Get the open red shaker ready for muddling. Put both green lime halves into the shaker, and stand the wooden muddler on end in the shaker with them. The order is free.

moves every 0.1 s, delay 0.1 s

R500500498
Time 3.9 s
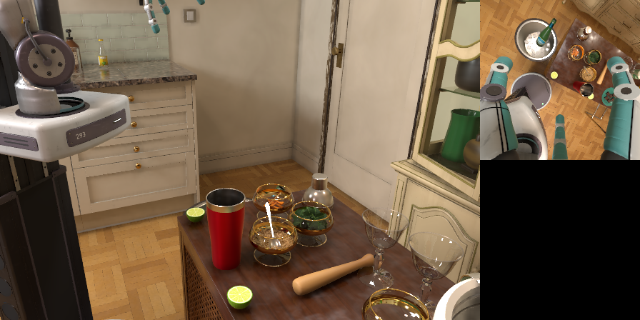C523 R458504488542588524542505409119t500431623i559534623m441534623e385452444

R501501498
R501504498e501504500
R501508499e501509500
R500513499e500514500
R500517498e500518500
R500521498e500521500
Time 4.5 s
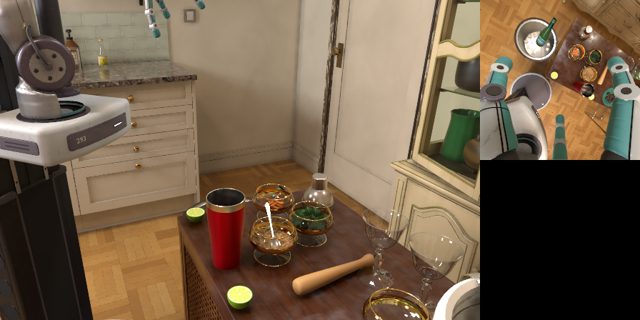C523 R458508488542588524542505409119t500431623i559534623m441534623e385457444

R501524498e500523500
R501528499e501523500
R500527498e500523500
R500524498e500522500
R500521498e500522500
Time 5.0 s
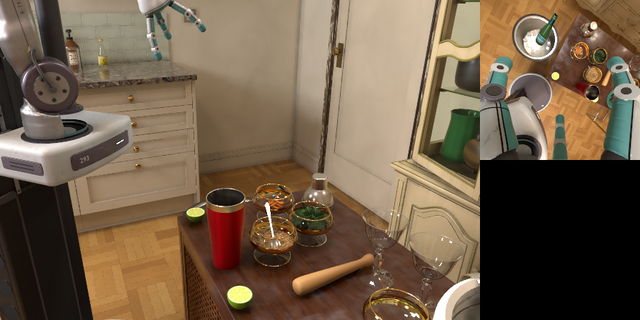C523 R458521488542588524542505409119t500431623i559534623m441534623e385469444

R501522499e501522500
R501523499e501522500
R500522498e500522500
R500522498e500522500
R500521498e500522500
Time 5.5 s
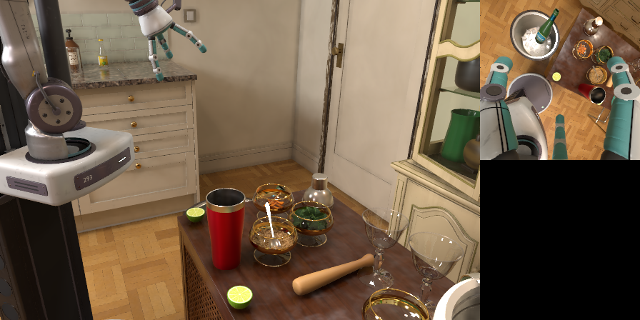C523 R458532488542588524542505409119t500431623i559534623m441534623e385480444

R501521499e501522500
R501522499e500522500
R500522499e500522500
R500521498e500522500
R500522498e500522500
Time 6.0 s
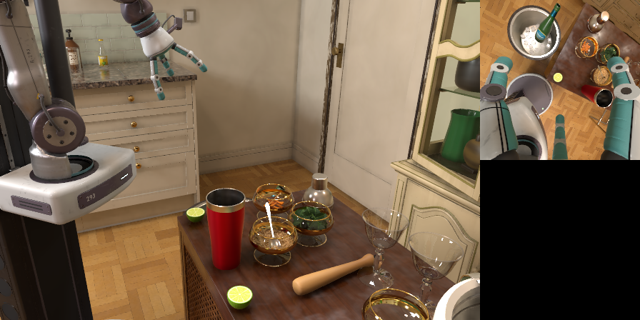C523 R458543488542588524542505409119t500431623i559534623m441534623e385491444

R501522498e500522500
R501521499e500522500
R500521499e500522500
R500523499e500522500
R500522498e500522500
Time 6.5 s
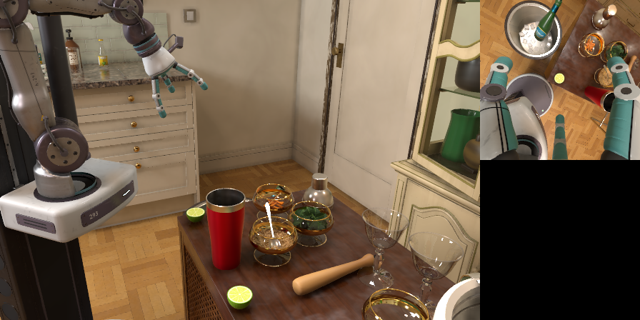C523 R458554488542588524542505409119t500431623i559534623m441534623e385502444

R501521498e500522500
R501521498e500522500
R500522499e500522500
R500522499e500522500
R500522499e500522500
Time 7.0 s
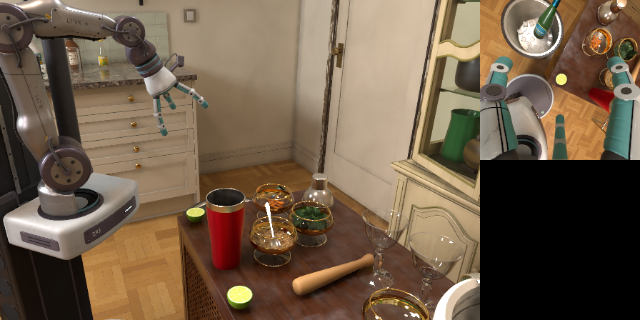C523 R458565488542588524542505409119t500431623i559534623m441534623e385513444

R501521498e500522500
R500521499e500522500
R500520499e500522500
R500518499e500522500
R501513498e500519500
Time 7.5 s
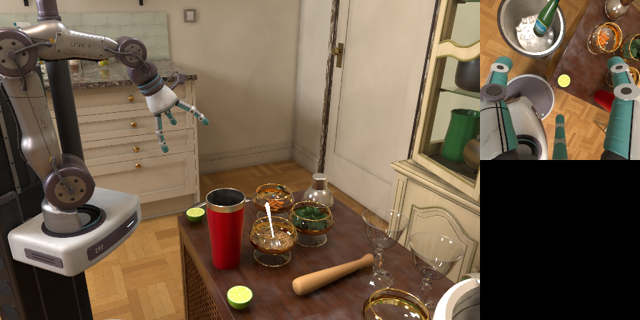C523 R458576488542588524542505409119t500431623i559534623m441534623e385524444

R501508498e500512500
R501504499
R500502499
hold
hold
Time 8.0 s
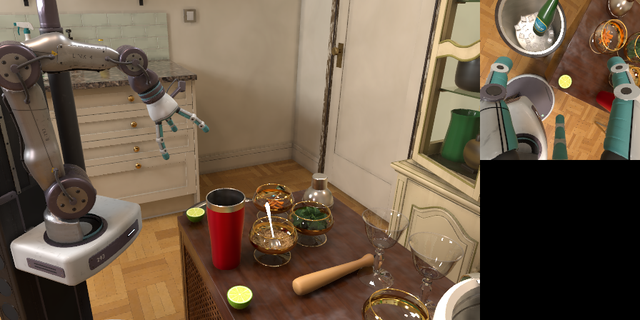C523 R459579488542588524542505409119t500431623i559534623m441534623e385527444

hold
R503509493497498499500t500509500i491495500m509495500
R506518487494494498500t500512500i490494500m510494500
R509524483492491497500t500511500i491495500m509495500
R510525482490488497500t500508499i491495499m509495499
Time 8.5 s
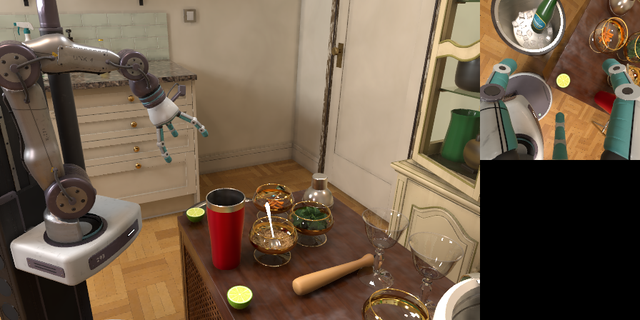C523 R460583485542588522547500412104t500441624i551529624m449529624e386527445

R509525482489487497500t500506500i491495500m509495500
R509524482490487497500t500505500i492495500m508495500
R508522483491488498500t500506500i496498500m504498500
R508521484492490498500i500500499m500500499
R507520487493491499500t500504500i489494499m511494499
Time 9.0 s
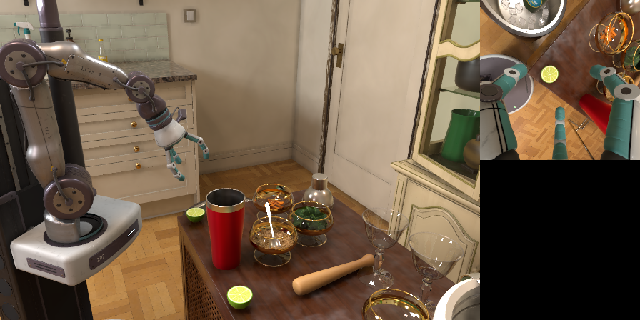C523 R464595477542589516564483425083t500451623i541524623m459524623e390526448

R506518490495493499500t500501500i499499500m501499500
R504512494497496499500i497498500m503498500
Rt500502500i504502500m496502500
Rt500502500
R500499498
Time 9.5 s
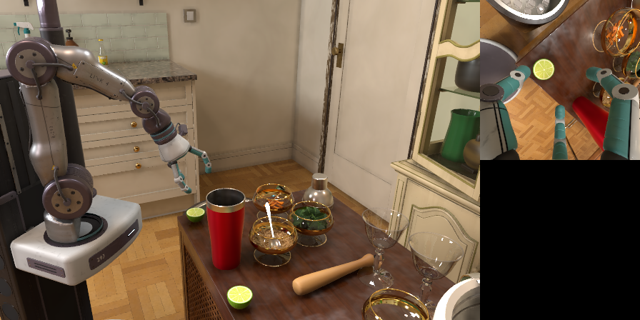C523 R466602474542590514570478432076t500453623i538522623m462522623e393526450

hold
R502507499
R504520500
R506533501
R506540502
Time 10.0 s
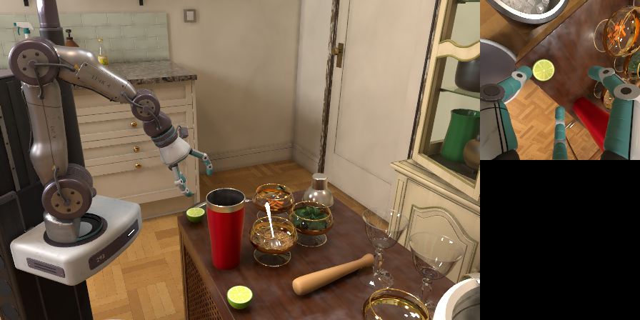C523 R467607474542590514570478432078t500454623i540523623m460523623e398526451

R506540502500499500500
R505535501
R504528501
R503521501
R502513500
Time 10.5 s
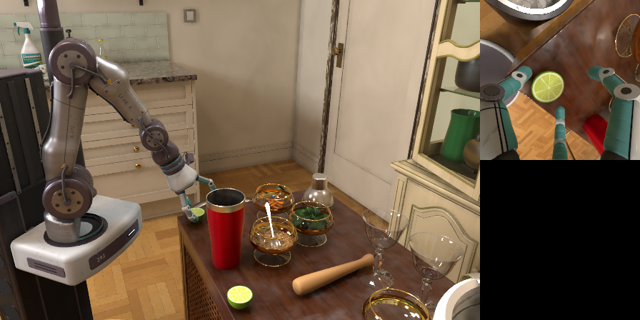C523 R470624476542590514570478432078t500454623i540523623m460523623e413528457

hold
hold
R500500499
hold
Rt500506500i494497500m506497500
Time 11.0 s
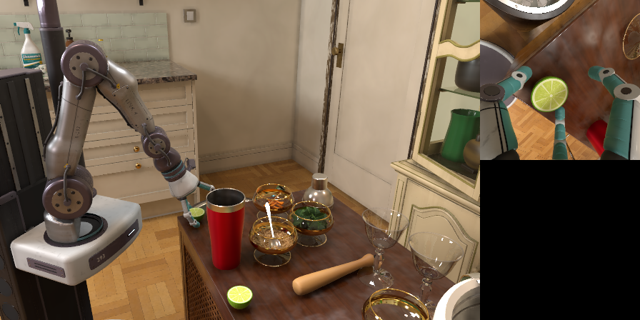C523 R470627476542590514570478432078t500454623i540523623m460523623e415528457

Rt500512500i489494500m511494500
Ri489494500m511494500
Rt500505500i496498500m504498500
Rt500504499i494497499m506497499
Rt500504500i496498500m504498500
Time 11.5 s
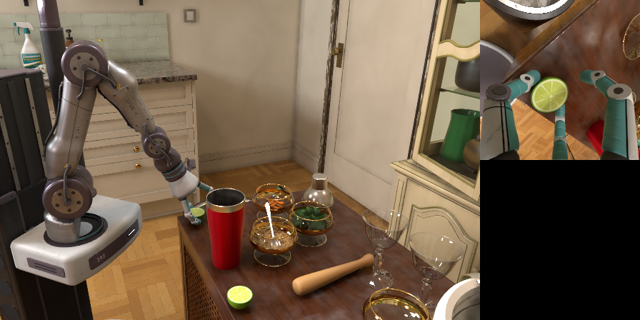C523 R470627476542590514570478432057t500465623i530518623m470518623e415528457

Rt500503500
Rt500507499i493496499m507496499
R500498498t500507498i493496498m508495498
R499491498t500508498m508495498
R499482498i496498499m509495498
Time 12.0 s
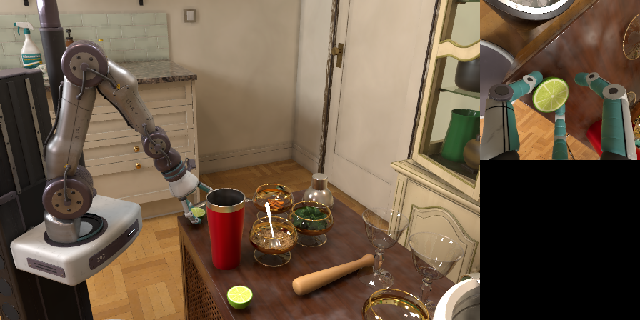C523 R470626476542590514570478432046t500469623i522513622m472516623e414528457

R498473499
R497468498t500507499
R498467498
R498472498t500506499i501501501m507496499
R499483498t500505499i502501501m506497499
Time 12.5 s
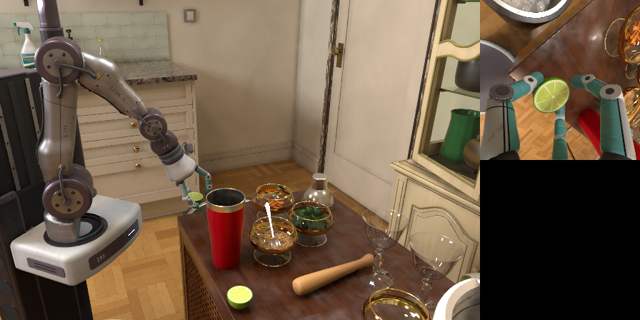C523 R469612476542590514570478432043t500469623i519511621m473516623e401526452

R500493499t500504499i503502501m505497499
Ri503502501m505497499
Rt500503500m504498500
Ri502501501
Rm504498499
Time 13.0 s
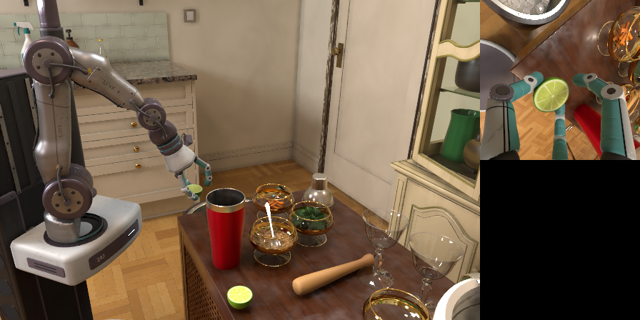C523 R469609476542590514570478432047t500469623i523513622m472516624e400526452

Rt500503499i502501500
R500501498
hold
R500500498
Rt500506499i497498500m507496499
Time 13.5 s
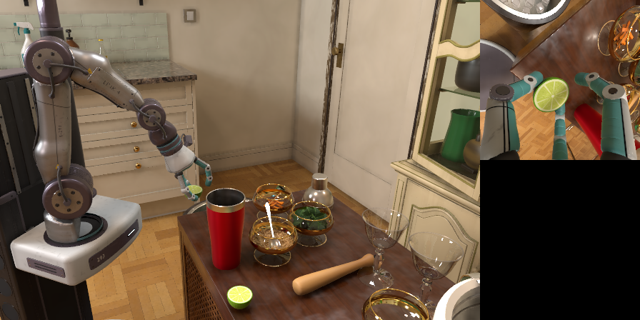C523 R469609475542590514570478432048t500468623i525514623m472516623e400526452

Rt500507499i495497499m509495498
hold
R499495493500502500500t500506499i498499500m507496499
R496486483500506500500t500505499i501500500m506497499
R493478471500510500500t500504499i502501501m505497499
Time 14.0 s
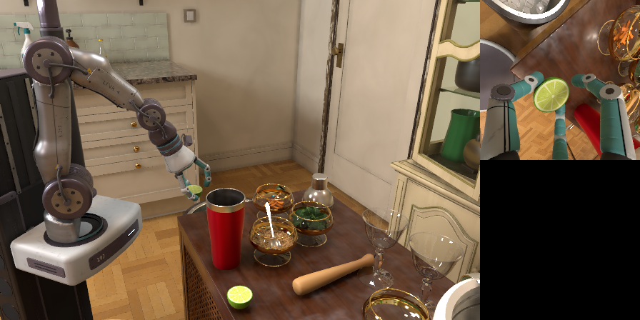C523 R469608474542590513569478431044t500469624i521512622m472516624e397526451

R491474462500513499500
R495473458500516499500i502501500m505497499
R502472456500517499500t500503499i502501500m504498499
R513473456500517500500
R523474457500516499500
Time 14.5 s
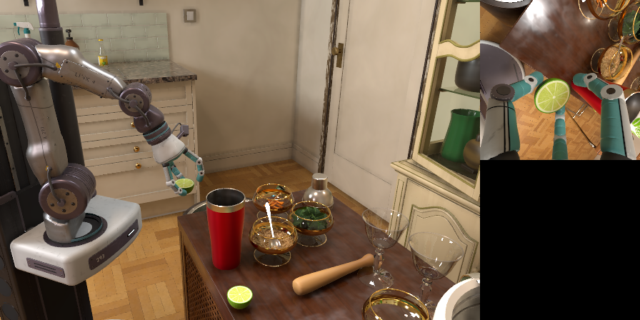C523 R467595456545589503550477416047t500469623i523513622m472516624e387526451

R530477460500514499500
R534479464500511499500
R535483468500509499500
R533487471500507499500
R529492475499506499500m505497499
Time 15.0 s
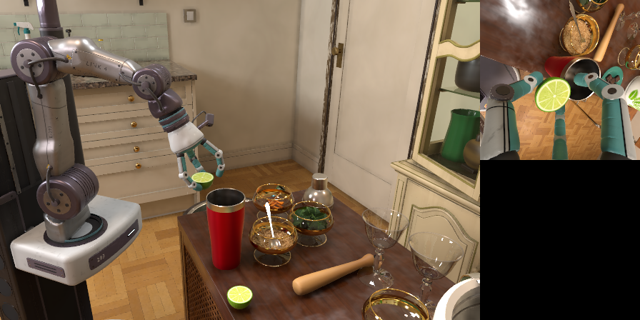C523 R482584440545589493532477408047t500469623i524514623m472516624e401526451

R524498479499504499500
R518504484500503499500
R510509490500502499500
R504509494
hold
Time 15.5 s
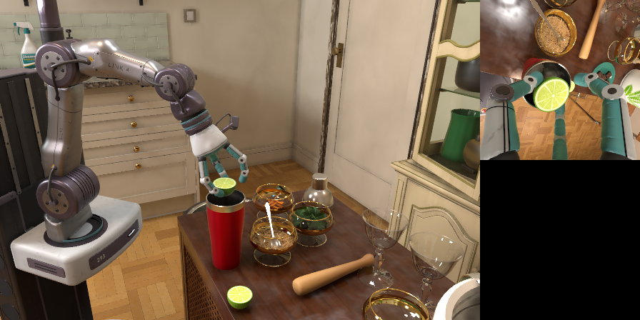C523 R492586432546589491526477406047t500469623i524514623m472516624e410527449

hold
Rt500504499
hold
hold
hold
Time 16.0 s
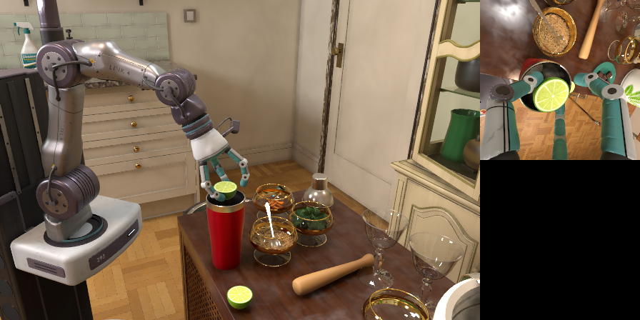C523 R492586432546588490526476406047t500469623i524514623m472516624e410527449

hold
R500499499
hold
hold
hold
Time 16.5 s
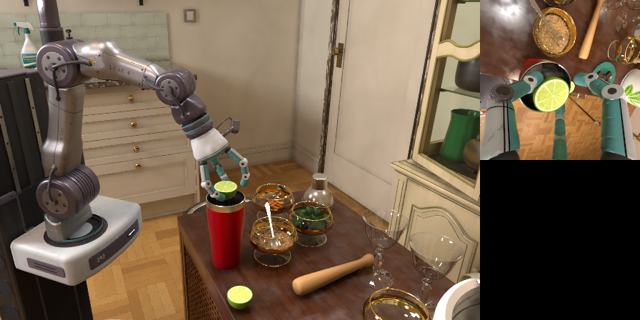C523 R492586432546588490526476406047t500469623i524514623m472516624e410527449

Rt500502499i501501500m503498499
Rt500495500i507504501m498501500
Rt500488500i514508501m491505500
Rt500487500i515508500m489506499
Rt500490500
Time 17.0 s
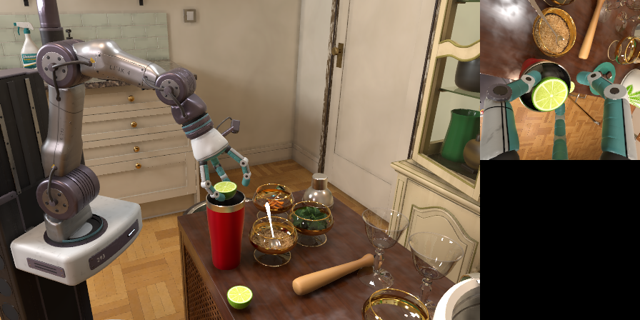C523 R492586432546588490526476406062t500461623i532518624m468519624e410527449

hold
Rm498501500
hold
R499495499500500497500
R499487499499500493500
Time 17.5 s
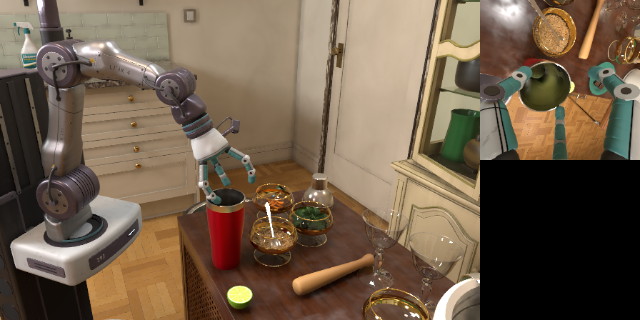C523 R492586432546588490526476406078t500454623i540523623m461523623e409527449

R498474499498500490500
R498459499498500489500
R498449499498500489500
R499444498498500489500
R499443498498500488500
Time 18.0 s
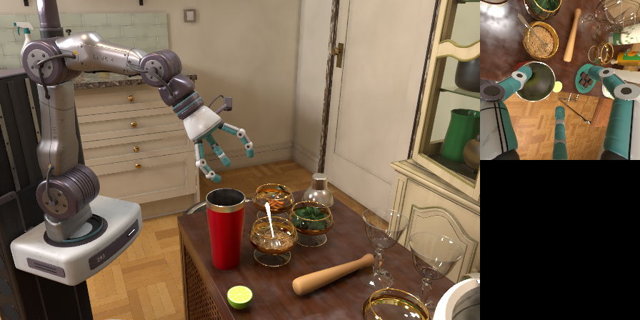C523 R491568432560579487521469407078t500454623i540523623m461523623e400526451

R498442498498500488500
R498443498497500488500
R498443498497500488500
R498443498498501488500
R497443497498501488500
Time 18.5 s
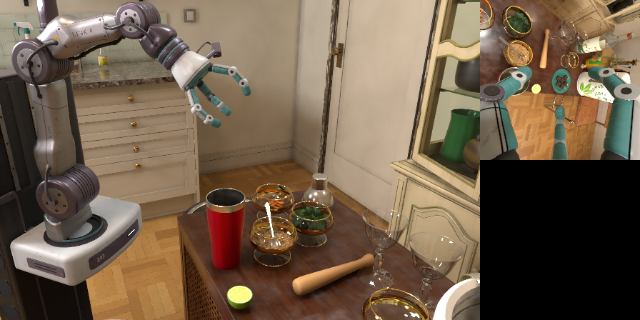C523 R491538432575564484514461409078t500454623i540523623m461523623e397526451

R496443497497501488500
R495444496497501488500
R494444495497501488500
R492443494497502488500
R485456490498504490500
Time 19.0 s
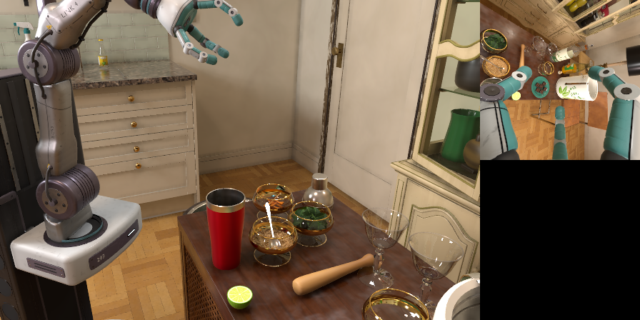C523 R488510431586547480504455411078t500454623i540523623m461523623e404526450

R475478483499507495500
R475503475501510502500
R485522466502512507500
R502534461504511510500
R515538461504509511500
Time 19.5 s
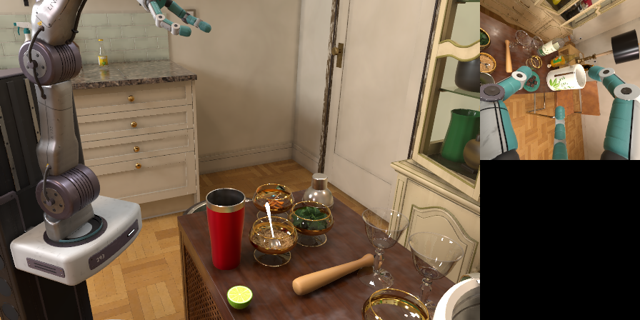C523 R479507420582547468491456411078t500454623i540523623m461523623e401526450

R520542466505507511500
R518548473505505510500
R513553481505503510500
R510555486505502510500
R508555489505501510500
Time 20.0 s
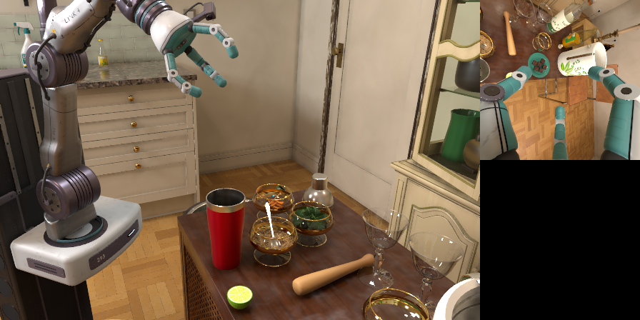C523 R488530407569563466490461408078t500454623i540523623m461523623e405526447

R507556491505501511500
R507556492505500511500
R506556493505501510500
R506557494505501510500
R505557495505501510500
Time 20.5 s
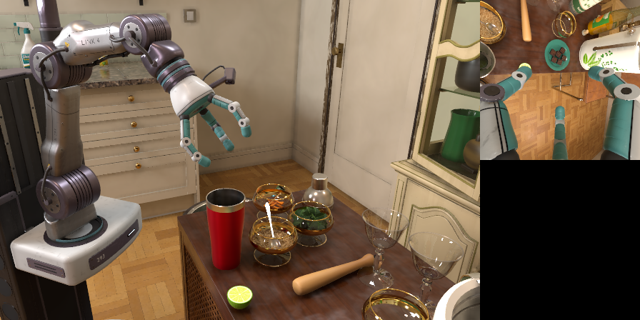C523 R491559403556577471495468405078t500454623i540523623m461523623e410527445

R505557495505500510500
R504556495505500509500
R504556496503500506500
R503554497502500503500
R503550498
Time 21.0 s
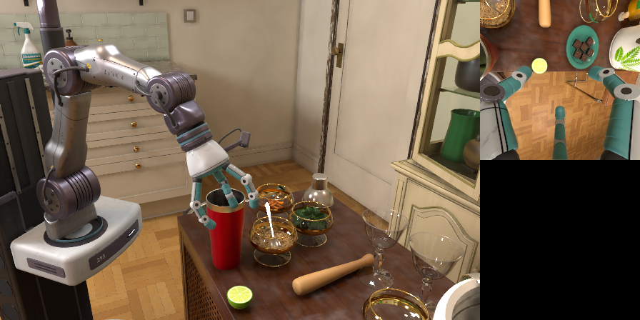C523 R494588401545586477499474403078t500454623i540523623m461523623e418530440

R502545498
R502538498
R501532498
R500522498
R500510499
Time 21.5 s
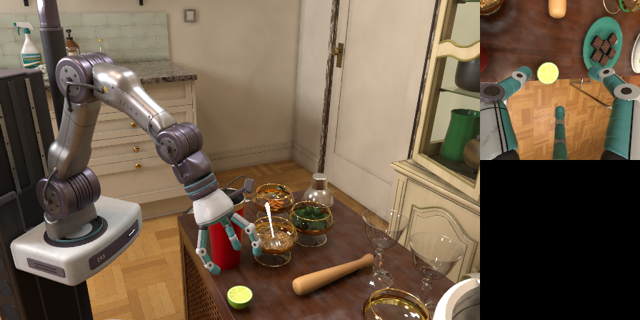C523 R495609400544587477499475403078t500454623i540523623m461523623e425532437

hold
hold
R499500499
R499501499
R502509496500501500500
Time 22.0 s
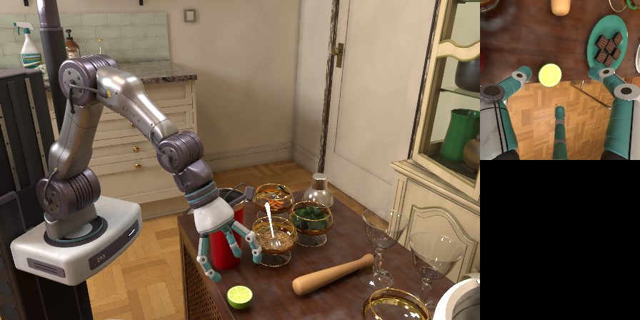C523 R495610400544587477499475403078t500454623i540523623m461523623e425533437

R504518493
R506525491
R506526492500501500500
R506524493
R505521495
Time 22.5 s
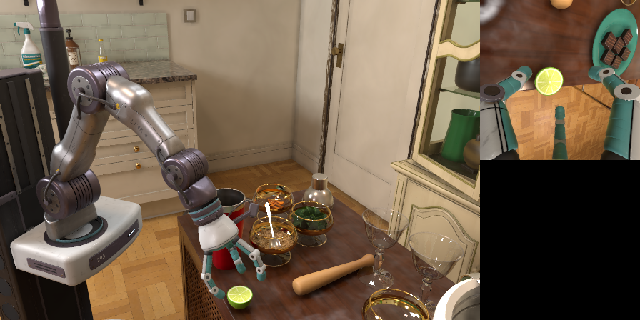C523 R497620397544587476497475403078t500454623i540523623m461523623e432537433

R504516497
R502512498
hold
R500502499
hold
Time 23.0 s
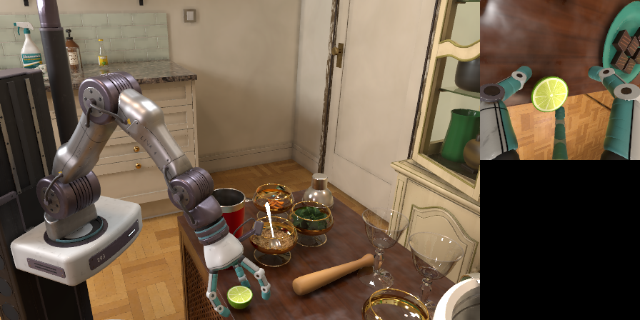C523 R499626396544587476497475403078t500454623i540523623m461523623e435540431

hold
hold
Rt500512500i489494500m510494500
hold
Rt500512500i489494500m510494500
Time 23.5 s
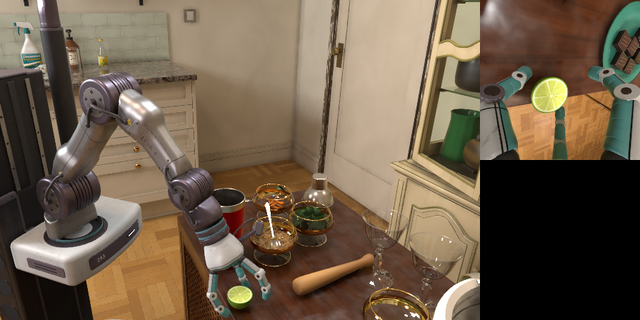C523 R499627396544587476497475403068t500460623i535520623m465520623e436540431

Rt500502500i497498500m503498500
Rt500506499i492496499m508495499
Rt500502500i498499500m502499500
Rt500506499i494497499m506496499
Rt500508498i494497498m508495498
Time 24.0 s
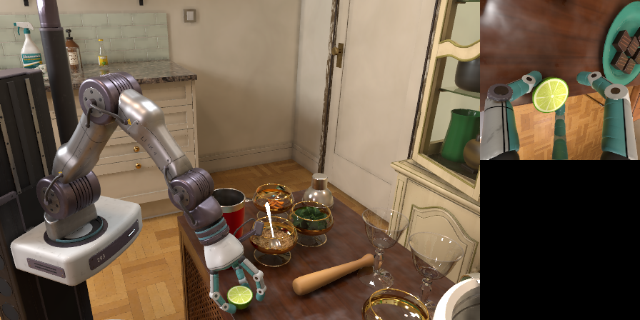C523 R499627396544587476497475403051t500467623i526515623m472516623e436540431

R498494500
R498486500t500508498i496498499
R497476501m509495498
R497469501
R496466501t500506499m508495498
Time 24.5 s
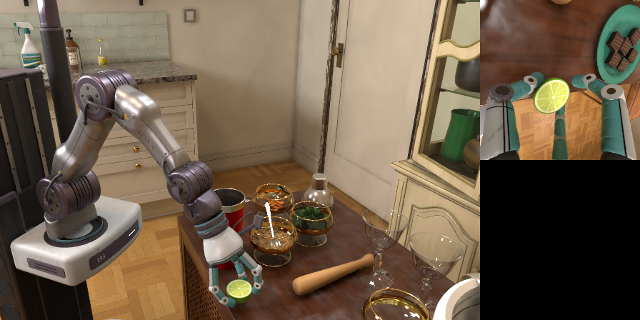C523 R499620396544587476497475403044t500470623i520512621m472516623e431537433

R497468501i501500501m507496499
R497477500t500504500i502501501m506497499
R499488500i503501501m505497499
Rt500503500m505497499
Ri502501501m504498499
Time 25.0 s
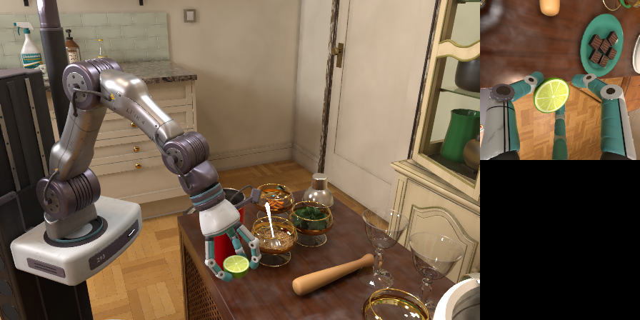C523 R498609397544587476497475403046t500469624i522513622m472516623e427534435

Ri502501501
R499498499t500503499
R499486500i502501500m503498499
R498471503
R497460509500498500500
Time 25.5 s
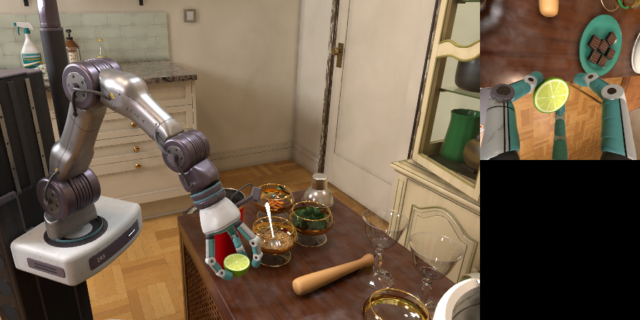C523 R498605397544587476497475403048t500469623i524514623m471516623e425533436

R496457517500496501500t500504499i499499500m505497499
R495463529501494501500t500506499i496498500m507496499
R493471539501491501500t500507498i495497499m509495498
R492478544501490501500t500506499i497498499
R491482544501489501500t500505499i500500499m506496499
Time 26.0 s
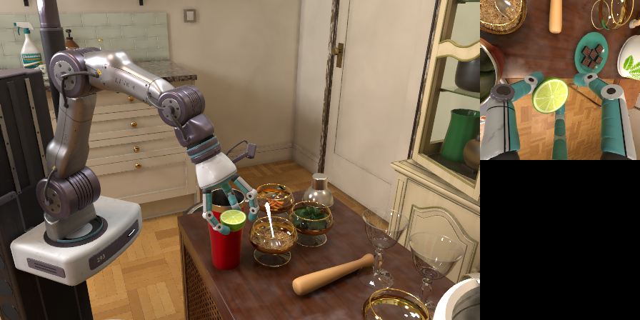C523 R495587410545587481507475403045t500470623i521512622m472516623e416529444

R493485541501490501500t500504499i502501500m505497499
R494489537501490501500t500503499
R495497531501492501500i502501501m504498499
R496505525500493501500i502501501
R497510516
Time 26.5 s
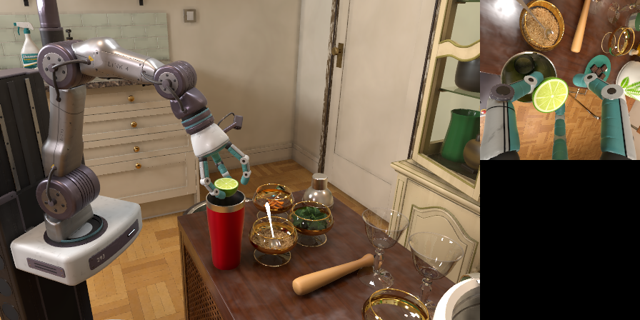C523 R492582428546588489523476406047t500469623i523513622m472516623e410527448

R499512508500498500500m505497499
R500508503t500504499i499500500
R500504501m506497499
hold
R499500499500500500500
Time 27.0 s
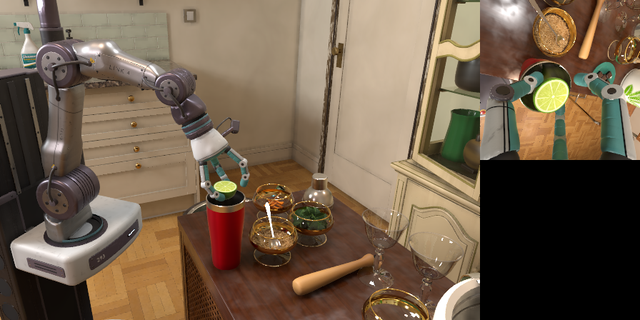C523 R492586432546588490526476406047t500469623i523513623m471516623e410527449

Rm505497499
Rt500503500i501501500m504498499
Rt500497500i506503500m499500500
Rt500492500i511506501m494503500
Rt500490500i512507501m493504500
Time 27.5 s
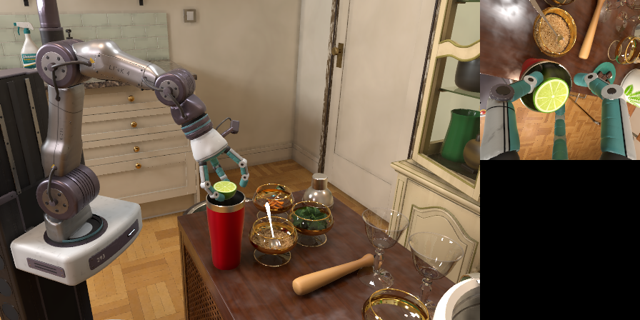C523 R492586432546588490526476406051t500467623i526515623m471517623e410527449

hold
Ri504503500
hold
hold
R505497497
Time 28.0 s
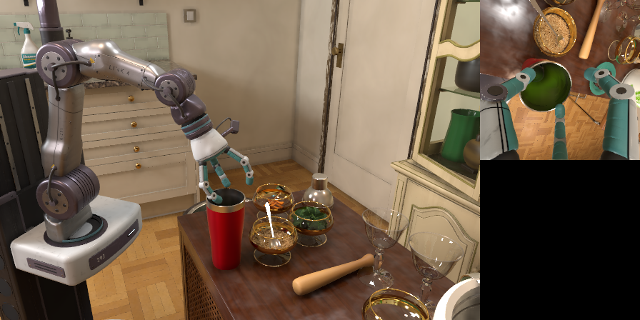C523 R492586432546588490526476406069t500459623i536521624m465520623e410527449

R513493493
R525493488500500501500
R536500484499499503500
R544508481498497504500
R547514479498495505500
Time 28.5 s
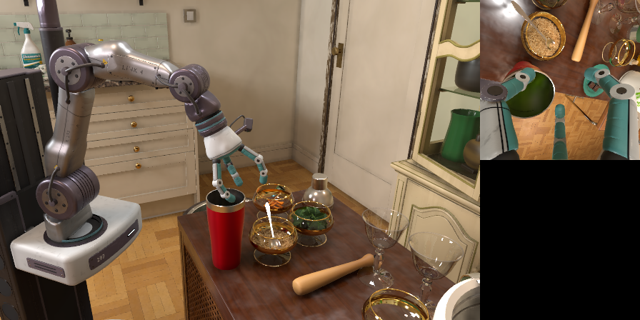C523 R503585427543590490527476407069t500459623i536521624m464520623e425531445

R548516478497494505500
R547518477497493506500
R543522477498493505500
R537526477498494503500
R527528479498496502500
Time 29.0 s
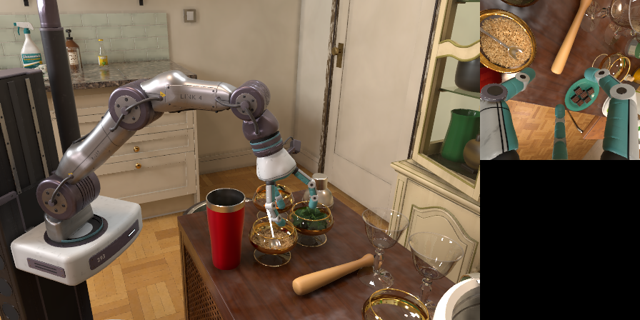C523 R525595417534593491540476411069t500459623i536521624m464520623e453553436

R514529481499497502500
R505528485499498503500
R502524488500498503500
R501517492
R500508496
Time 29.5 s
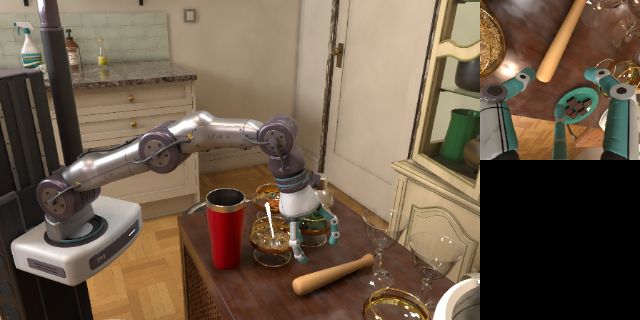C523 R531609409529595491545477414069t500459623i536521624m464520623e461567432

hold
hold
R499499499500500500500
hold
hold
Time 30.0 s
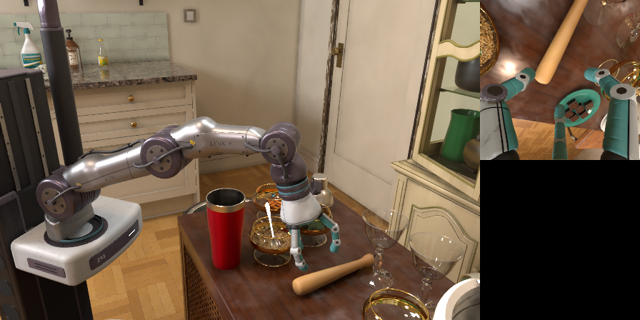C523 R531611409529595491545477414069t500459623i536521624m464520623e461568431

Rt500493500i493496500m507496500
Ri488493501m512493501
Ri488493501
Ri488493500m511493500
Ri488493499m512493499
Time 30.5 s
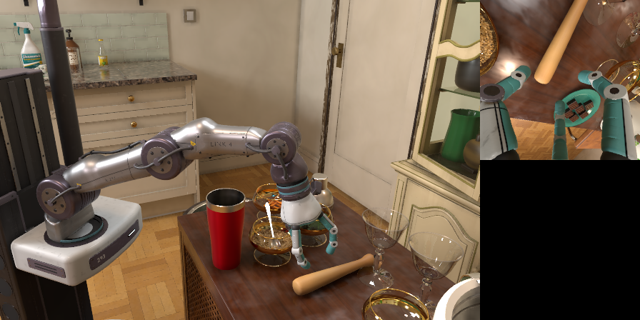C523 R531611409529595491545477414058t500452623i525515625m474515624e461568431

Rm509495499
hold
hold
hold
hold
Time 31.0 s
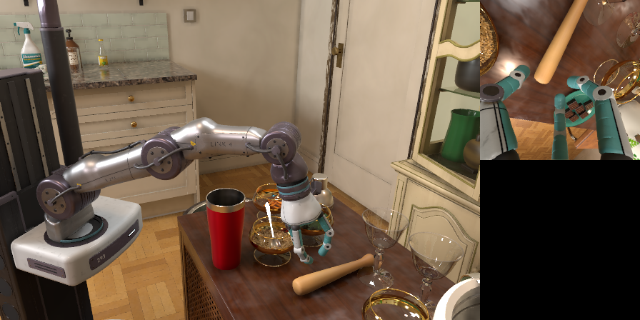C523 R531611409529595491545477414042t500452623i515509623m484509623e461568431

hold
R498499500
hold
hold
hold
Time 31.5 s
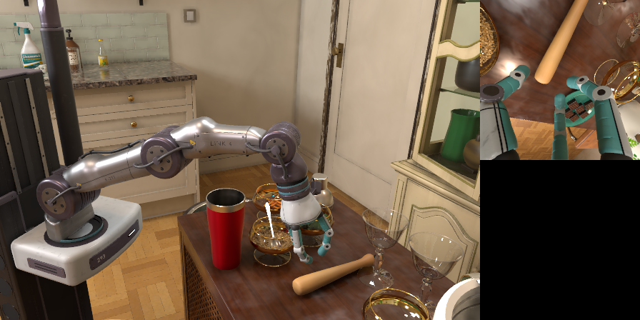C523 R531611409529595491545477414042t500452623i515509623m485509623e460567432

R501509498
R503519497500501500500
R504527496
R505528495500501499500
R504525495500501499500
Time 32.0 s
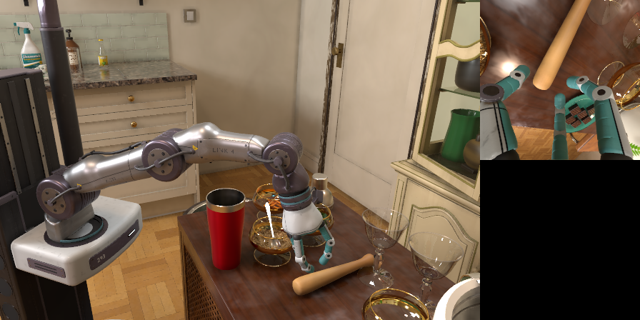C523 R533619408529595491544478413042t500452623i515509623m485509623e462570431

R503520496
R502515497
R502511498
hold
hold
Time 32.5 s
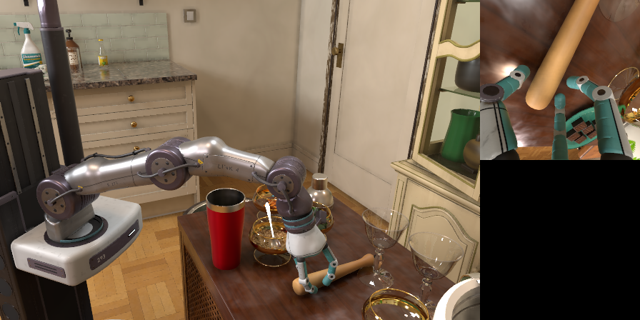C523 R535627407530595490544477413042t500452623i515509623m485509623e463573430

hold
hold
R499500499t500511500
Rt500523500
Rt500522500
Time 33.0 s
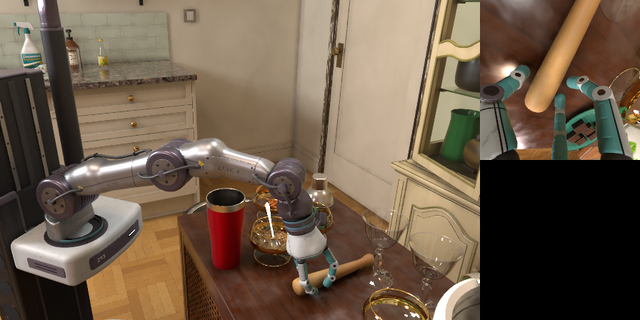C523 R535628407530595490544477413039t500457624i515509623m485509623e463573430

Rt500520499
Rt500521497
Rt500523495i500500499m505497498
Rm508496498
Rm510494496
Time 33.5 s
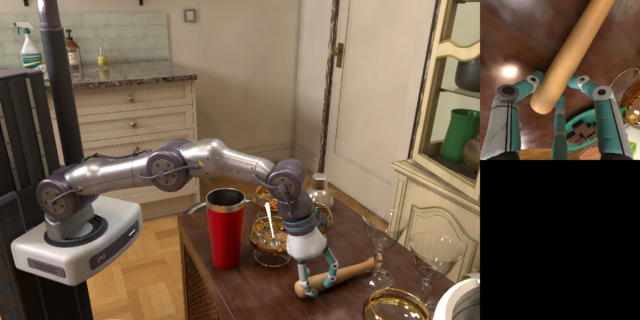C523 R535628407530595490544477413033t500471626i516509624m482510624e463573430

Ri498499498m513493495
Ri496498498m515492493
hold
hold
R494490500
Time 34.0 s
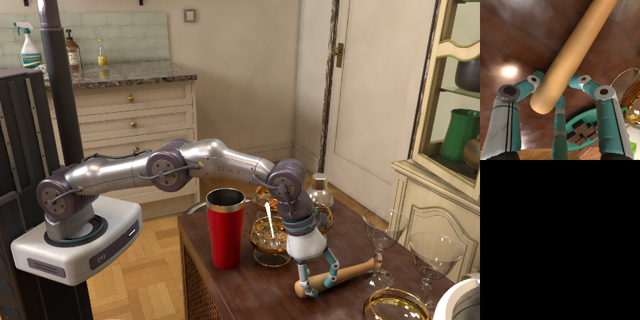C523 R535628406530595490544477413032t500471626i517510623m483510624e463573430

R489481500499499499500
R478474499497496496500
R467473498495494495500
R456473497493493493500
R451475496492492493500
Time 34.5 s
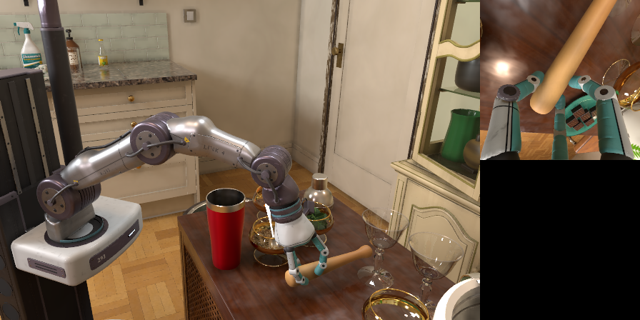C523 R526617406536593487547470417032t500470626i517510623m483510624e449550433

R451474491490492492500
R458472484489493492500
R473474473488494493500
R488481465487495494500
R498506468487494494500
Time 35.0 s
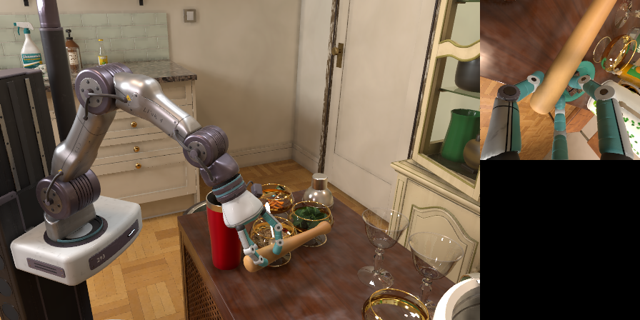C523 R508604398550583476551449431032t500470626i517510623m483510624e430536435

R501530478488493495500
R500542488490493496500
R499540494492494497500
R498533498494496497500
R499527499496497498500
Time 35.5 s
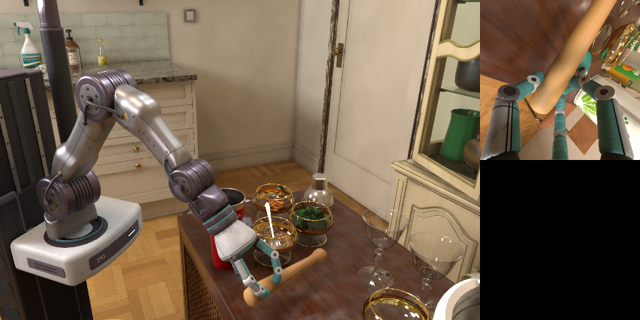C523 R508618390559574467553434447032t500470626i517510623m483510624e436540430

R499520500498498499500
R499515500
R499507500
R499503500500500500500
Ri497498500m503498499
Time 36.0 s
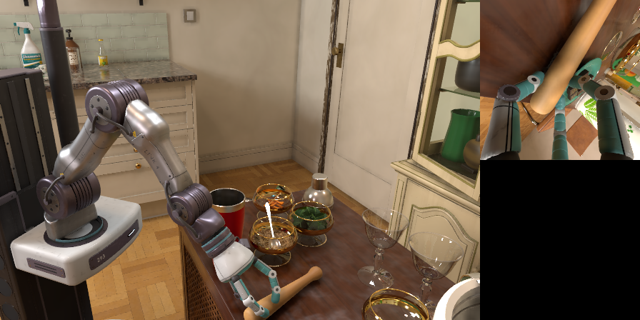C523 R508626390561572466553431451032t500471626i517510623m483510624e439543428

Ri496498500m505497498
Ri494497500m507496497
Rt500487499i493496499m510494496
Rt500476498i491495497m512493494
Rt500473499i491495496m515492493
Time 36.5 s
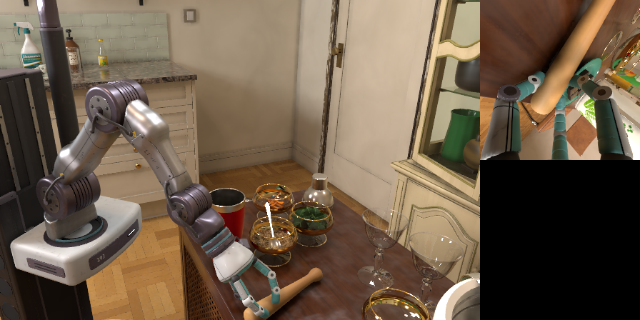C523 R508626390561571466553431451032t500469625i516509625m483510624e439543428

R498503500t500468498i493496495m514492493
Rt500466497i498499496m510494495
Rt500466496i503502498m504498499
Rt500465495i509505501m495503503
Rt500465494i507504503m486508506
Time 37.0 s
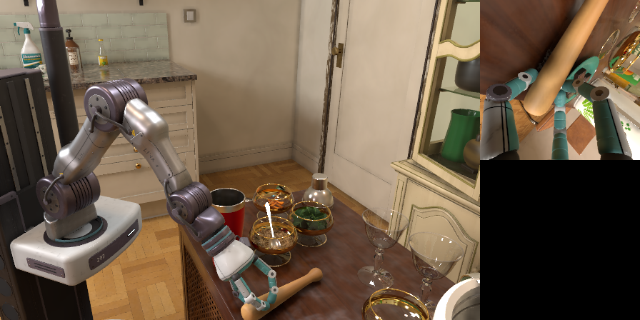C523 R509624389562571466553430451026t500462625i511506620m493504620e438543429

Ri503502503m482510506
Rt500465494
Rt500465494m498501500
Rt500465494m506497498
Rm508496498
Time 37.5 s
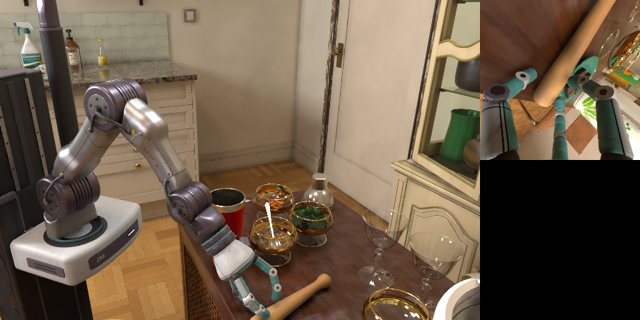C523 R509624389562571466553430451042t500460624i516509623m478513625e438543429

Rm506497498
Rt500465494m506496498
Rm508495496
Rt500465493m509495496
Rt500465493
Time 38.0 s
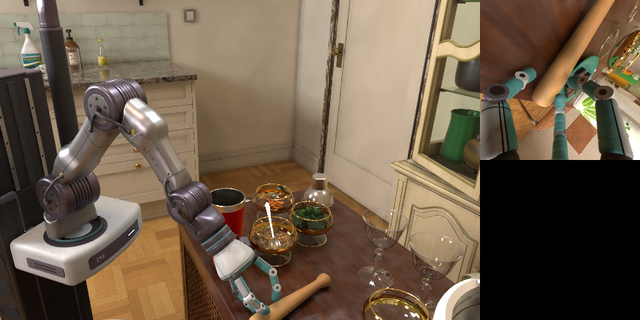C523 R509624389562571465553430451037t500459624i516509623m486508622e438542429

Rt500465493
Rt500465493m499500501
R498508502502500502500t500465493m494504503
R497502505504501503500m489507505
R499496509506501505500t500465493m485509505
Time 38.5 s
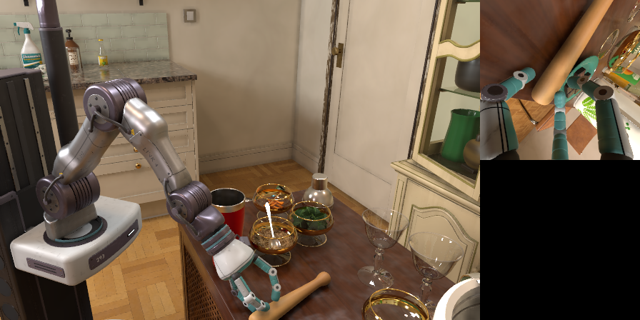C523 R508624390561572466553431450037t500457624i516509623m488507622e438542429

R506491512508502507500t500465491m493504502
R513488514510502509500t500470491m502499499
R519486514512503511500t500483494m506496498
R522484515512504512500t500495498
R523485514512505512500m504498499
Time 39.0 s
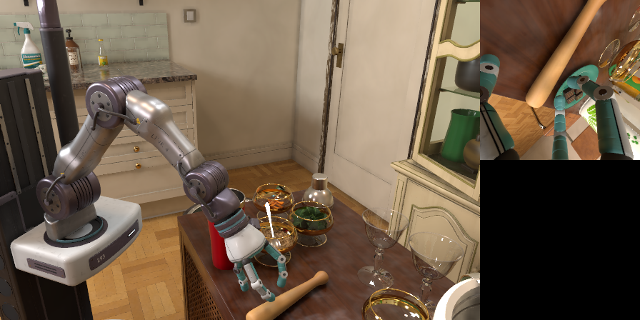C523 R513618396548584477560449439066t500420615i515509623m482510624e441544431

R523487513510505511500
R522489512509504510500
R521490512507503510500
R520491510506502508500
R516493509504502506500
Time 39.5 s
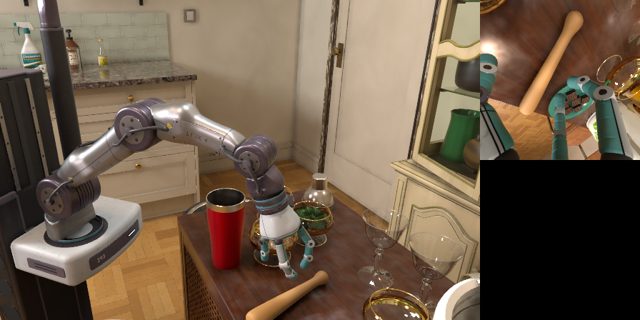C523 R524613403530595488563471428064t500420615i515509623m485509624e455559430

R508495505
hold
hold
hold
Rt500499500
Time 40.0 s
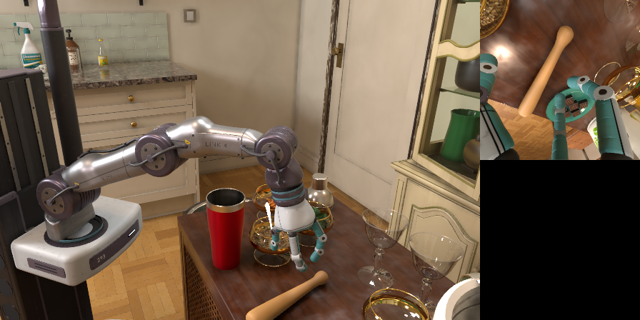C523 R527612405526596491563476426064t500420615i515509623m485509624e459565429

Rt500529509
Rt500531510
Rt500531507
Rt500523500
Rt500516499
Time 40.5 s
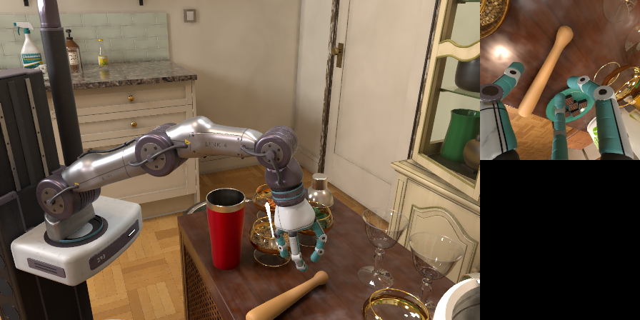C523 R527612405526596490563476426043t500451625i515509623m485509624e459565429

hold
hold
hold
hold
R502510498
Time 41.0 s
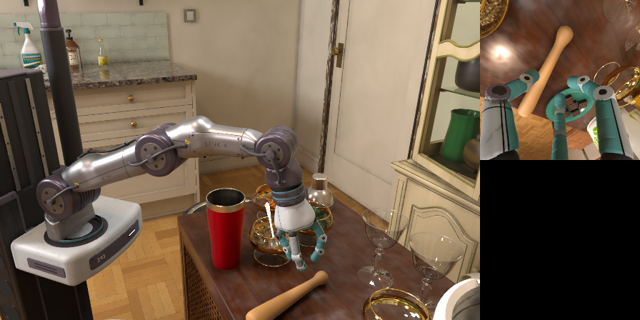C523 R527612405526596490563476426034t500464624i515509623m485509624e459565429

R504520497
R505527495
R505527495
R505525495
R504521496
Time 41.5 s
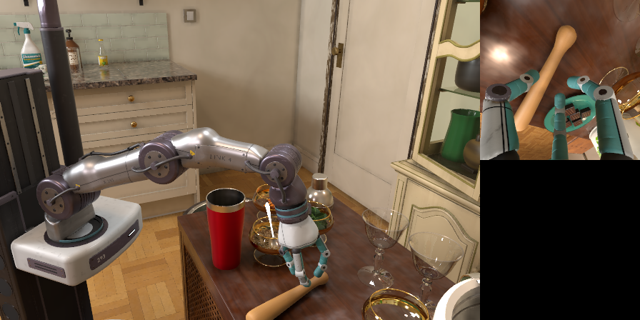C523 R530622403526596490563476426034t500464624i515509623m485509624e461571428

R503515497
R502510498
R501505498
hold
hold
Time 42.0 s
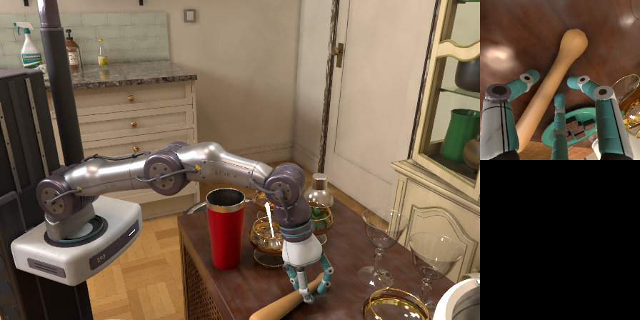C523 R532629402526596490563475426034t500464624i515509623m485509624e463575427

hold
hold
hold
hold
hold
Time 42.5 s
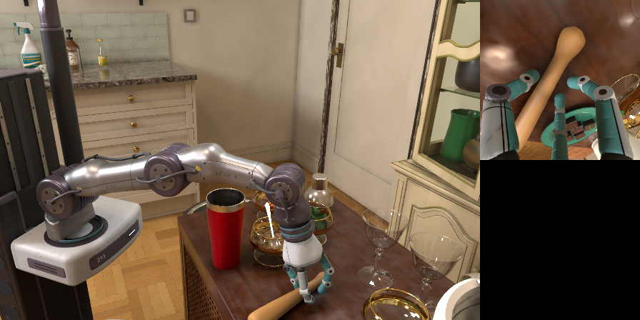C523 R532628402526596490563475426034t500464624i515509623m485509624e463575427

hold
Rt500510499
Rt500513503
Rt500512503
Rt500513501
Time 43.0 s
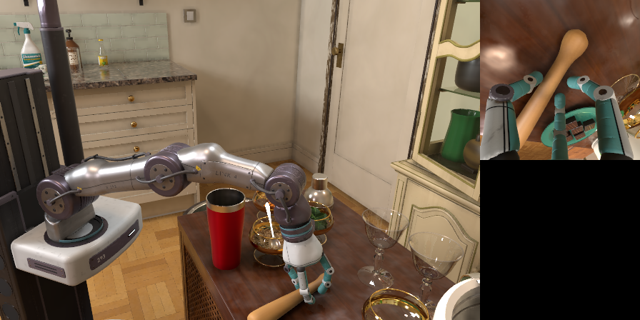C523 R532628402526596490563475426028t500473625i515509623m485509624e463575427

Rt500518497
Rt500519496
Rt500520495m501499499
Rt500522493i498499501m502499498
Rt500526488m504498497
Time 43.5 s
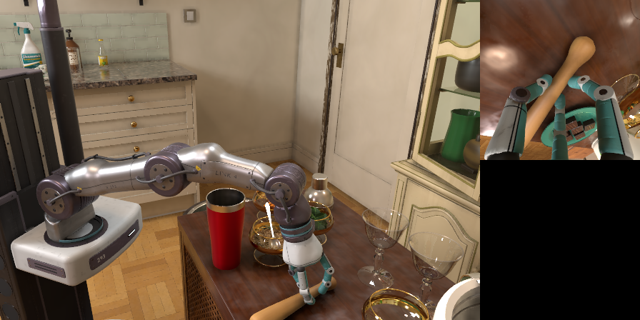C523 R531628402526596490563475426024t500482628i516509623m483510624e463575427

Rt500530483i496498500m505497497
Rt500531483i495497499m506496497
hold
hold
R496493500
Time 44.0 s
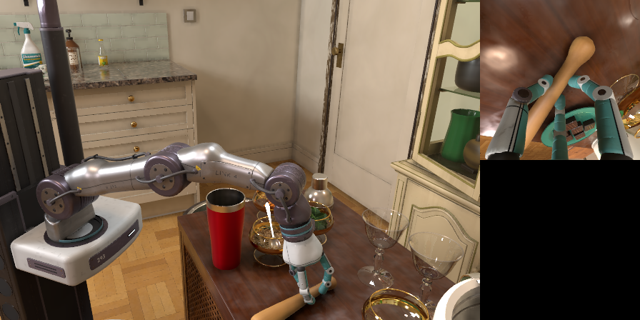C523 R532628402526596490563475426024t500483627i516509624m483510623e463575428

R494484501
R492475501
R490471501
R490471501
R492474502
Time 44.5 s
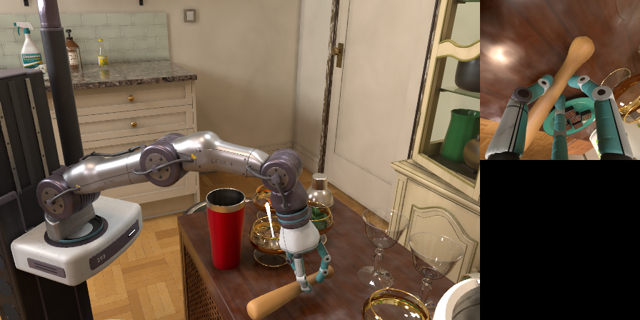C523 R529619403526596490563475426024t500483627i516509624m483510623e460567429

R495484501
hold
R498499499
hold
hold
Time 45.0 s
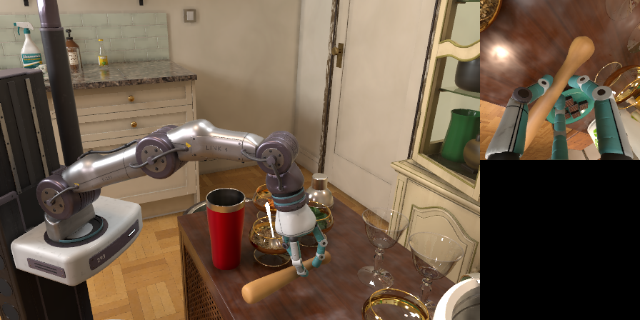C523 R528614404526596490563475426024t500483627i516509624m483510623e459565429

hold
R499484499500504497500
R499469500500507493500
R499458502500510488500
R500456503500511486500
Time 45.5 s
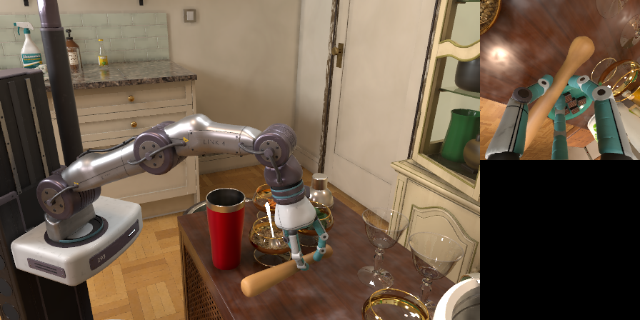C523 R528606404531594488556472422024t500483627i516509624m483510623e455559430

R501457505500511485500
R502459506501511484500
R503461507502510484500
R503463508503510484500
R500465510504510483500
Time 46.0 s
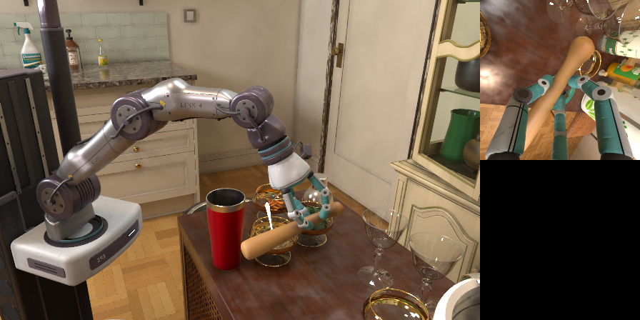C523 R530585407552583482532461413024t500483627i516509624m483510623e445546436

R495467511504509483500
R489469513504508483500
R485471513505508484500
R481473514506508484500
R479475514507507483500
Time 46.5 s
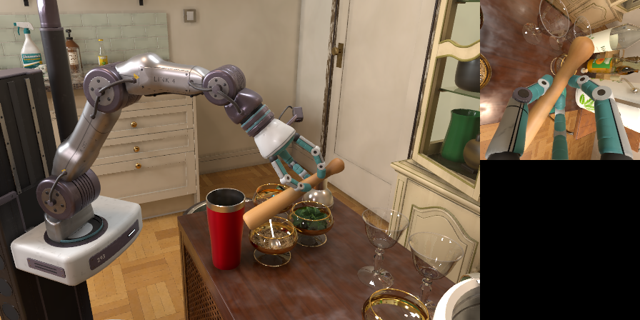C523 R527569413571567479506463407024t500483627i516509624m483510623e429533442

R476476514507506483500
R474477514508506484500
R473479514508505484500
R472480514508504484500
R471482515508503485500
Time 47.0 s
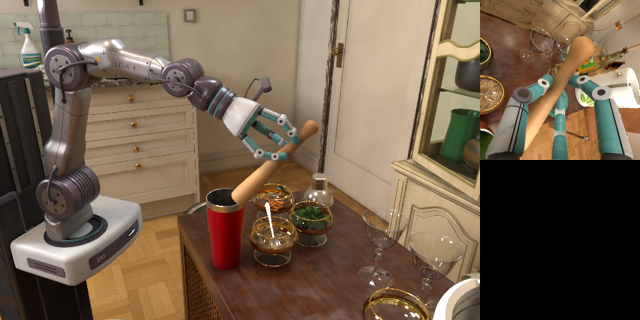C523 R515557420586546477487476404024t500483627i516509624m483510623e408527448

R470484515508502486500
R472490514507501488500
R475496512506501490500
R482505509505500493500
R489511505504500495500
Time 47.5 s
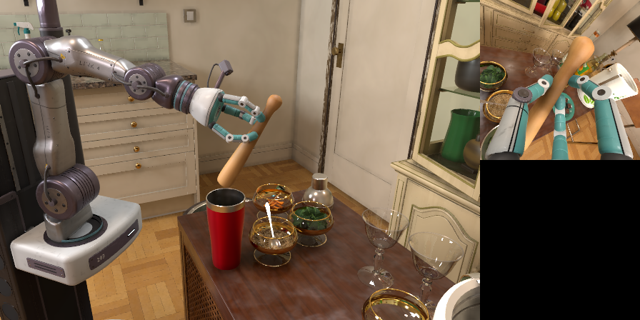C523 R502551428593529479480491402024t500483627i516509624m483510623e392526452

R496510501
R499505499501500499500
R500501499
hold
hold
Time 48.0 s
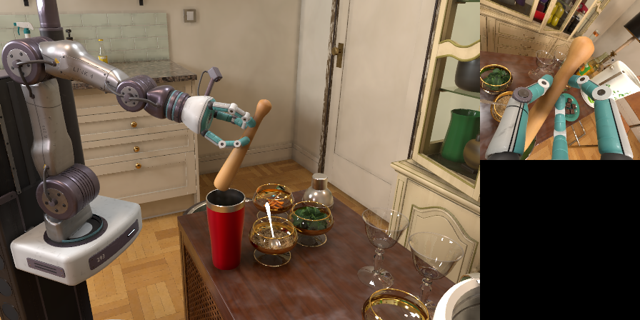C523 R500554429594526479480495402024t500483627i516509625m483510623e391526453

hold
hold
R501500498
hold
R501500498
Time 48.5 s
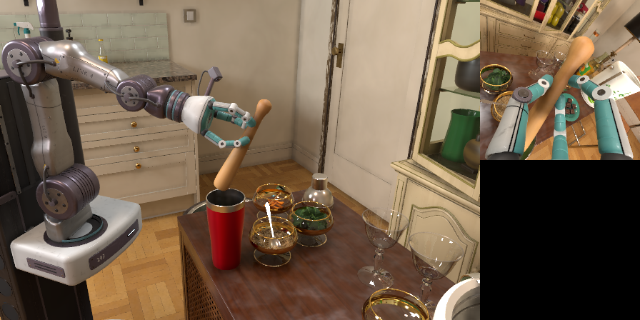C523 R500554429594526479480495402024t500483627i516509625m483510623e392526453

hold
hold
R499510498
R499520498
R498530499500500499500
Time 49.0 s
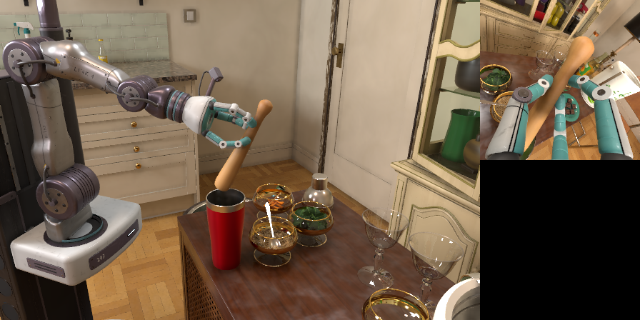C523 R500557429594526479480494402024t500483627i516509625m483510623e393526452

R496535499
R495536500500500499500
R495534500
R496530500
R497525499
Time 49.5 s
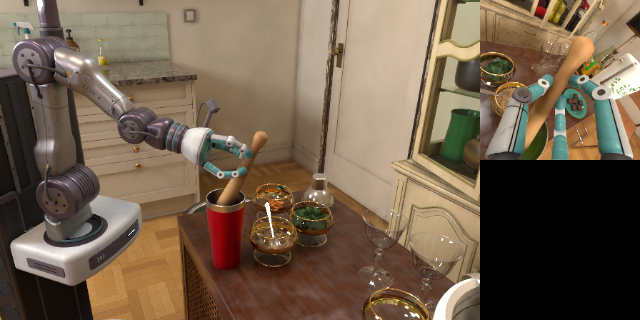C523 R498574429595524479480495402024t500483627i516509625m483510623e400526451

R497518499500500499500
R497513499
R498507499
hold
hold
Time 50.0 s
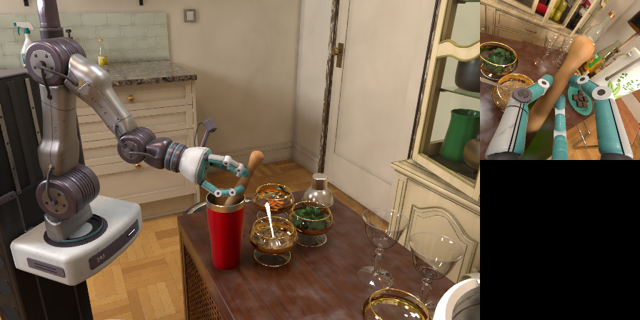C523 R497581429595523479479495402024t500483627i516509625m483510623e404526450

R500500499
hold
Rt500486499i498499497m503498500
Rt500489498m505497500
Rt500490497i498499497m506496500
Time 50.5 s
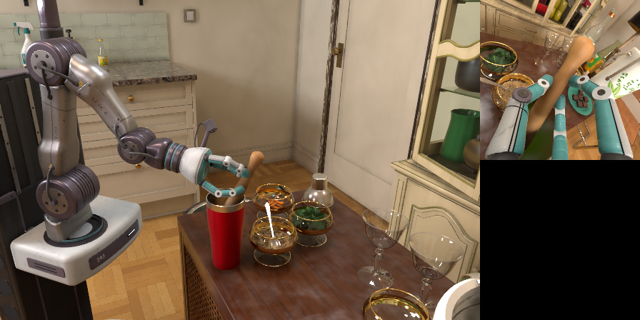C523 R497581429595523479479495402025t500478627i515509623m484509623e404526450

Rt500488497m503498500
Rt500483498i501500501m499501500
Rt500486499
Rt500494500m497502500
Rt500501500
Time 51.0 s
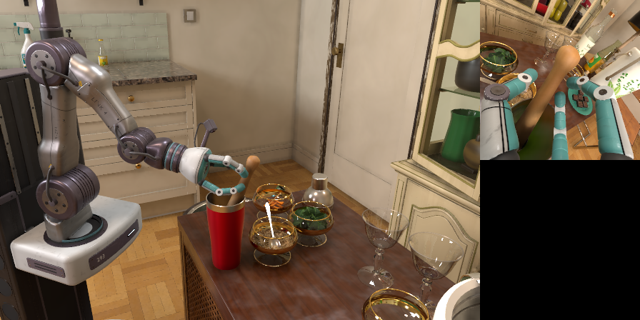C523 R497581429595523479479495402037t500458624i515509622m486508623e404526450

hold
hold
hold
R495491499500500501500t500505500i513507501m487507500
R490481500501500502500t500493500i525515501m475515500
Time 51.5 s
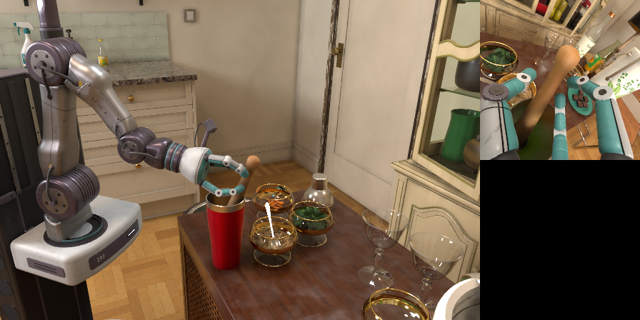C523 R497581429595524479480495402037t500460624i515509623m485509623e403526450

R487467501502500505500t500483499i532519500m468518499
R487458501502500509500m476514499
R490451501502500512500
R493450500503500513500t500496500
R497454500503500512500
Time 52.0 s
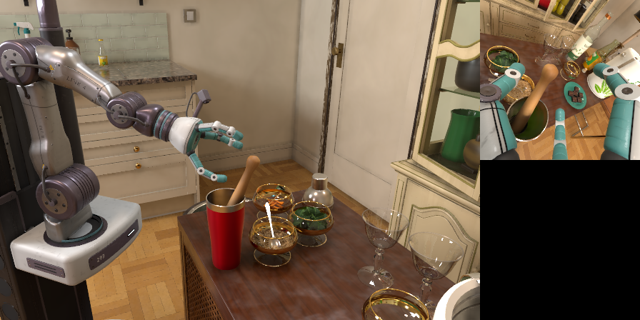C523 R492562430591536479480495402097t500444623i548527623m453527623e385527454

R499461500503500510500
R500469500502499507500
R501476500501499505500
R501486499
hold
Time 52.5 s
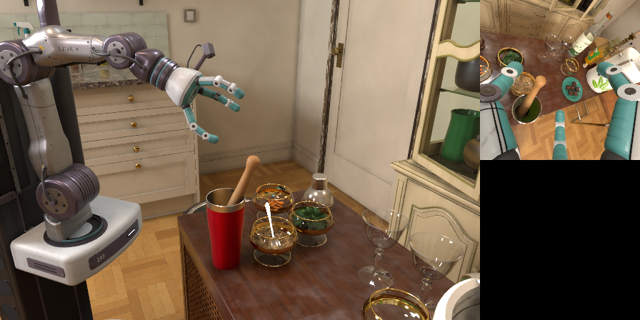C523 R491545431585549481481495402099t500443623i549528623m452528623e387526453

hold
hold
hold
hold
hold
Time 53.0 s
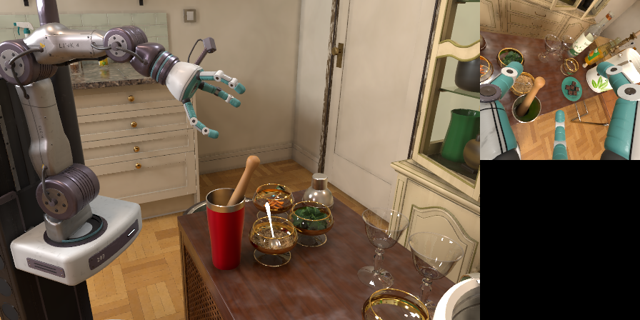C523 R491545431585549481481495402099t500443623i549528623m452528623e387526453

hold
hold
hold
hold
hold
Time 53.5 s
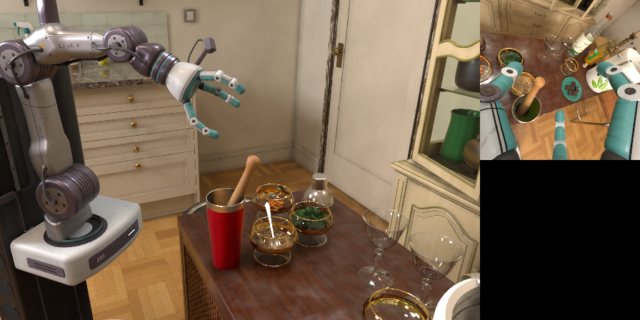C523 R491545431585549481481495402099t500443623i549528623m452528623e387526453

hold
hold
hold
hold
hold
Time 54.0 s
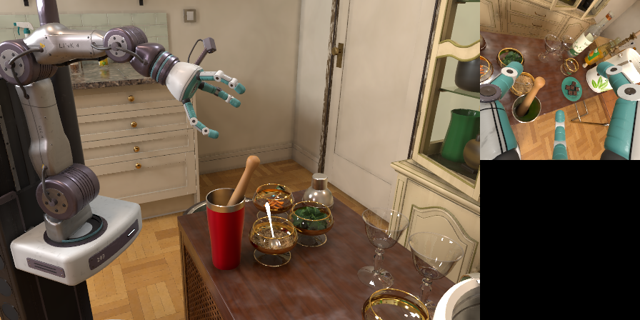C523 R491545431585549481481495402099t500443623i549528623m452528623e387526453

done
